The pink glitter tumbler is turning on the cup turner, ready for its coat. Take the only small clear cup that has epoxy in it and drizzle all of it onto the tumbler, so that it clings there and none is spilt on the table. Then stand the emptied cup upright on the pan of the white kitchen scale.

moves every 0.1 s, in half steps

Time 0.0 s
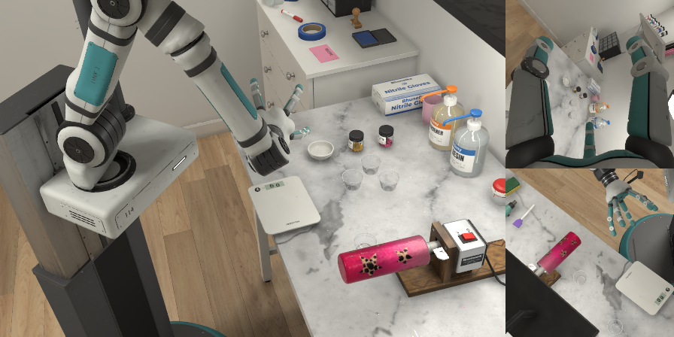C540 R495702540504529596599488499158t500410647i585472647m553573647r447573647l415472647e437599493

R497498500
hold
R496498499
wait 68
R492502500497498503500t500502500i498501500m499498500r501498500l502501500
R486508503493494507500t500506500i494502500m497495500r503495500l506502500
R477516502487490510500t500509500i492503500m495493500r505493500l508503500
R469526502480486514500t500510500i491503500m494492500r506492500l509503500
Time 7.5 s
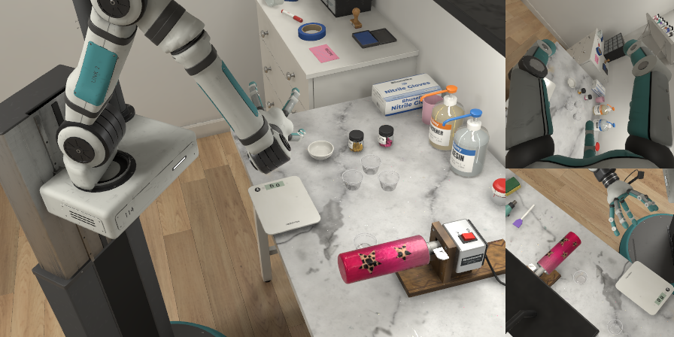C540 R493704540499534594600493504152t500416647i580474647m550568647r450568647l420474647e436599494

R460534499470480521500t500509500i490503500m494492500r506492500l510503500
R456540495464478524500t500507500i490503500m494491500r506491500l510503500
R458544488457478522500t500506500i490503500m494491500r506491500l510503500
R462544478453480518500t500505500i490503500m493491500r506491500l510503500
R471540470449482513500t500506500i490503500m493491500r507491500l510503500
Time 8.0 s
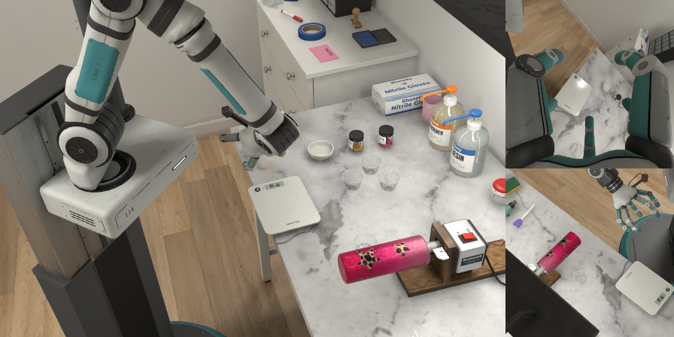C540 R482716537474561575596517520122t500428647i565479647m540555647r460555647l435479647e435598498

R479536464448484509500t500507500i491503500m497497500r506493500l509503500
R491532459448486503500t500508500i496501500m498497500r503497500l504501500
R502528453446490499500t500508500i497501500m498497500r502498500l503501500
R516522451446492494500t500501500i494502500m496494500r504495500l506502500
R529516452448492487500t500512499i477508496m486480496r514480496l523508496
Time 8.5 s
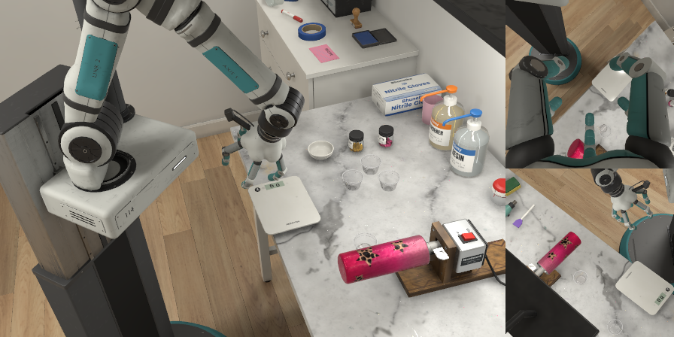C540 R481726525465588534594530519104t500438647i556482647m535548647r466548647l444482647e432597503

R540506455449492479500t500499500i500500499m500500499r500500499l500500499
R553496460452492474500t500502500i506498500m503505500r496505500l494498500
R566486467455494468500t500498500i511496501m506509501l489496501
R575478477460494464500i505498501m503504501l495498501
R584468489465494458500
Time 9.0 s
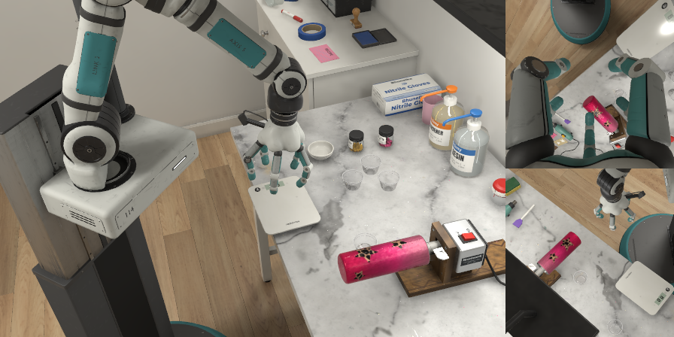C540 R498725514488599491598513515100t500441647i555482647m534547646r466547647l445482647e429596507

R586462500471492456500i501500500m501501500l499500500
R585454513478490454500
R582450524485490456500
R574446534489490457500
R569446542494490459500
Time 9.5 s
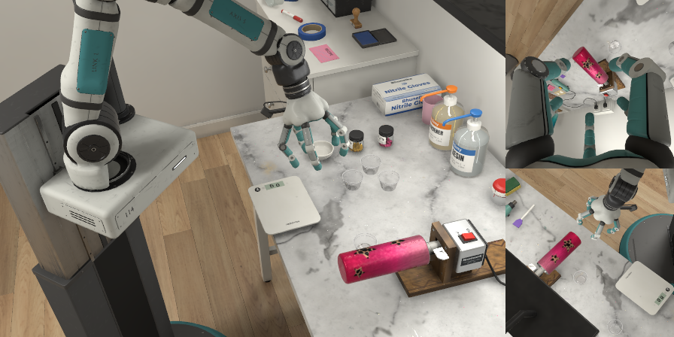C540 R522712517529592473594477523101t500441647i556482647m535548647r466547647l444482647e425594511

R559446546498488463500
R549452545500488469500
R536460540502490476500
R526468533502492482500
R517476523502494487500
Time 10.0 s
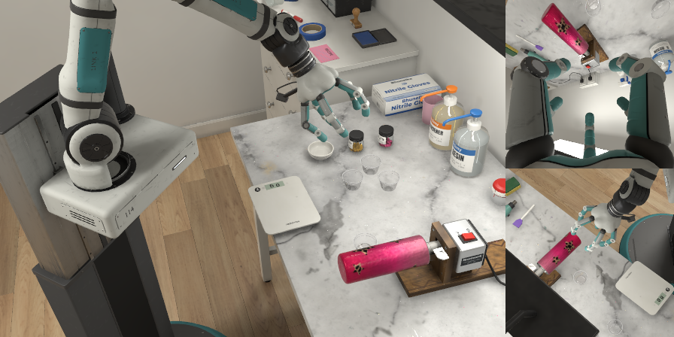C540 R536701529554581477583453532101t500441647i556482647m535548647r466547647l444482647e423594512

R508484514502496493500
R503492506501498496500
R499496499
hold
hold
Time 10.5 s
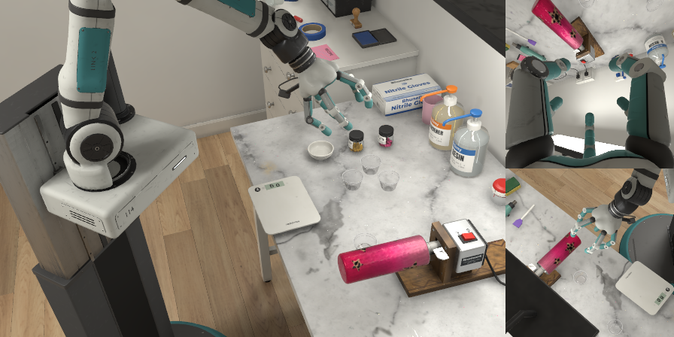C540 R538699531558579479580450533101t500441647i556482647m535548647r466547647l444482647e422594512

hold
hold
R497498497
R496498496
hold
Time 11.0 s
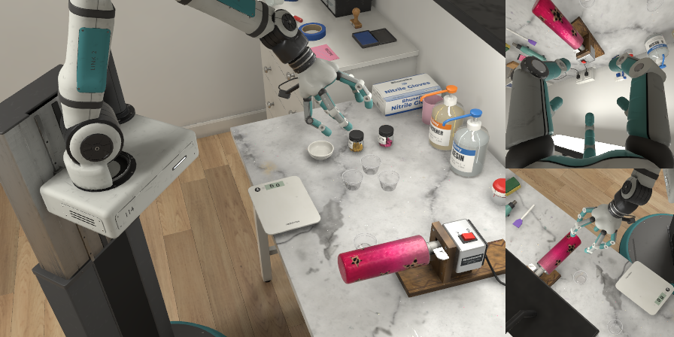C540 R538699531558579479580450533101t500441647i556482647m535548647r466547647l444482647e422594512

hold
hold
R497500500
R497504500e501508501
R496514499e501518501
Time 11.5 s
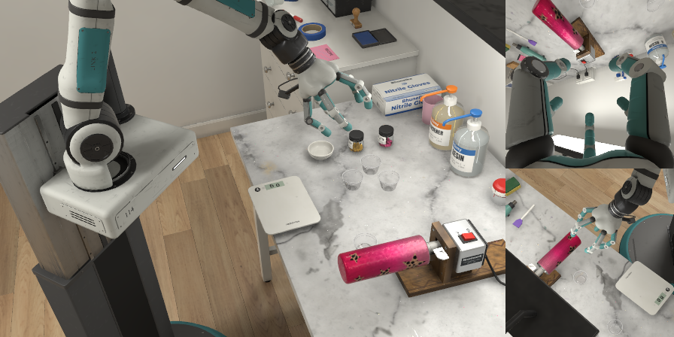C540 R538699531558579479580450533101t500441647i556482647m535548647r466547647l444482647e422594512

R497522497e501526501
R499528499e501534501
R499536499e501540501
R497544500e504544501
R497550497e507544504
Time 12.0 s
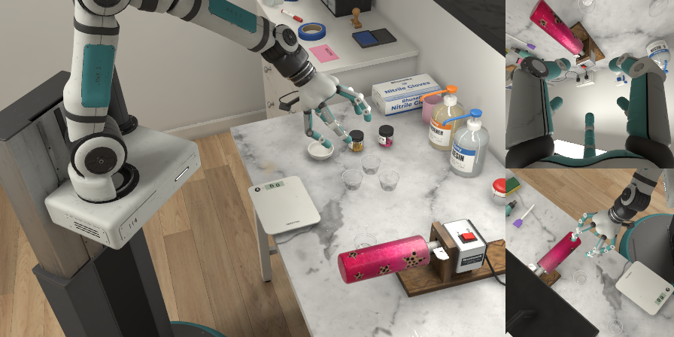C540 R538709531558579479580450533101t500441647i556482647m535548647r466547647l444482647e422603512

R497548497e506542503
R499540499e503542503
R497536500e501542501
R497538500e501542501
R496540499e501542501
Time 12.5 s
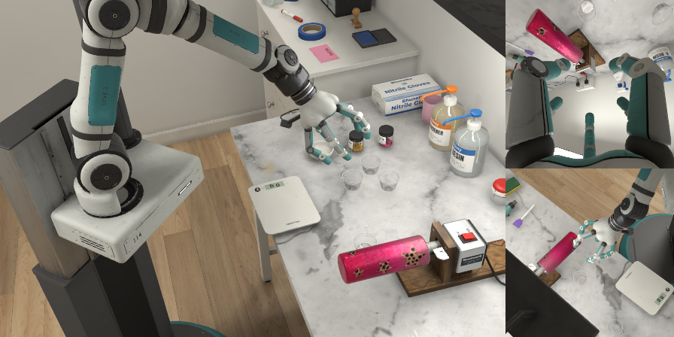C540 R538721531558579479580450533101t500441647i556482647m535548647r466547647l444482647e423615512

R497542497e503542503
R499538499e501542501
R499538499e501542501
R497538500e501542501
R496538499e501542501
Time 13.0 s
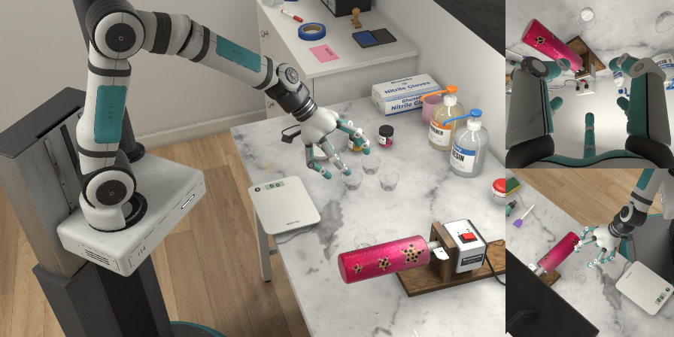C540 R538732531558579479580450533101t500441647i556482647m535548647r466547647l444482647e423626512

R496540499e501542501
R499538499e501542501
R499540499e503542503
R499538499e501542501
R499540499e501542501
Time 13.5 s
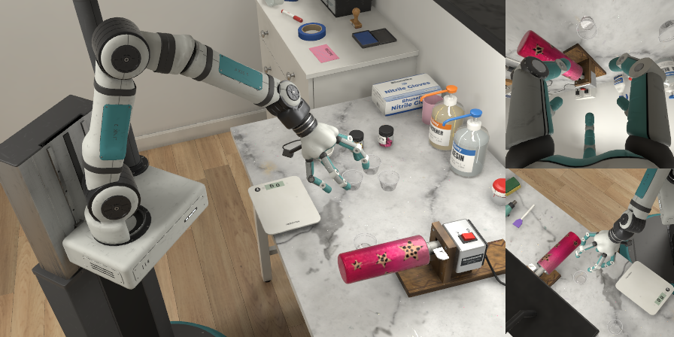C540 R537744531558579479580450533101t500441647i556482647m535548647r466547647l444482647e423637512

R499538499e501542501
R496538499e501542501
R497538500e501542501
R497538500e501542501
R499538499e501542501
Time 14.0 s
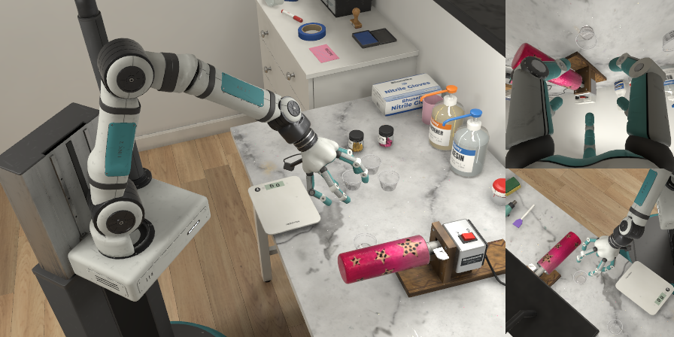C540 R537755531558579479580450533101t500441647i556482647m535548647r466547647l444482647e423649512

R499538499e501542501
R499538499e501542501
R497538497e501542501
R497540497e501542501
R497540500e501542501
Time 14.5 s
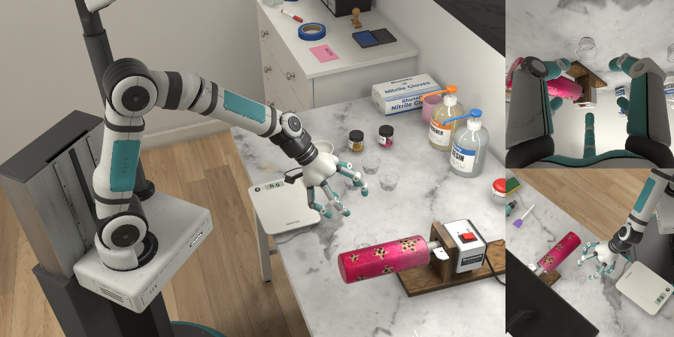C540 R537766531558579479580450533101t500441647i556482647m535548647r466547647l444482647e422660512

R497536500e500542500
R499528499e496540499
R499518499e497530500
R499510499e500516500
hold
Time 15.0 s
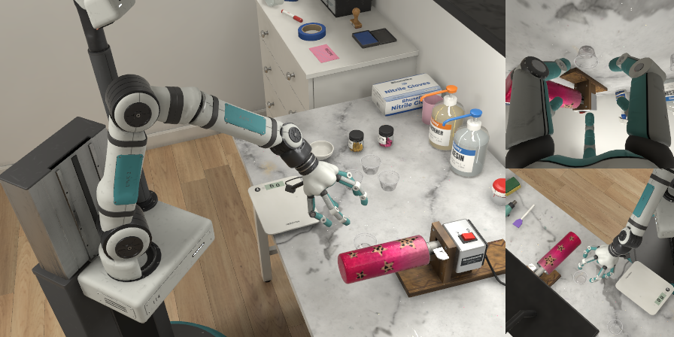C540 R537773531558579479580450533101t500441647i556482647m535548647r466547647l444482647e422669512

hold
hold
hold
hold
hold
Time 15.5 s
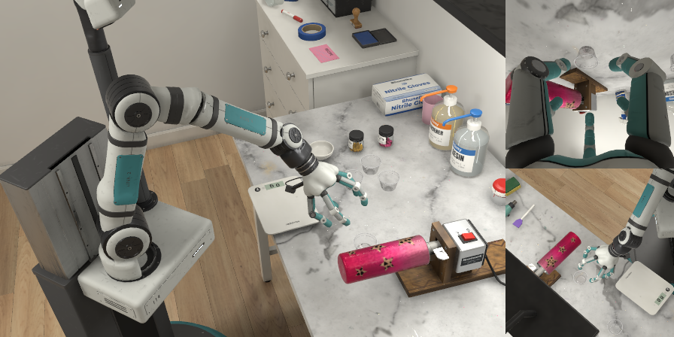C540 R537773531558579479580450533101t500441647i556482647m535548647r466547647l444482647e422669512

hold
hold
hold
hold
hold
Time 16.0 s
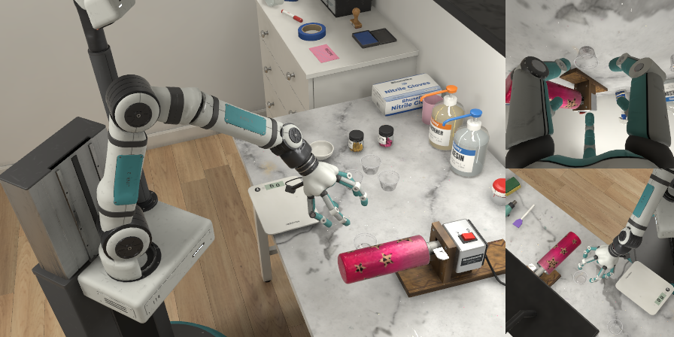C540 R537773531558579479580450533101t500441647i556482647m535548647r466547647l444482647e422669512

hold
hold
hold
hold
hold
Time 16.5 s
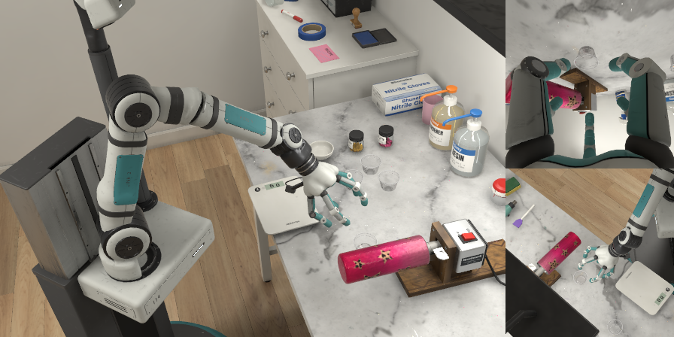C540 R537773531558579479580450533101t500441647i556482647m535548647r466547647l444482647e422669512

hold
hold
hold
hold
hold
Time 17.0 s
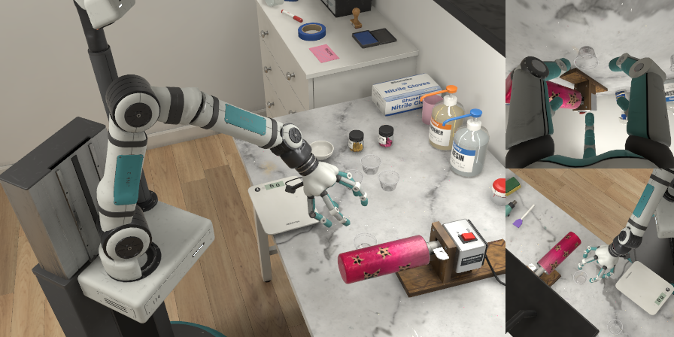C540 R537773531558579479580450533101t500441647i556482647m535548647r466547647l444482647e422669512

hold
hold
hold
hold
hold
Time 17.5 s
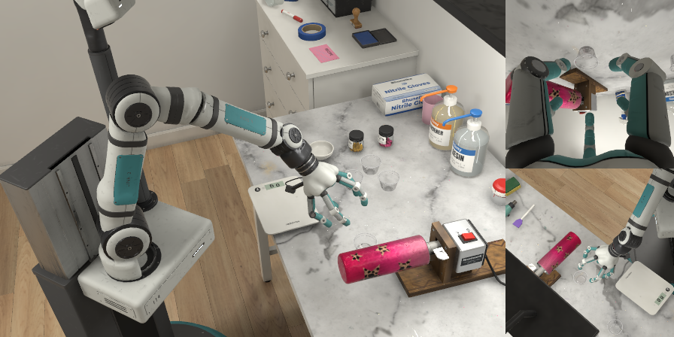C540 R537773531558579479580450533101t500441647i556482647m535548647r466547647l444482647e422669512

hold
hold
hold
hold
hold
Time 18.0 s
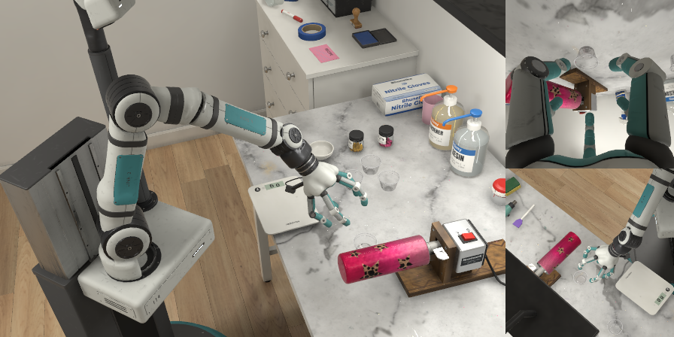C540 R537773531558579479580450533101t500441647i556482647m535548647r466547647l444482647e422669512

hold
hold
hold
R503506494t500502500i498501500m498498500r502498500l502501500
R510518490t500505500i495502500m497496500r503496500l505502500
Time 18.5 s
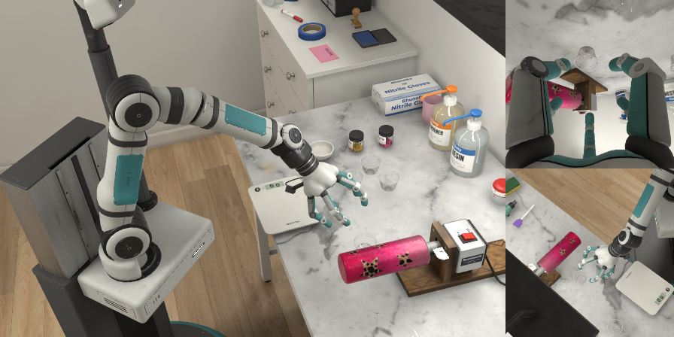C540 R538774531558579479580450533101t500442647i556482647m535547647r466547647l444482647e422669512

R521532485501500501500
R527542482501500504500t500505500i495501500m497496500r503496500l505501500
R527550479503502506500t500505500i495501500m497496500r503496500l505501500
R526550483503500506500t500505500i495501500m497496500r503496500l505501500
R521548485501500504500t500503500
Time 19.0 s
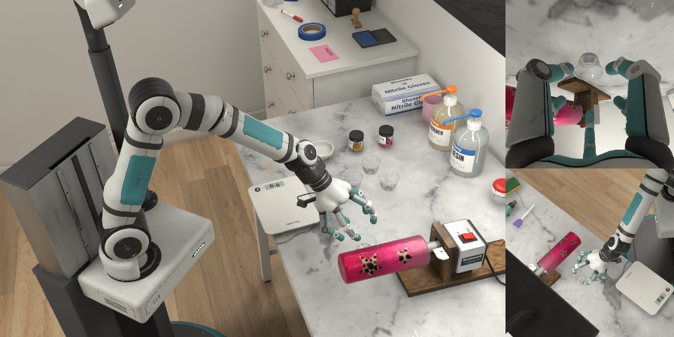C540 R545786526554582480583453531086t500450647i548484647m530542647r470541647l452484647e434673514

R519546488501500504500t500506499i492503499m495493499r505493499l508503499
R514542492t500501500i499501500m499499500r501499500l501501500
R510538493t500499500i501500500l499500500
R507528496
R504520496
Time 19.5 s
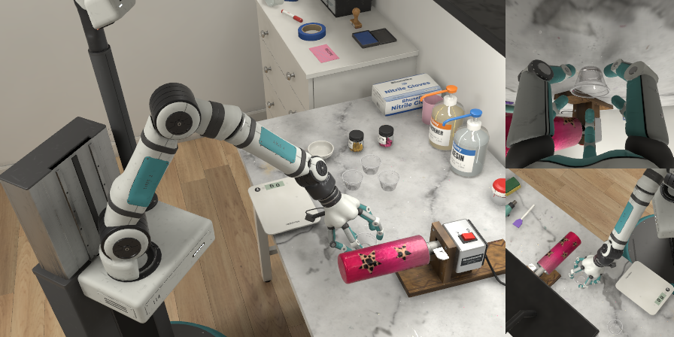C540 R549797524552583480584455531081t500451647i546485646m528539647r472539646l454485646e443678515

R501512499r499501500
R500506500
hold
hold
Rt500502500i499500500m499499500r501499500l501500500
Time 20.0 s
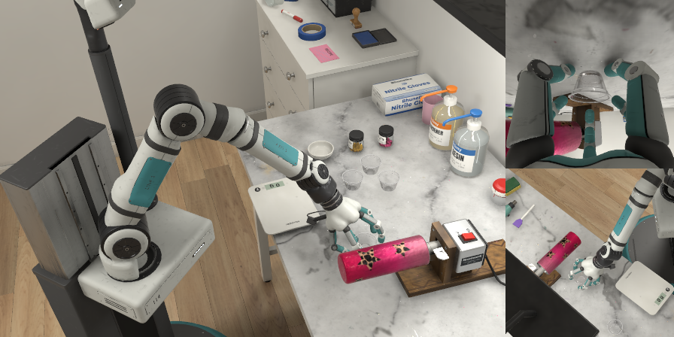C540 R550800524552583480584455531082t500451647i546485646m528539647r471540646l454485646e444679516

Rt500505500i495501500m497496500r503496500l505501500
Rt500508500i492503500m495493500r505493500l508503500
Rt500510500i490504500m494491500r506491500l510503500
Rt500511500i489504500m493490500r507490500l511504500
Rt500502500i498501500m499498500r501498500l502501500
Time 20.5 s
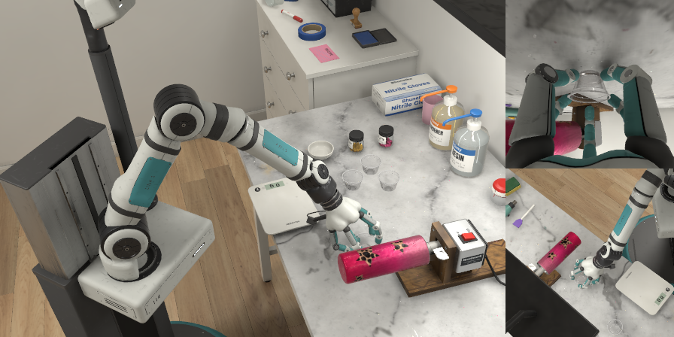C540 R550800524552583480584455531061t500462647i537488647m523532647r477531647l462487647e444679516

Rt500502499i496501498m496496498r502497498l505502498
Rm496495497r501498498l505502497
Rt500506498i493502498m494492497r504495498l509503497
Rt500505499
hold
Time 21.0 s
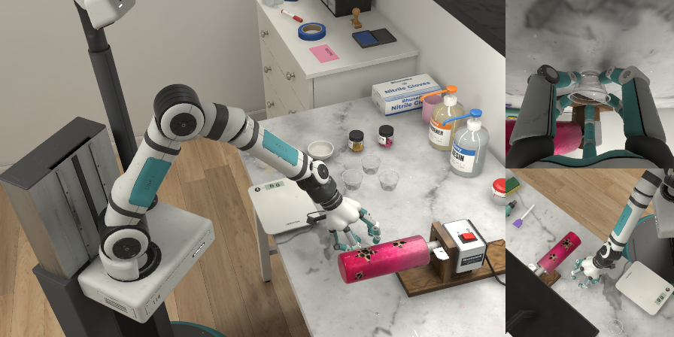C540 R550800524552583480584455531054t500465646i533490645m522529646r480527645l464488646e444679516

hold
Rl508503498
hold
hold
hold
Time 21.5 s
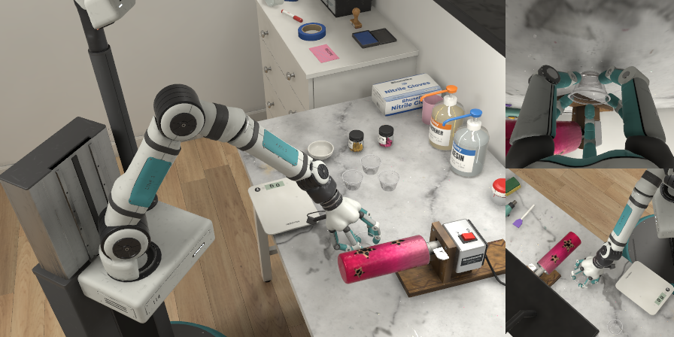C540 R550800524552583480584455531054t500465646i533490645m522529646r480527645l464488646e444679516

hold
hold
R497488500
R497478503
R497462506
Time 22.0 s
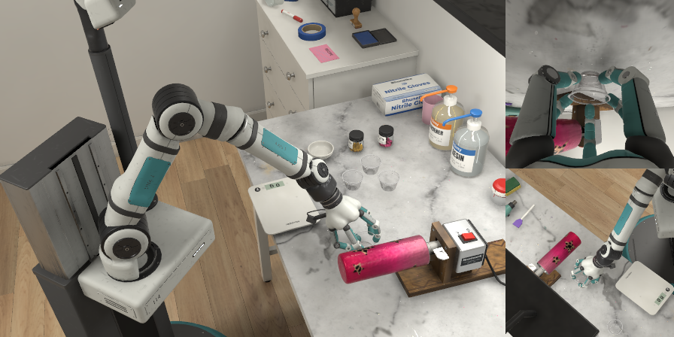C540 R550798524552583480584455531054t500465646i533490645m522529646r480527645l464488646e443678516

R497448506
R499430504499498501500
R500416503494494503500
R503408497489490505500m495496499
R504408490484484507500
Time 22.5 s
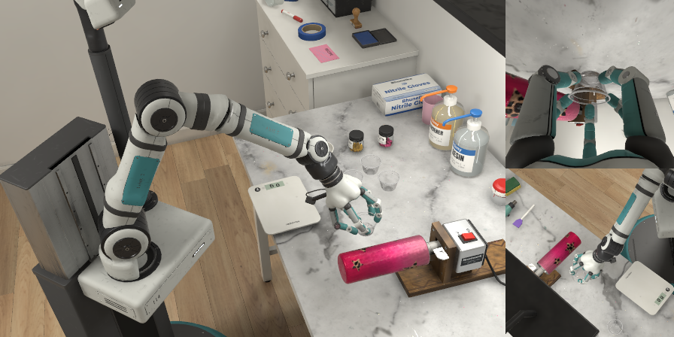C540 R550779525551583479583458537054t500465646i533490645m522529646r480527645l464488646e434673513

R509416483480480508500
R512426478477476511500
R515438475476476512500
R516446471476476512500
R516456468476476512500
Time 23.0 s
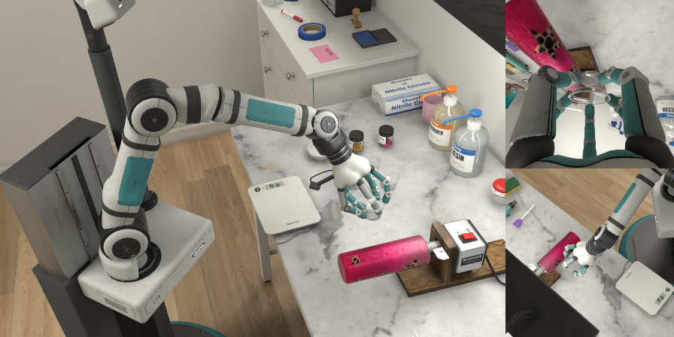C540 R554760519548583472576477561054t500465646i533490645m521529647r480527645l464488646e431672511

R516462465479476512500
R516468465479474512500
R518472461477474514500
R519478456479476515500
R520484455479476515500
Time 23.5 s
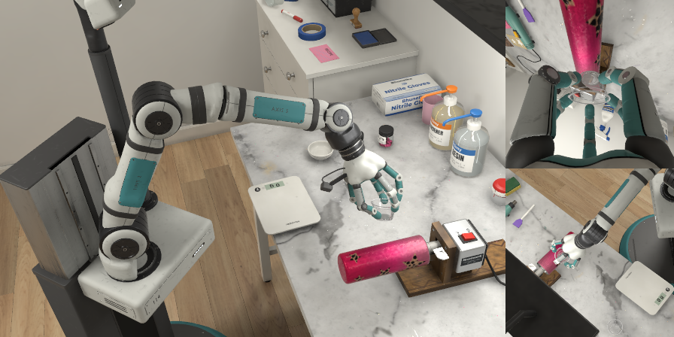C540 R559752509544583466560500580054t500465646i533490645m521529647r480527645l464488646e435673510

R522488448479476515500
R523494444481476515500
R522502442484480515500
R519508445487484513500
R512508458491490506500
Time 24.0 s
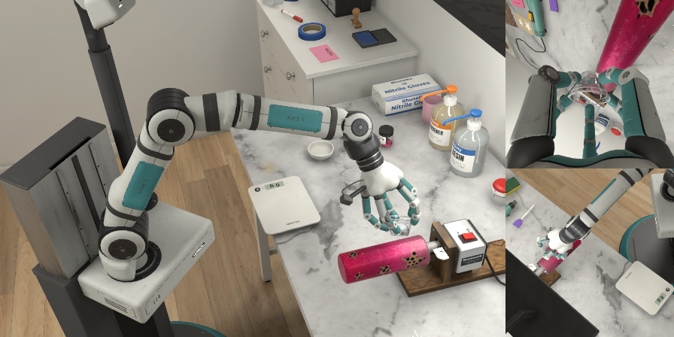C540 R565752494539583461542521588054t500465646i533490645m521529647r480527645l464488646e442676507

R506506472496496501500
R502502487
Ri495500499m496494497
hold
hold
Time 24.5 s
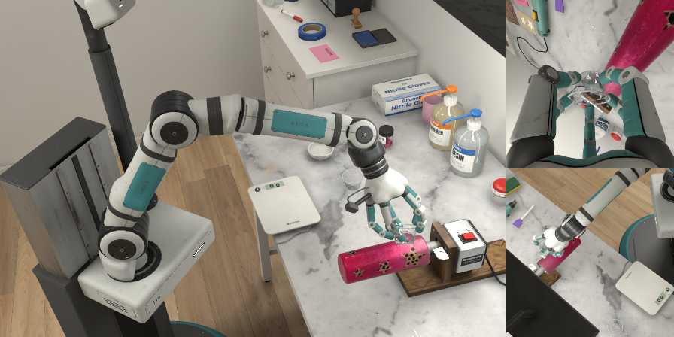C540 R567753490539583460540523589054t500465646i533490646m521528646r480527645l464488646e443677506

hold
Rm495496498r501497500
hold
hold
hold
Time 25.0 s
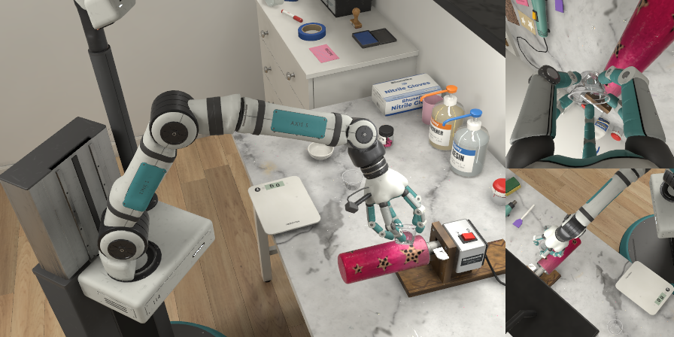C540 R567753490539583460540523589053t500465646i533490646m521529646r480527645l464488646e443677506

hold
hold
hold
hold
hold
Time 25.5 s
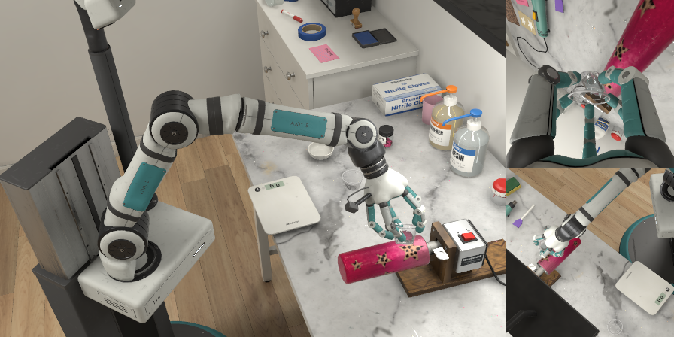C540 R567753490539583460540523589053t500465646i533490646m521529646r480527646l464488646e443677506

hold
hold
hold
hold
hold
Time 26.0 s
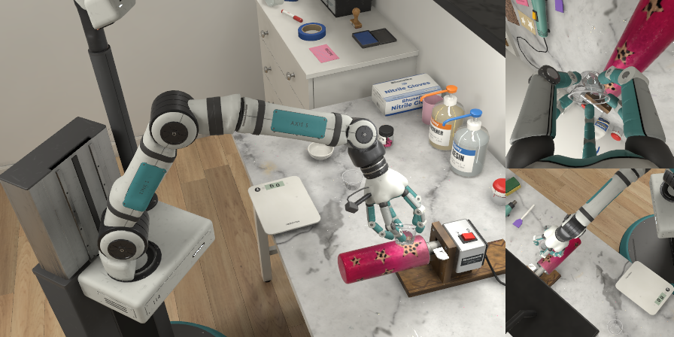C540 R567753490539583460540523589053t500465646i533490646m521529646r480527646l464488646e443677506

hold
hold
hold
hold
hold
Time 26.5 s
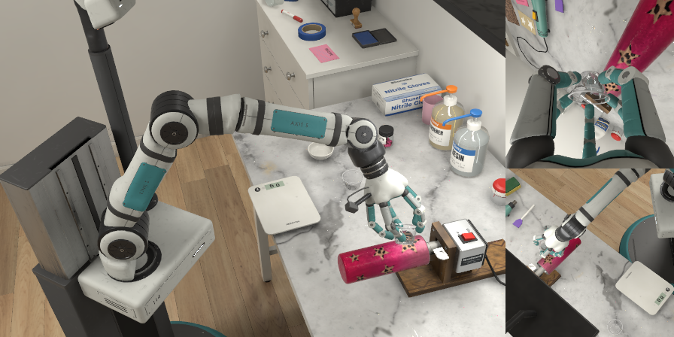C540 R567753490539583460540523589053t500465646i533490646m521529646r480527646l464488646e443677506

hold
hold
hold
hold
hold
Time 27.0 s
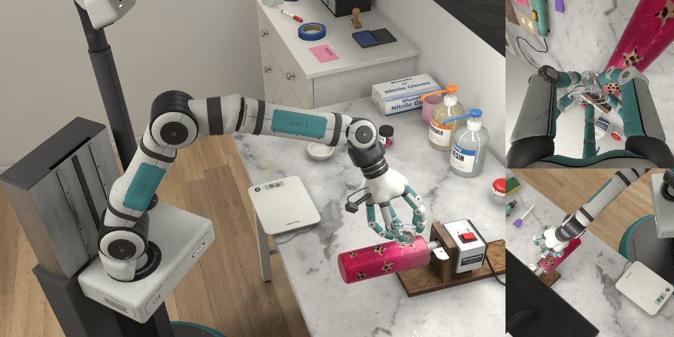C540 R567753490539583460540523589053t500465646i533490646m521529646r480527646l464488646e443677506

hold
hold
R499498499497492503500
R499500499493486507500
R501502499487478510500
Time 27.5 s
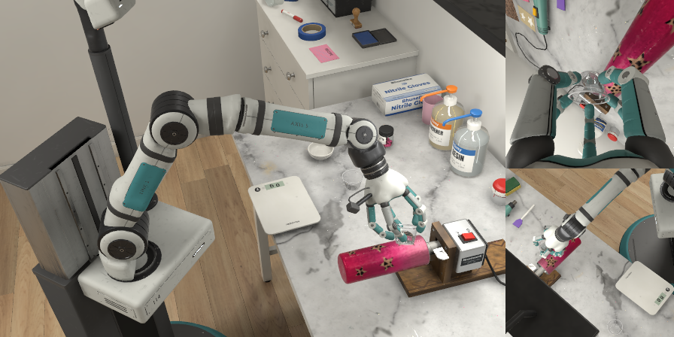C540 R567754490539583460535527590053t500465646i533490646m521529646r480527646l464488646e443677506

R503502497484472512500i495500499m497496499r502497499l508502498
R503504497483470514500
R503504497483470514500
R503504500481470512500l509503497
R501502499481472512500
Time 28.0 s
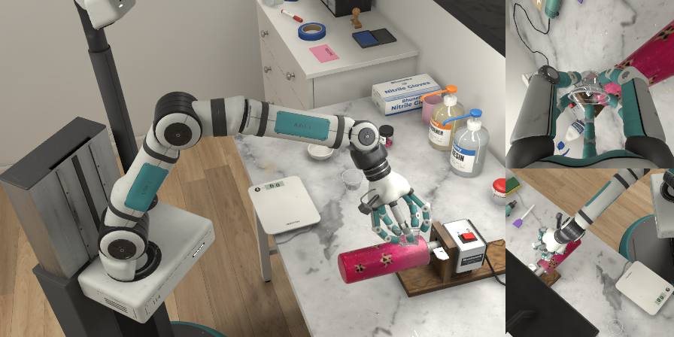C540 R568755490540582458505544590054t500465646i533490646m522529646r480527645l464488646e445678507

R501502499483472514500
R503502497484470512500
R503502497486472511500
R501502499487478510500
R500500500489486505500
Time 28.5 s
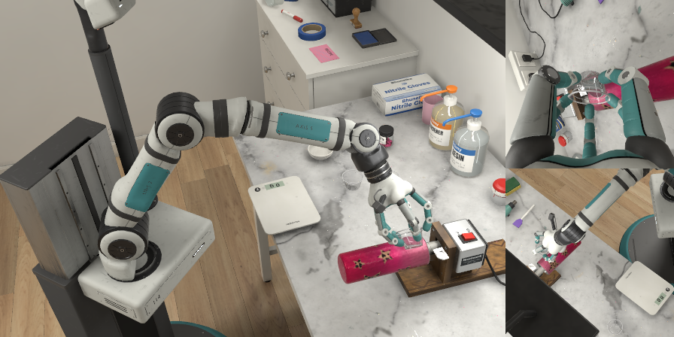C540 R570756489541580457477555580054t500465646i533490646m522529647r480527645l465488646e446679507

R499498501493492501500
R497496500494496497500
R497496500494496497500
R496496501494496500500
R497496500494496500500
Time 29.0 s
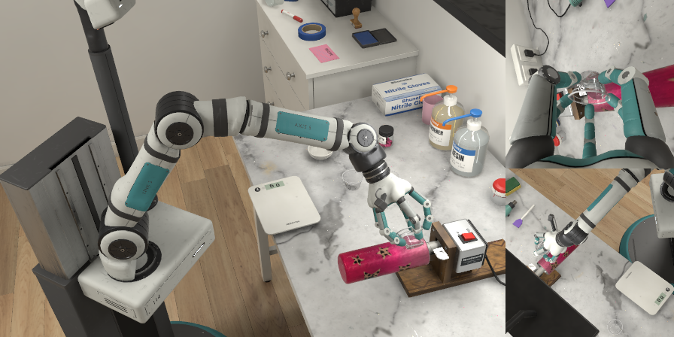C540 R570756490544577454473560575054t500465646i533490646m522529647r480527645l465488646e445678508

R499498501494498497500
R499498501494498497500
R496496501496496499500t500502500m495495498l508503498
R496496501496496499500
R497496500496496499500
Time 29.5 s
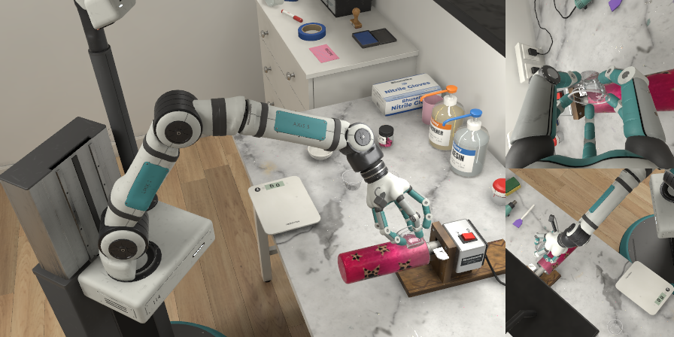C540 R570756490546574452471564571054t500465646i533489646m521529646r480527645l464488647e444678508

R497498500t500503499
R494496500496498499500
R489496500496496499500
R484496498
R482498495499498499500
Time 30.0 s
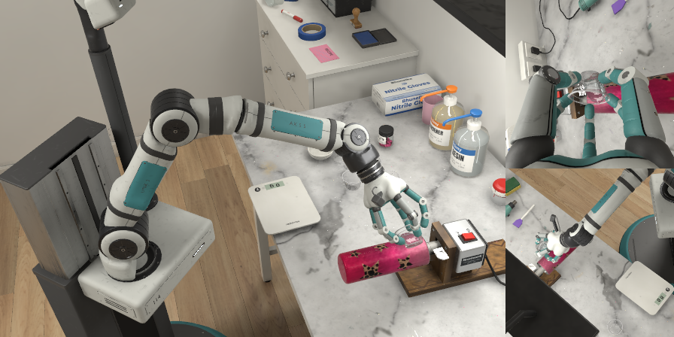C540 R569756490548572451470567568054t500465646i533489646m521528646r480527645l464488647e442677508

R479498495497498497500l508503497
R476498495496498499500
R476498495497498500500
R476496495497498500500
R473496495497498500500
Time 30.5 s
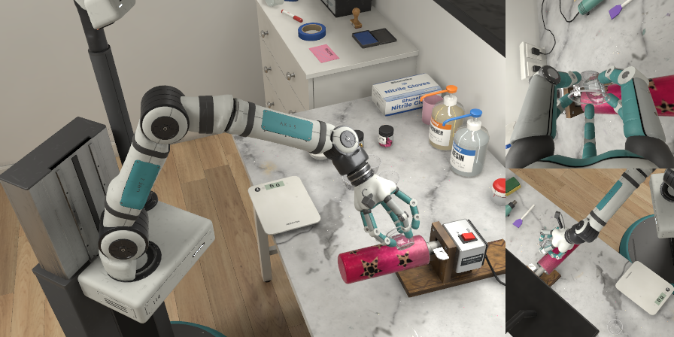C540 R563756489550570450469569566054t500465646i533489646m521529646r480527645l464488646e437674508

R473498495499498499500
R472498494497498497500
R472498494496498499500
R473496495
R473498495497498500500
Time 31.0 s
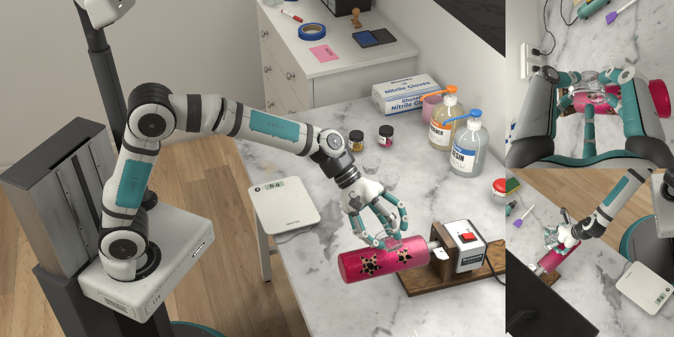C540 R556756488552569449469571563054t500465646i533489646m521529646r480527645l464488646e431671507

R472498494
R472498494497498500500
R472496494497498497500
R472498494497498497500
R473496495497498500500
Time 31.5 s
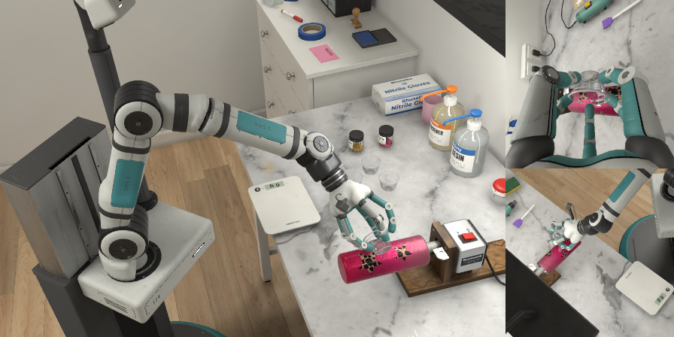C540 R550755486554566448468573560054t500465646i533489646m521529646r480527645l464488646e425669506

R473498495497498500500
R475498497496498499500
R476498495496498499500
R476496495496498499500
R476498495
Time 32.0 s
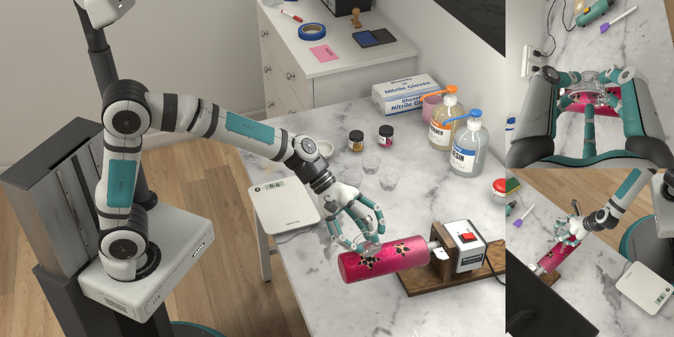C540 R543755485555564447468575557054t500465646i533489646m521529646r480527645l464488646e419667506

R476498495499498499500
R480498497497496497500
R487498498496496499500
R497498500496498499500
R510498502496498499500
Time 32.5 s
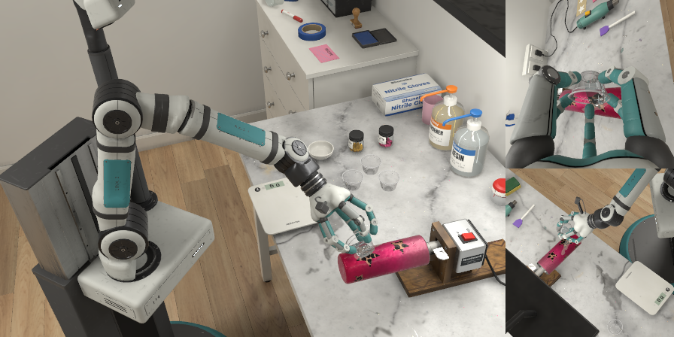C540 R540755485558562446467578554054t500465646i533489646m521529646r480527645l464488646e416667505

R518498505496498499500
R523498506496498499500
R523498506497498497500
R524498507497498497500
R525498506497496497500
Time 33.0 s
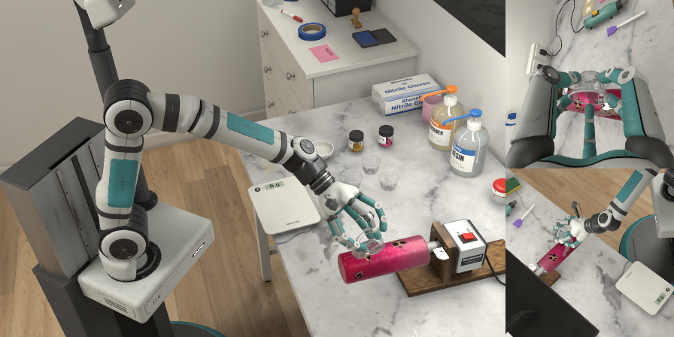C540 R546755487560559445467580551054t500465646i533489646m521529646r480527645l464488646e421668506

R527498507496496499500
R525496506496498499500
R527498507497498497500
R528498506497496497500
R530498508494496497500
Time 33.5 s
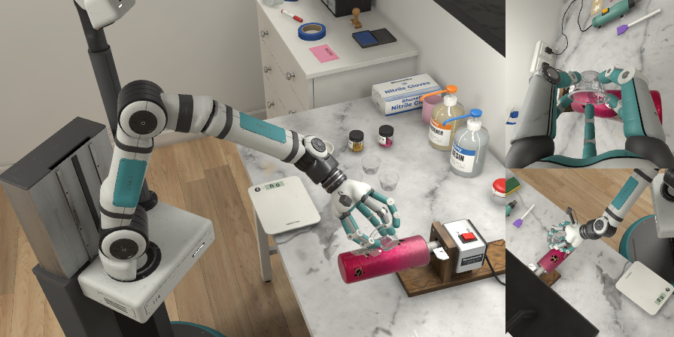C540 R555755489562556445467582547054t500465646i533489646m521529646r480527645l464488646e428670508

R527496507
R527496507497498497500
R527498507496496496500
R525498509
R524496507496498499500
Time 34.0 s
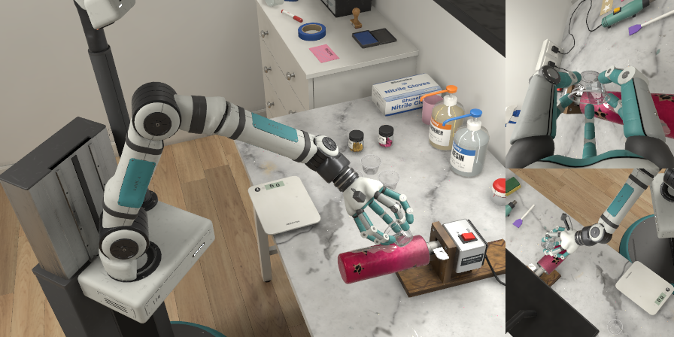C540 R563755491565553445468584543054t500465646i533489646m521529646r480527645l464488646e434673509

R523496506494498497500
R521498507496496496500
R520498506496496496500m495496498r501496499
R515496504
R508498503
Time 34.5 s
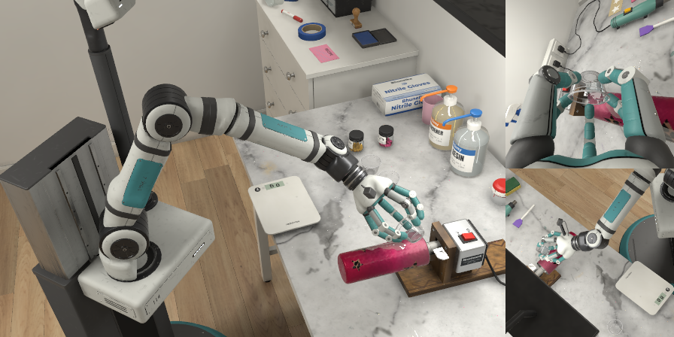C540 R569755493567549444469587539054t500465646i533489646m521529646r480527645l464488646e439675511

R500498500499500499500t500505499i494502499m495494498r503496499
hold
hold
R489498497497498500500
R480498497496498499500
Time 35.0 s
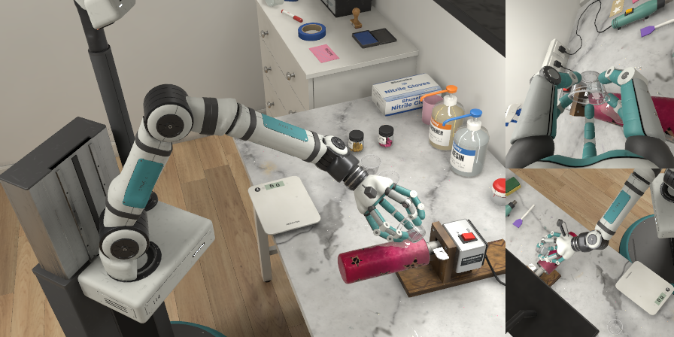C540 R569755493568548444469587537053t500466647i533490646m521529647r480527646l464488646e439675511

R473496495496498496500
R472498497494496497500t500505498i493501498m495493497r504495498l509503497
R470498495496496499500
R472498494496498499500
R470498492494498497500
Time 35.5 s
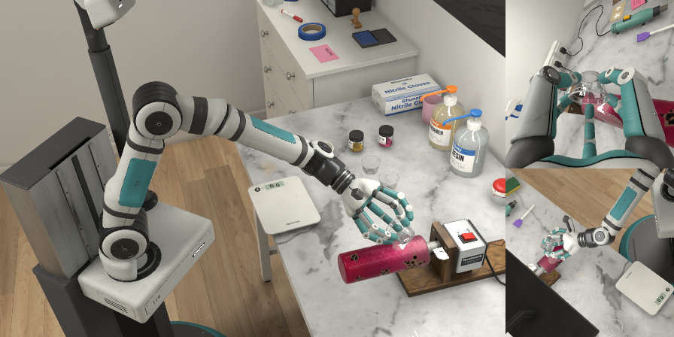C540 R562755492570544444470590533053t500466646i533490646m521528647r480527646l464488646e434673510

R469498494496498496500
R468498495496498496500
R468498495494498497500
R466498494494498497500
R466498494494498497500
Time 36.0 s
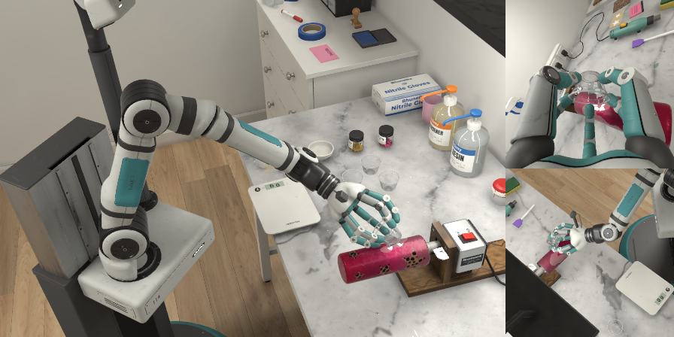C540 R554754490573539443472592527053t500466646i533490646m521528647r480527646l464488646e428670509

R466498494496498496500
R468498495496498496500
R468498495496498499500
R469498494496498499500
R469498494494498497500
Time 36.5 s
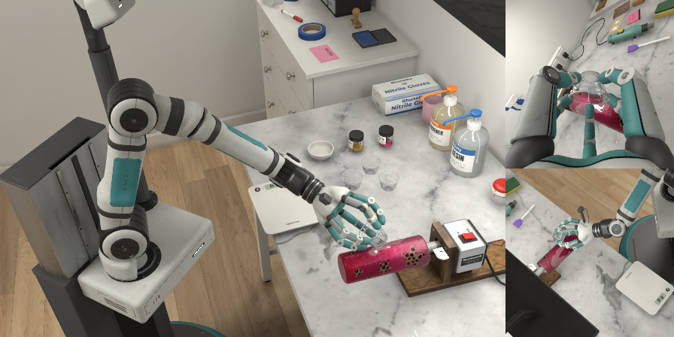C540 R546754489575534443474594523053t500466646i533490646m521528647r480527646l464488646e422668508

R469500494496498496500
R472498494496498496500
R473498495494498497500
R475498497496498499500
R479496495497498497500
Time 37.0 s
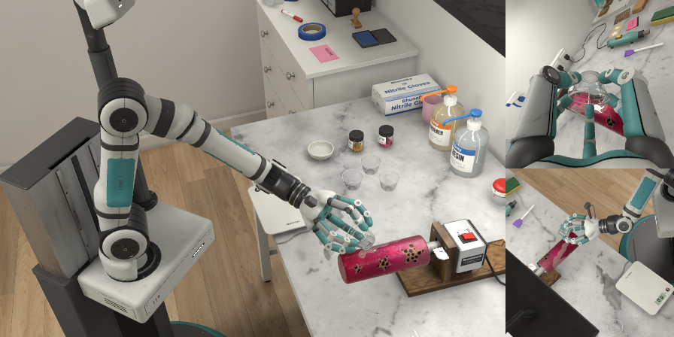C540 R539754488577530444476596518053t500466646i533490646m521528647r480527646l464488646e417667507

R489496497496498496500
R503496500496498496500
R511498503494498497500
R514498503494498497500
R517498506496498496500
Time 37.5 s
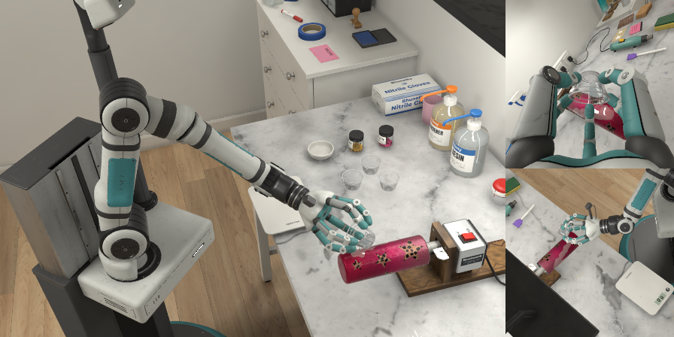C540 R540754489579525444479597513053t500466646i533490646m521528647r480527646l464488646e419667507

R520496506496498496500
R523498506496496496500
R524498505496496496500
R524496505497498497500
R525496506496498499500
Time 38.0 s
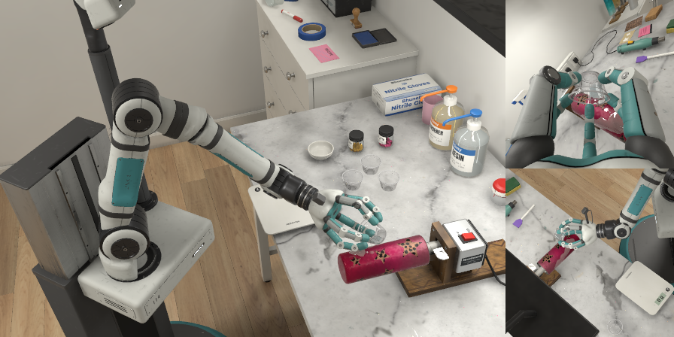C540 R547753490581520445482598509053t500466646i533490646m521528647r480527646l464488646e425669509

R528496509496498496500
R528498509496498496500
R528496506496498496500
R528496506496498496500
R527498507496498496500
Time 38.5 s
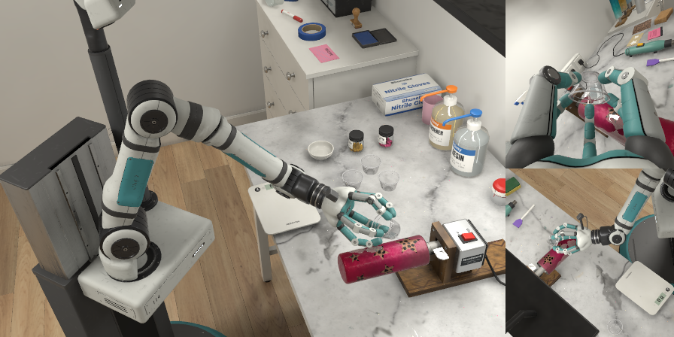C540 R555753493583515446485599505053t500466646i533490646m521528647r480527646l464488646e432672510

R527498507
R525498506496498499500
R523496506496498496500
R521496507496498496500
R520496506497498497500
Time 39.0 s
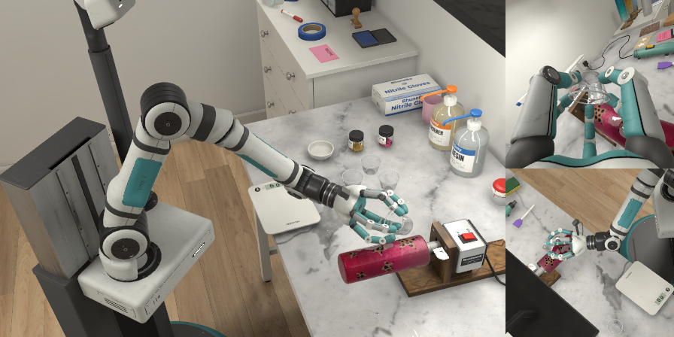C540 R563753495584511447488599501053t500466646i533490646m521528647r480527646l464488646e438675512

R518498505497498497500
R514496503497498497500
R511498503
R507496502499498499500
R501496501497498497500
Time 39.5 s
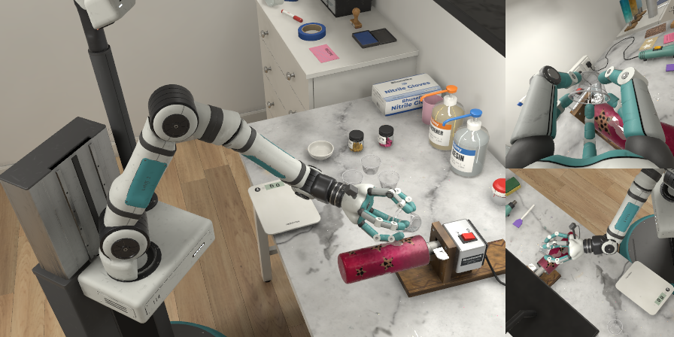C540 R567752496585508448489599499053t500466646i533490646m521528647r480527646l464488646e442677512

R494496500
R492498500497500497500
R490498498
R492498497499500499500
R490496498499498499500
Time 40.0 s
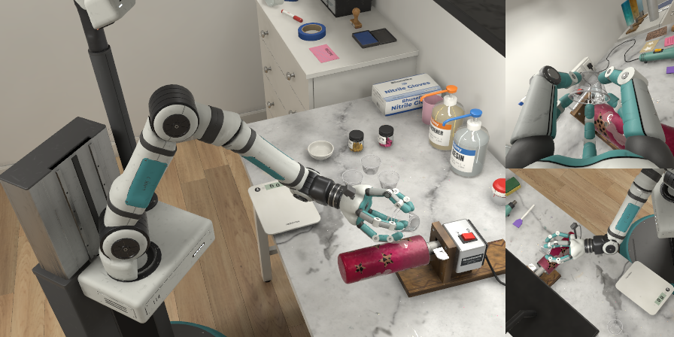C540 R566752496585506448491600496053t500466646i533490646m521528647r480527646l464488646e442677512

R489496497499498499500
R489496497497500497500
R487498498
R487498498499500499500
R486496497499498499500
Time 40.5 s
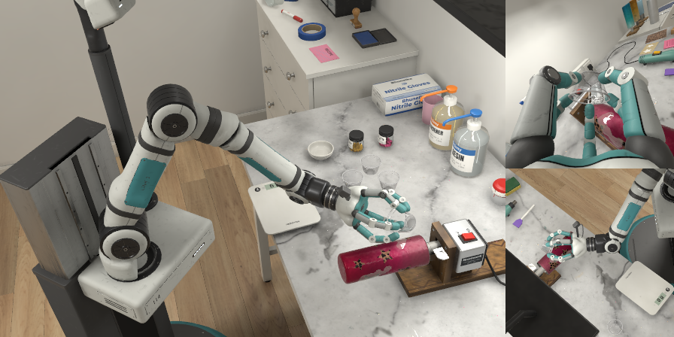C540 R564752496586503448493600495053t500466646i533490646m521528647r480527646l464488646e441676512

R486498497
R487498498499500499500
R487498498499500499500
R486498497499500499500
R487496496499500499500
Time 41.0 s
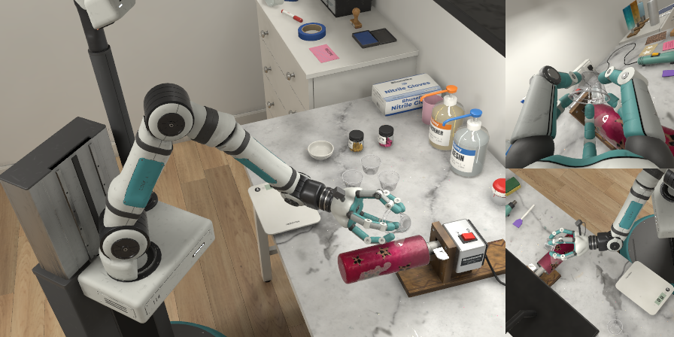C540 R561752495586502449494600493053t500466646i533490646m521528647r480527646l464488646e439675512

R487496496499500499500
R487498498499498499500
R487498498499498499500
R489498497499500499500
R489498497499500499500
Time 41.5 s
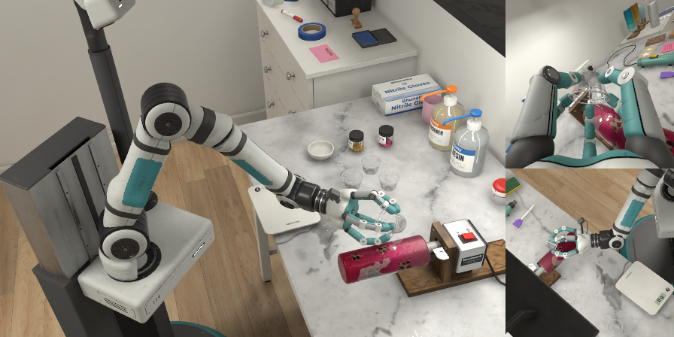C540 R558752495586500450495600492053t500466646i533490646m521528647r480527646l464488646e438675511

R490498498499500499500
R490496498499500499500
R490498498499500499500
R492498497
R494498497499500499500
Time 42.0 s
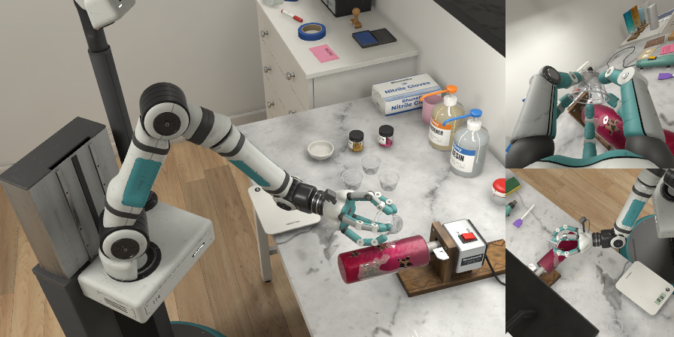C540 R556752494586499450496599491053t500466646i533490646m521528647r480527646l464488646e438674511

R496496499
hold
hold
hold
hold
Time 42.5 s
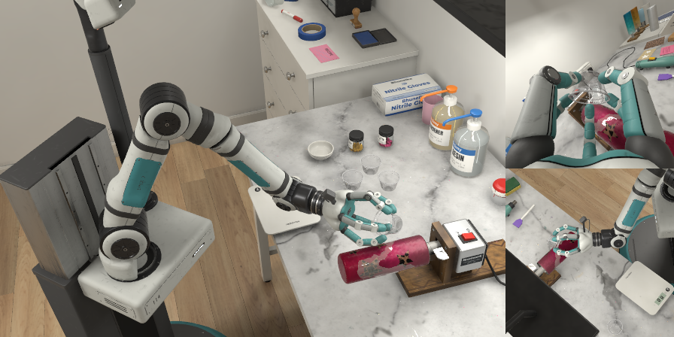C540 R556752494586498450496599490053t500466646i533490646m521528647r480527646l464488646e438674511

R497498500499498499500
hold
R499498499
R500498500500500497500
hold
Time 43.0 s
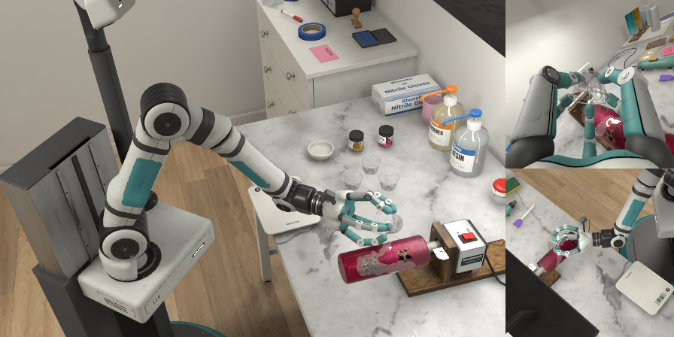C540 R556752494587497450498599489053t500466646i533490646m521528647r480527646l464488646e438675511

R499498501499500499500
hold
R499496499499500499500
R499496499
R500498500499498499500
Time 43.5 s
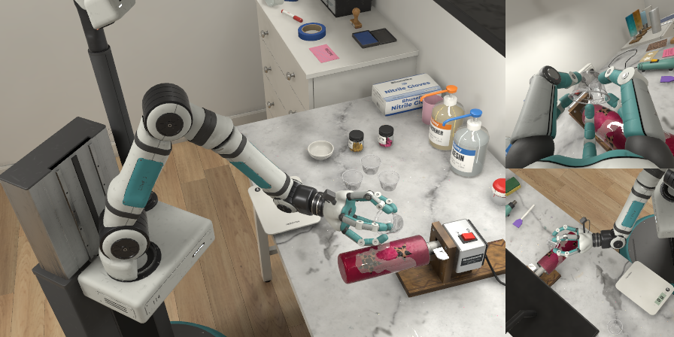C540 R557751494587496450498599488053t500466646i533490646m521528647r480527646l464488646e439675512

hold
R500498500499500499500
hold
R500496500
hold
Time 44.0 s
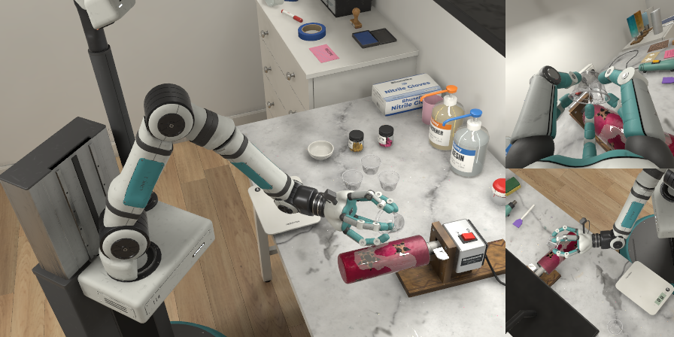C540 R557751495587494451499599487053t500466646i533490646m521528647r480527646l464488646e440676512

R500498500499500499500
hold
R500498500499498499500
R500498500
R500498500
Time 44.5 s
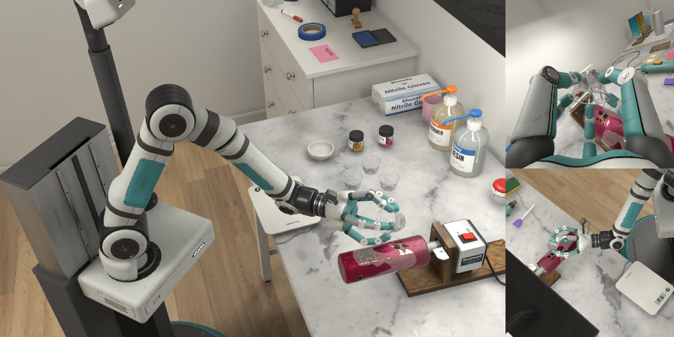C540 R558751495587493452500599486053t500466646i533490646m521528647r480527646l464488646e441676512

R500498500499500499500
R500498500
R500496500
R500496500499500499500
R501496501
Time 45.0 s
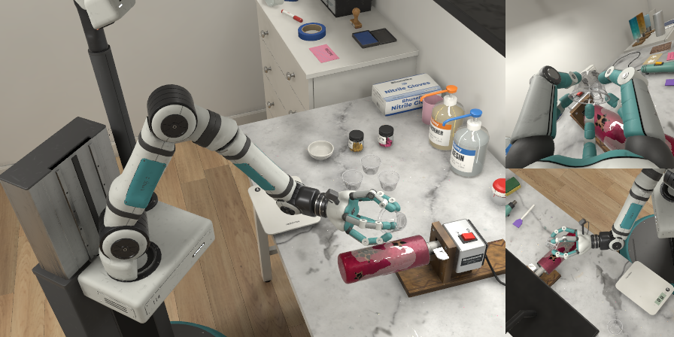C540 R559751495587492452501599485053t500466646i533490646m521528647r480527646l464488646e441677512

hold
R500496500500498497500
R500498500
R500498500499500499500
R500498500
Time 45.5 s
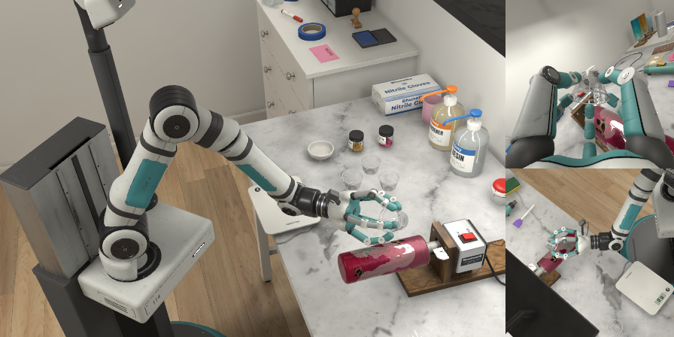C540 R560751496588491453502599485053t500466646i533490646m521528647r480527646l464488646e442677512

R500498500499500499500
R500498500
R503498500
R501498501499500499500
R500498500
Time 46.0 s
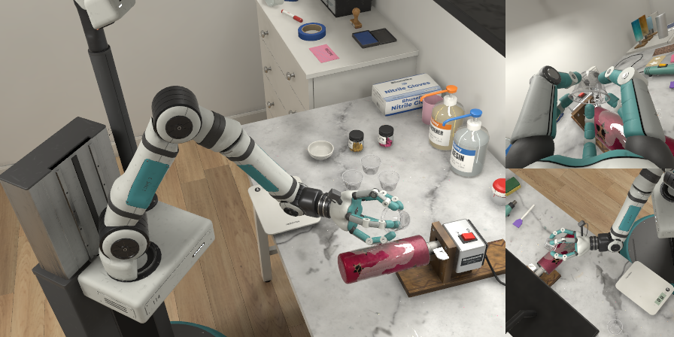C540 R561751496587489453503599483053t500466646i533490646m521528647r480527646l464488646e444678512

R500496500499498499500
R500496500
R500498500499500499500
R500496500
R501496501499500499500
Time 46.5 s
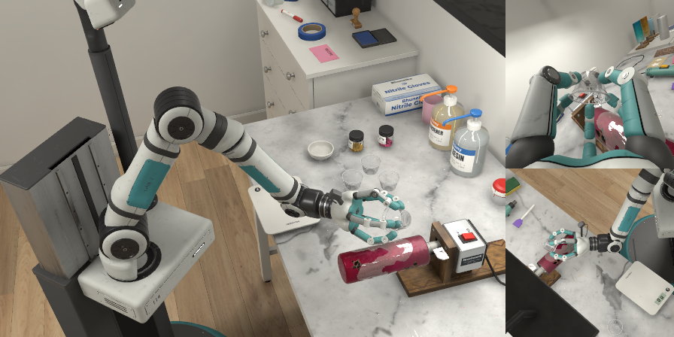C540 R561751496588488453504598482053t500466646i533490646m521528647r480527646l464488646e444678512

hold
R500498500
R501498499499498499500
R501498499
R500498500499500499500
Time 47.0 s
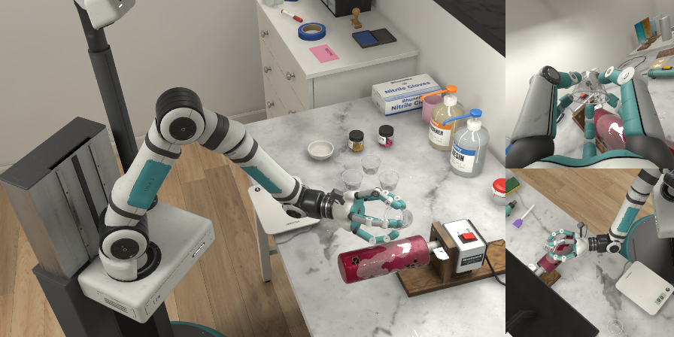C540 R562751496588487454505598481053t500466646i533490646m521528647r480527646l464488646e445679512

R500498500
R500498500
R500498500499500499500
R500498500
R501498501
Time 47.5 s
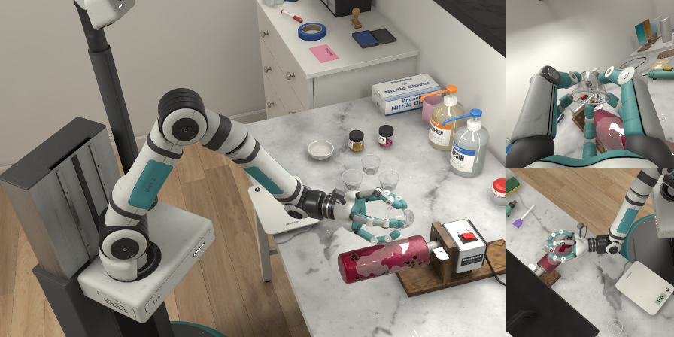C540 R563751497588486454506598480053t500466646i533490646m521528647r480527646l464488646e446680513

R500496500500500497500
R500496500
R500496500499498499500
R500498500
R500498500499500499500
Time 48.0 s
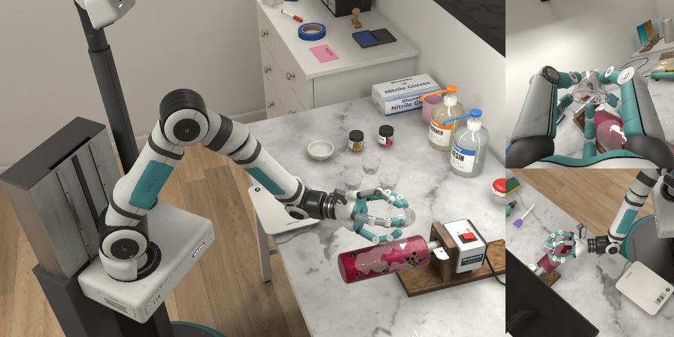C540 R564751497588484455507598480053t500466646i533490646m521528647r480527646l464488646e447680513

hold
R500498500499500499500
R500498500
hold
R499496501499500499500
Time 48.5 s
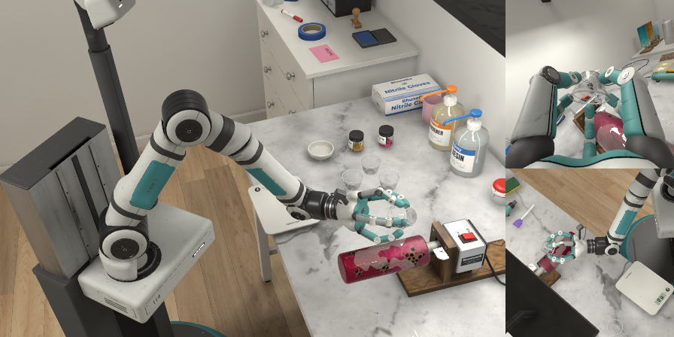C540 R565751497588483455508597479053t500466646i533490646m521528647r480527646l464488646e448681513

hold
R500498500499498499500
hold
R499498499499500499500
hold
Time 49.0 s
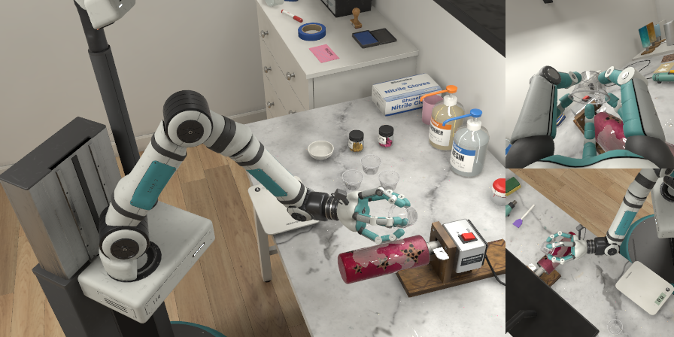C540 R565751497588482456509597477053t500466646i533490646m521528647r480527646l464488646e449681513

hold
R500496500500500497500
hold
R499498499499500499500
R497498500
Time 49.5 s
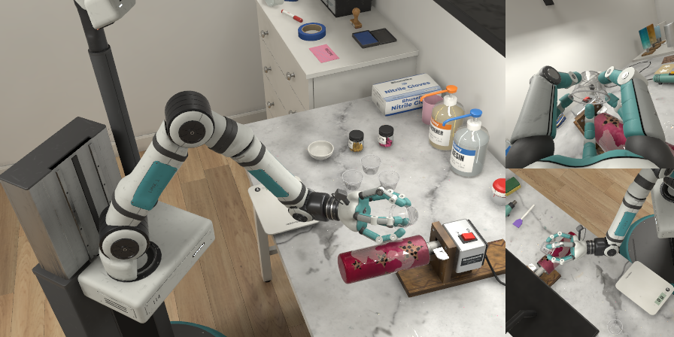C540 R566750497587480456510597477053t500466646i533490646m521528647r480527646l464488646e450682513

R497498500499498499500
hold
hold
hold
hold
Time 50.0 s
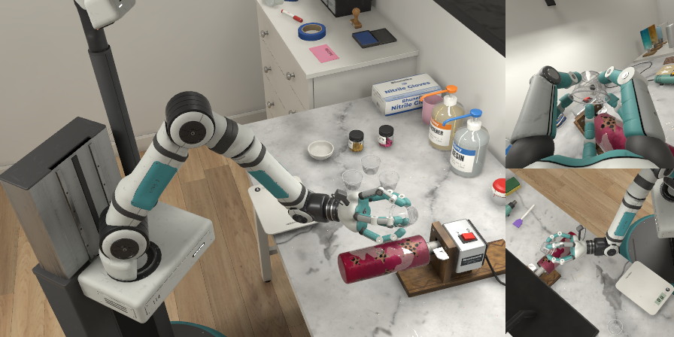C540 R566750498588479457511597476053t500466646i533490646m521528647r480527646l464488646e450682513

hold
hold
hold
hold
hold
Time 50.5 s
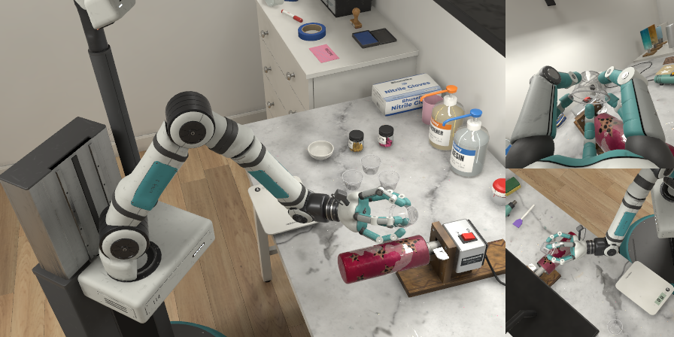C540 R566750498588479457511597476053t500466646i533490646m521528647r480527646l464488646e450682513

hold
hold
hold
hold
hold
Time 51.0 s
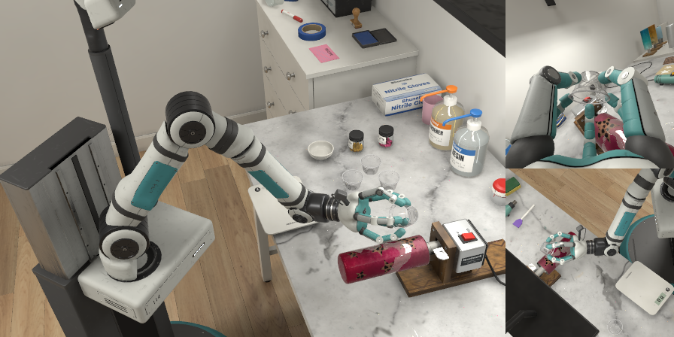C540 R566750498588479457511597476053t500466646i533490646m521528647r480527646l464488646e450682513

hold
hold
hold
hold
hold
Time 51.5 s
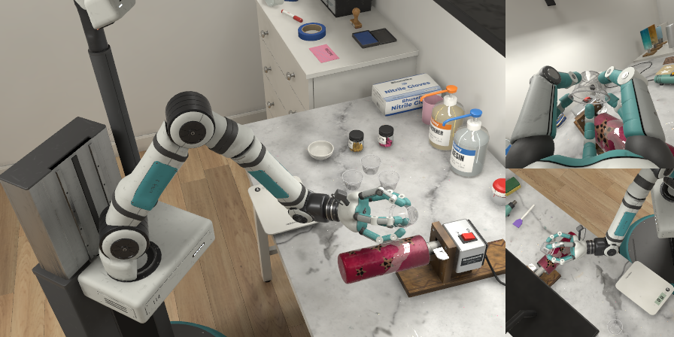C540 R566750498588479457511597476053t500466646i533490646m521528647r480527646l464488646e450682513

hold
hold
hold
hold
hold
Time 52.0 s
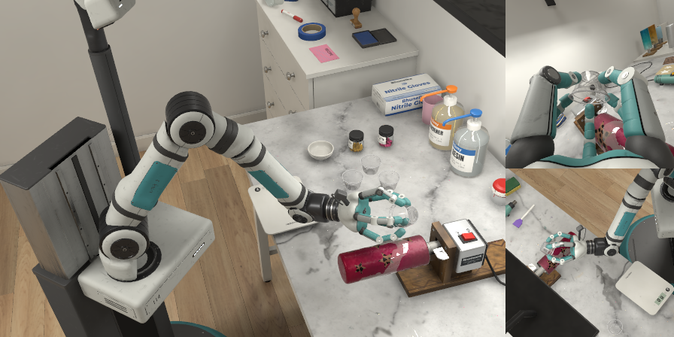C540 R566750498588479457511597476053t500466646i533490646m521528647r480527646l464488646e450682513

hold
hold
hold
hold
hold
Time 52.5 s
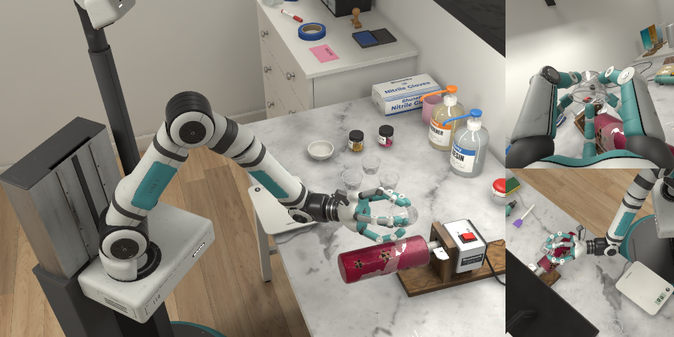C540 R566750498588479457511597476053t500466646i533490646m521528647r480527646l464488646e450682513

hold
hold
hold
hold
hold
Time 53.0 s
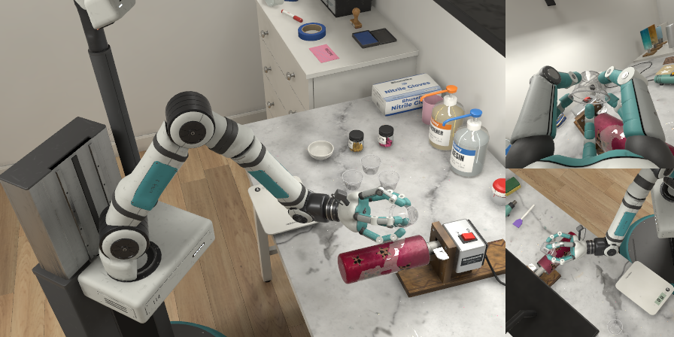C540 R566750498588479457511597476053t500466646i533490646m521528647r480527646l464488646e450682513

hold
R499494499504502504500
R497492497508504509500
R496488496517506514500
R496486493525510523500
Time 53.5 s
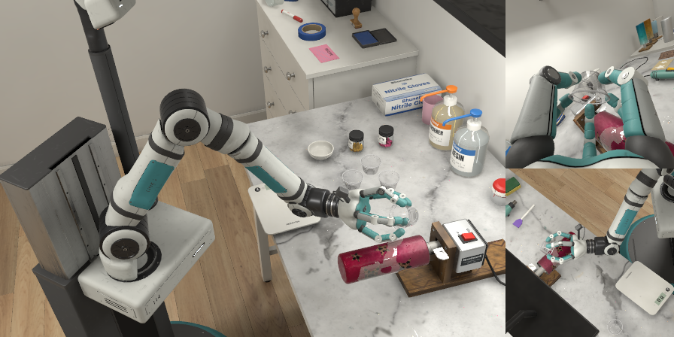C540 R566750497588488453504598483053t500466646i533490646m521528647r480527646l464488646e446679513

R492482489531514529500
R485482487536516532500
R476482484541518530500
R471482481541518527500
R466482488542516526500
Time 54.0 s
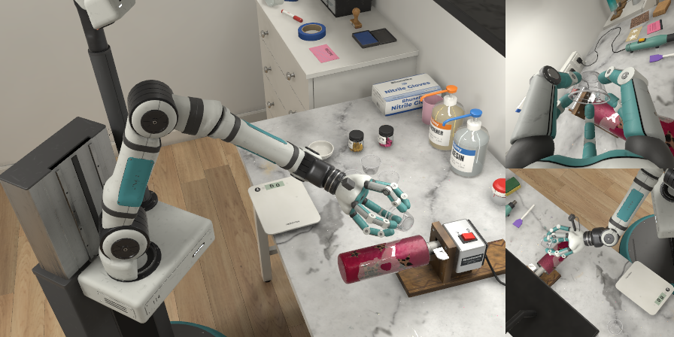C540 R561747493578528444478596518053t500466646i533490646m521528647r480527646l464488646e430671510

R463482499545512523500
R457482519549510516500
R450488537551512509500
R445492553551514506500
R440498561549516505500
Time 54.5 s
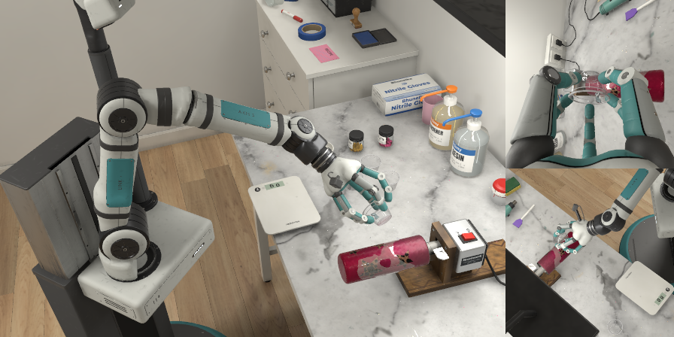C540 R549744500567561457470575560053t500466646i533490646m521528647r480527646l464488646e416667507

R437504567549520502500
R435508571548522501500
R434510575547524502500
R434514575547526502500
R435520577544528502500
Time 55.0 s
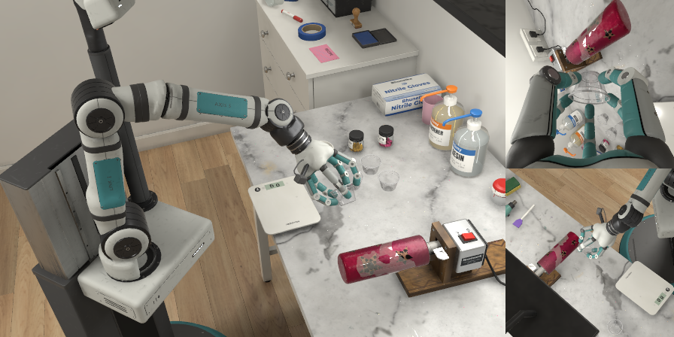C540 R533747521560576475486541590053t500466646i533490646m521528647r480527646l464488646e404665505

R435524577541530502500
R438526577541530502500
R438528577541530502500
R438532574540532503500
R440538573538534505500
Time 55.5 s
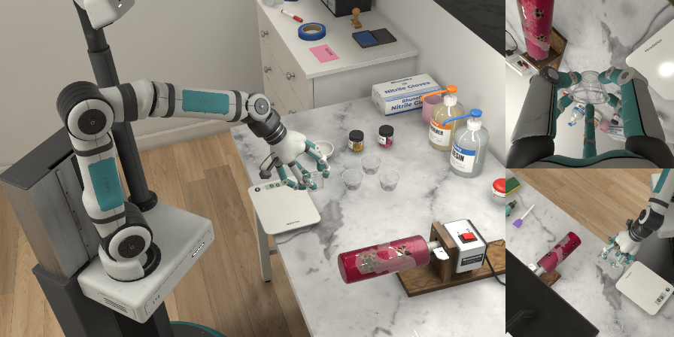C540 R516754543554583490513504599053t500466646i533490646m521528647r480527646l464488646e399665503

R441544571538536505500
R444548571537536503500
R445554567535536502500
R448562561535536502500
R454568556533534502500
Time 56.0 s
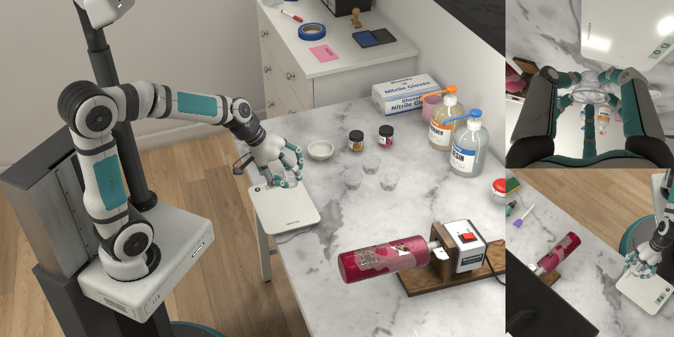C540 R501768563551586501545472585053t500466646i533490646m521528647r480527646l464488646e401665505

R461572546527530502500
R473568532518522502500
R483558517510512502500
R490542507
R496526501
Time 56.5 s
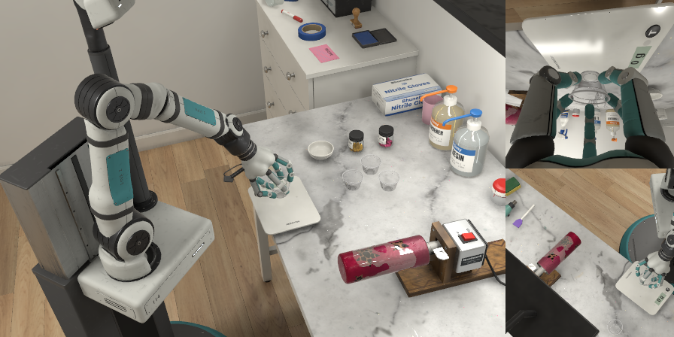C540 R495785571551586504559462571053t500466646i533490646m521528647r480527646l464488646e408666512

R499510499
hold
hold
hold
hold
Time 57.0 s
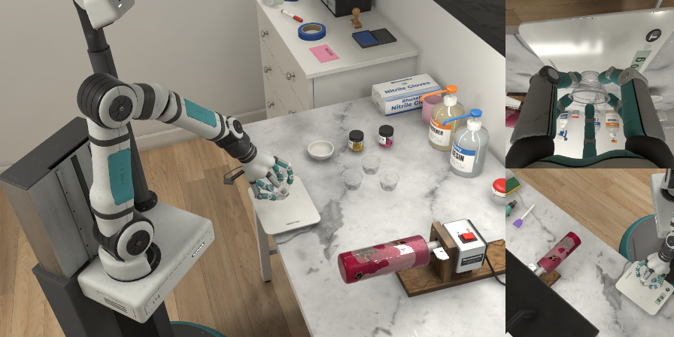C540 R495786571551586504559462571053t500466646i533490646m521528647r480527646l464488646e409666513

R501500499
hold
hold
R500498497
hold
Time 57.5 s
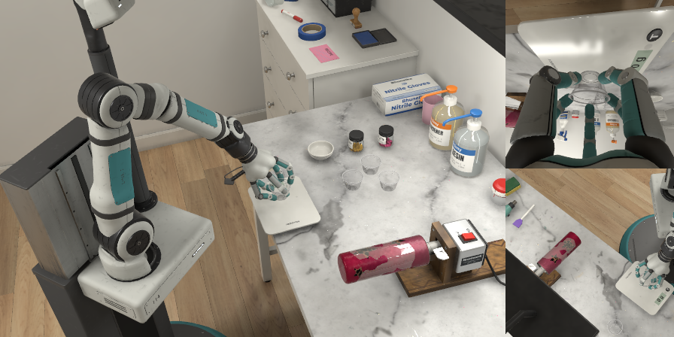C540 R495786571551586504559462571053t500466646i533490646m521528647r480527646l464488646e409666513

hold
hold
hold
hold
hold
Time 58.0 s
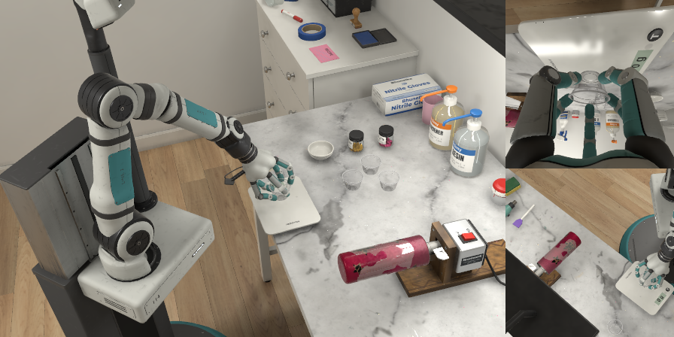C540 R495786571551586504559462571053t500466646i533490646m521528647r480527646l464488646e409666513

hold
hold
hold
hold
hold
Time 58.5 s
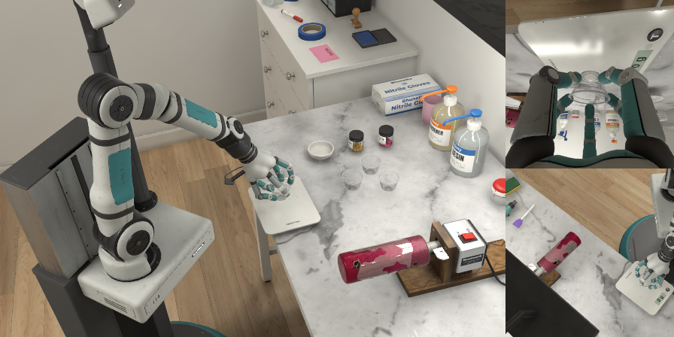C540 R495786571551586504559462571053t500466646i533490646m521528647r480527646l464488646e409666513

hold
hold
hold
R499506499
R499516499
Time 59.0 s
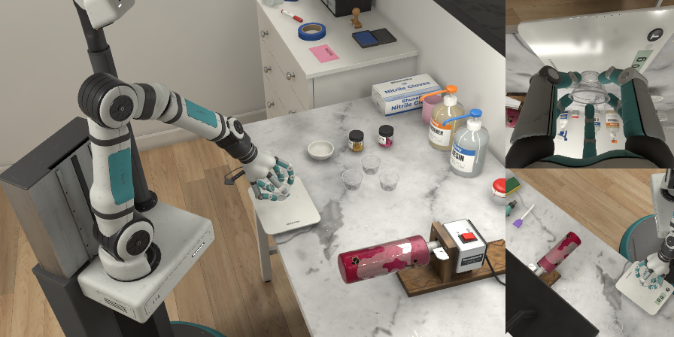C540 R495787571551586504559462571053t500466646i533490646m521528647r480527646l464488646e409666513

R499526499499498499500
R499530499
R499528499
R499520499
R499512496
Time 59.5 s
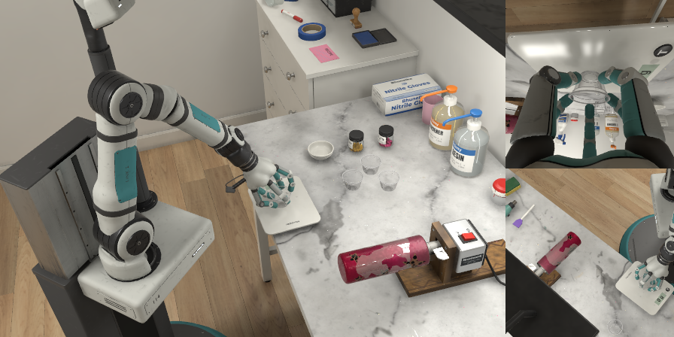C540 R495794571551586504558462572053t500466646i533490646m521528647r480527646l464488646e413667518

R499506499
R499502499
hold
hold
Rt500503499i496501499m497497499r502497499l505501499
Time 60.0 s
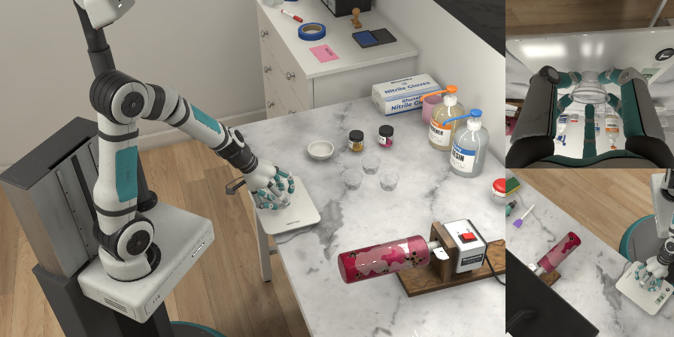C540 R495795571551586504558462572053t500466646i533490646m521528647r480527646l464488646e414668518

Rt500501500i499500500m500499500r500499500l501500500
Rt500499500i501500500m500501500r500501500l499500500
Rm500501500r499501500
Rt500499500i501500500m500501500l499500500
Rt500499500i501499500m501500500r499502500
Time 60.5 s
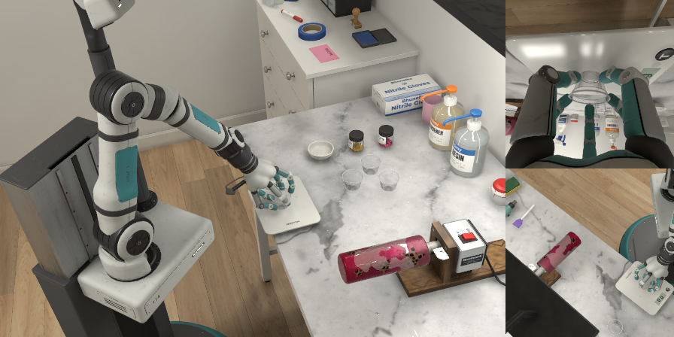C540 R495795571551586504558462572056t500464647i534490646m522530647r479528646l462488647e414668518

Rt500496500i505498500m503503499r497505500l496498499
Rt500492500i508497500m505507499r495508500l492497499
Rt500492500i508497500r495507501
Rt500494500l496499500
Rl500500501
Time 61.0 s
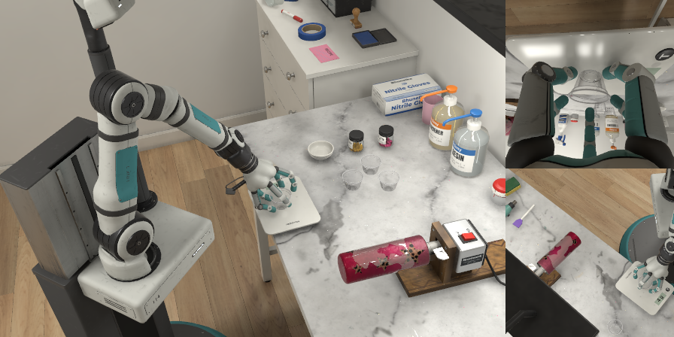C540 R495795571551586504558462572073t500455647i543487646m527536646r474536646l455485646e414668518

Rr499501500
R499496499t500497500i503499500m501502500r498503500l499500500
R497490500t500496500i504498500m502503500r497504500l497499500
R493480498t500497500i503499500m501502500r498503500l498500500
R489466497501500499500t500495500i504498500m503504500r497504500l496499500
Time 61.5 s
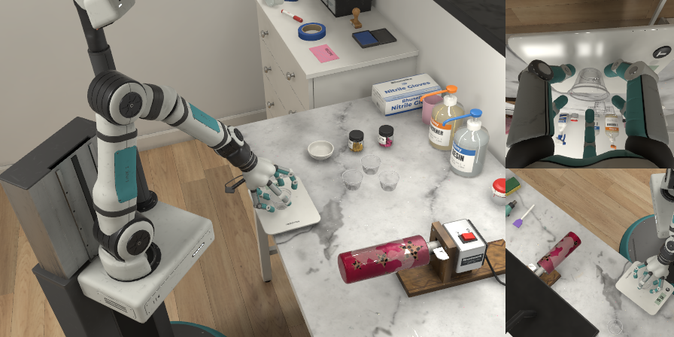C540 R494793571551586504558462572081t500451647i546485646m529539646r472539647l454485647e412667517

R485452496501500496500t500498500i502499500m501502500r498502500l498499500
R480440497500500492500t500495500i505498500m503505500r497504500l495498500
R475432497502500490500t500498500i502499500m501502500r499502500l498499500
R472426497500500489500t500495500i505498500m503504500r497504500l495499500
R470428495500500489500t500493500i507498500m504506500r496506500l493498500
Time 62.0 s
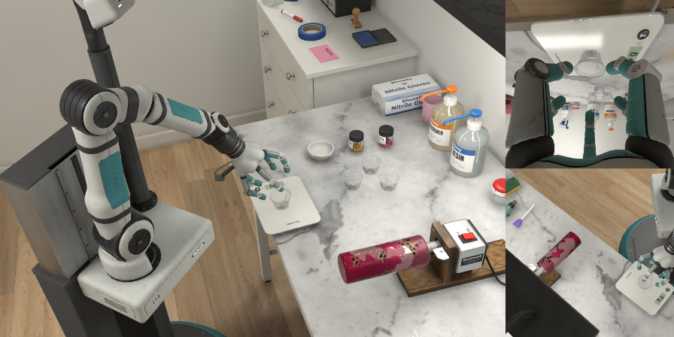C540 R489777571558582505555457572091t500446647i550483646m531543646r469543647l450483647e400665504

R473440495500500492500t500490500i510497500m506508500r494508500l490497500
R479454495t500489500i511497500m507509500r493509500l489496500
R484468498500500497500t500489500i511496500m507509500r493510500l489496500
R492480500t500489500i511496500m507510500r493510500l489496500
Rt500489500i511496500m507510500r493510500l489497500
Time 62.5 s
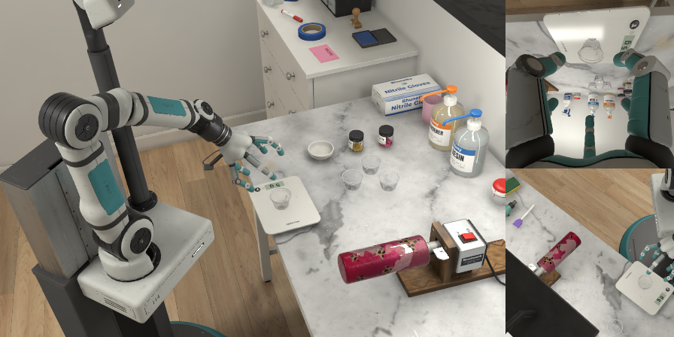C540 R484765570562579505553454572123t500430647i566478647m541556646r459556647l434478647e393665495

Rt500489500i511497500m507510500r493509500l489497500
Rt500488500i511497500m507509500r493509500l489497500
Rt500489500i511497500m507509500r493509500l489496500
Rt500490500i510497500m506508500r494508500l490497500
Rt500495500
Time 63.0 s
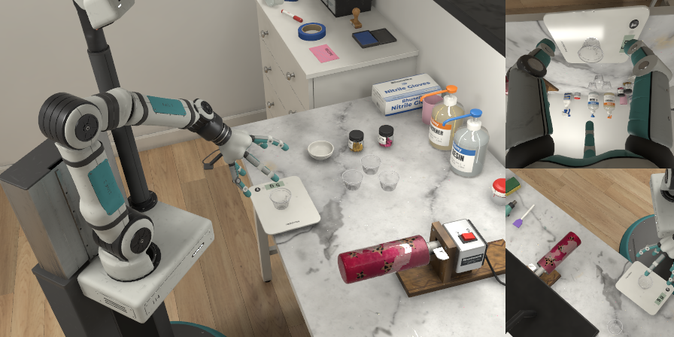C540 R484765570561579505553454572158t500412647i583473647m552571646r448571647l416473647e393665495

Rr499502500l498499500
hold
hold
hold
hold
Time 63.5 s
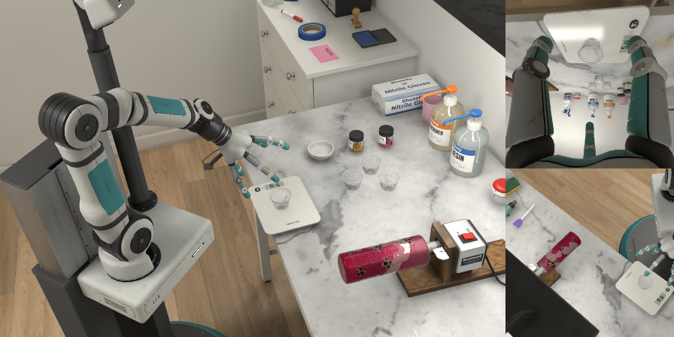C540 R484765570561579505553454572158t500410647i586472647m553573647r447573647l415472647e393665495

hold
hold
hold
hold
hold
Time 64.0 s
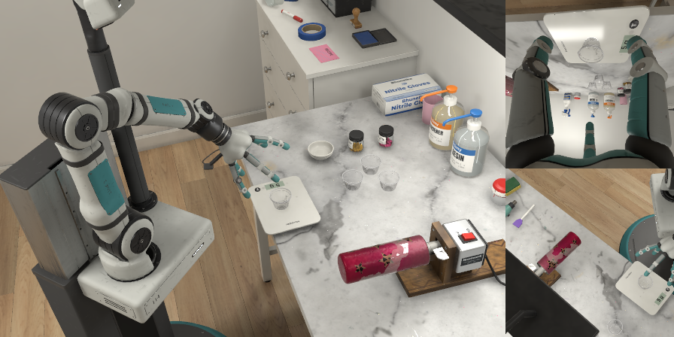C540 R484765570561579505553454572158t500410647i586472647m553573647r447573647l415472647e393665495

hold
hold
hold
hold
hold
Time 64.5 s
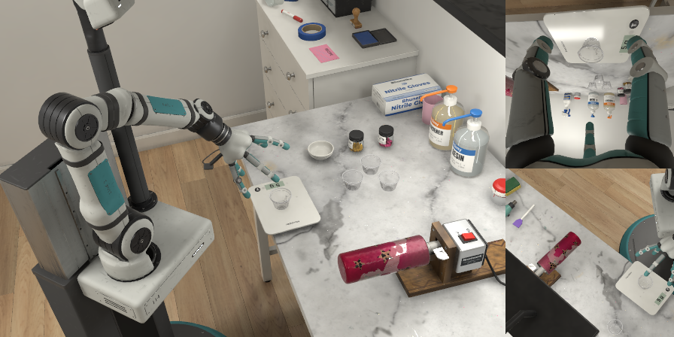C540 R484765570561579505553454572158t500410647i586472647m553573647r447573647l415472647e393665495

done
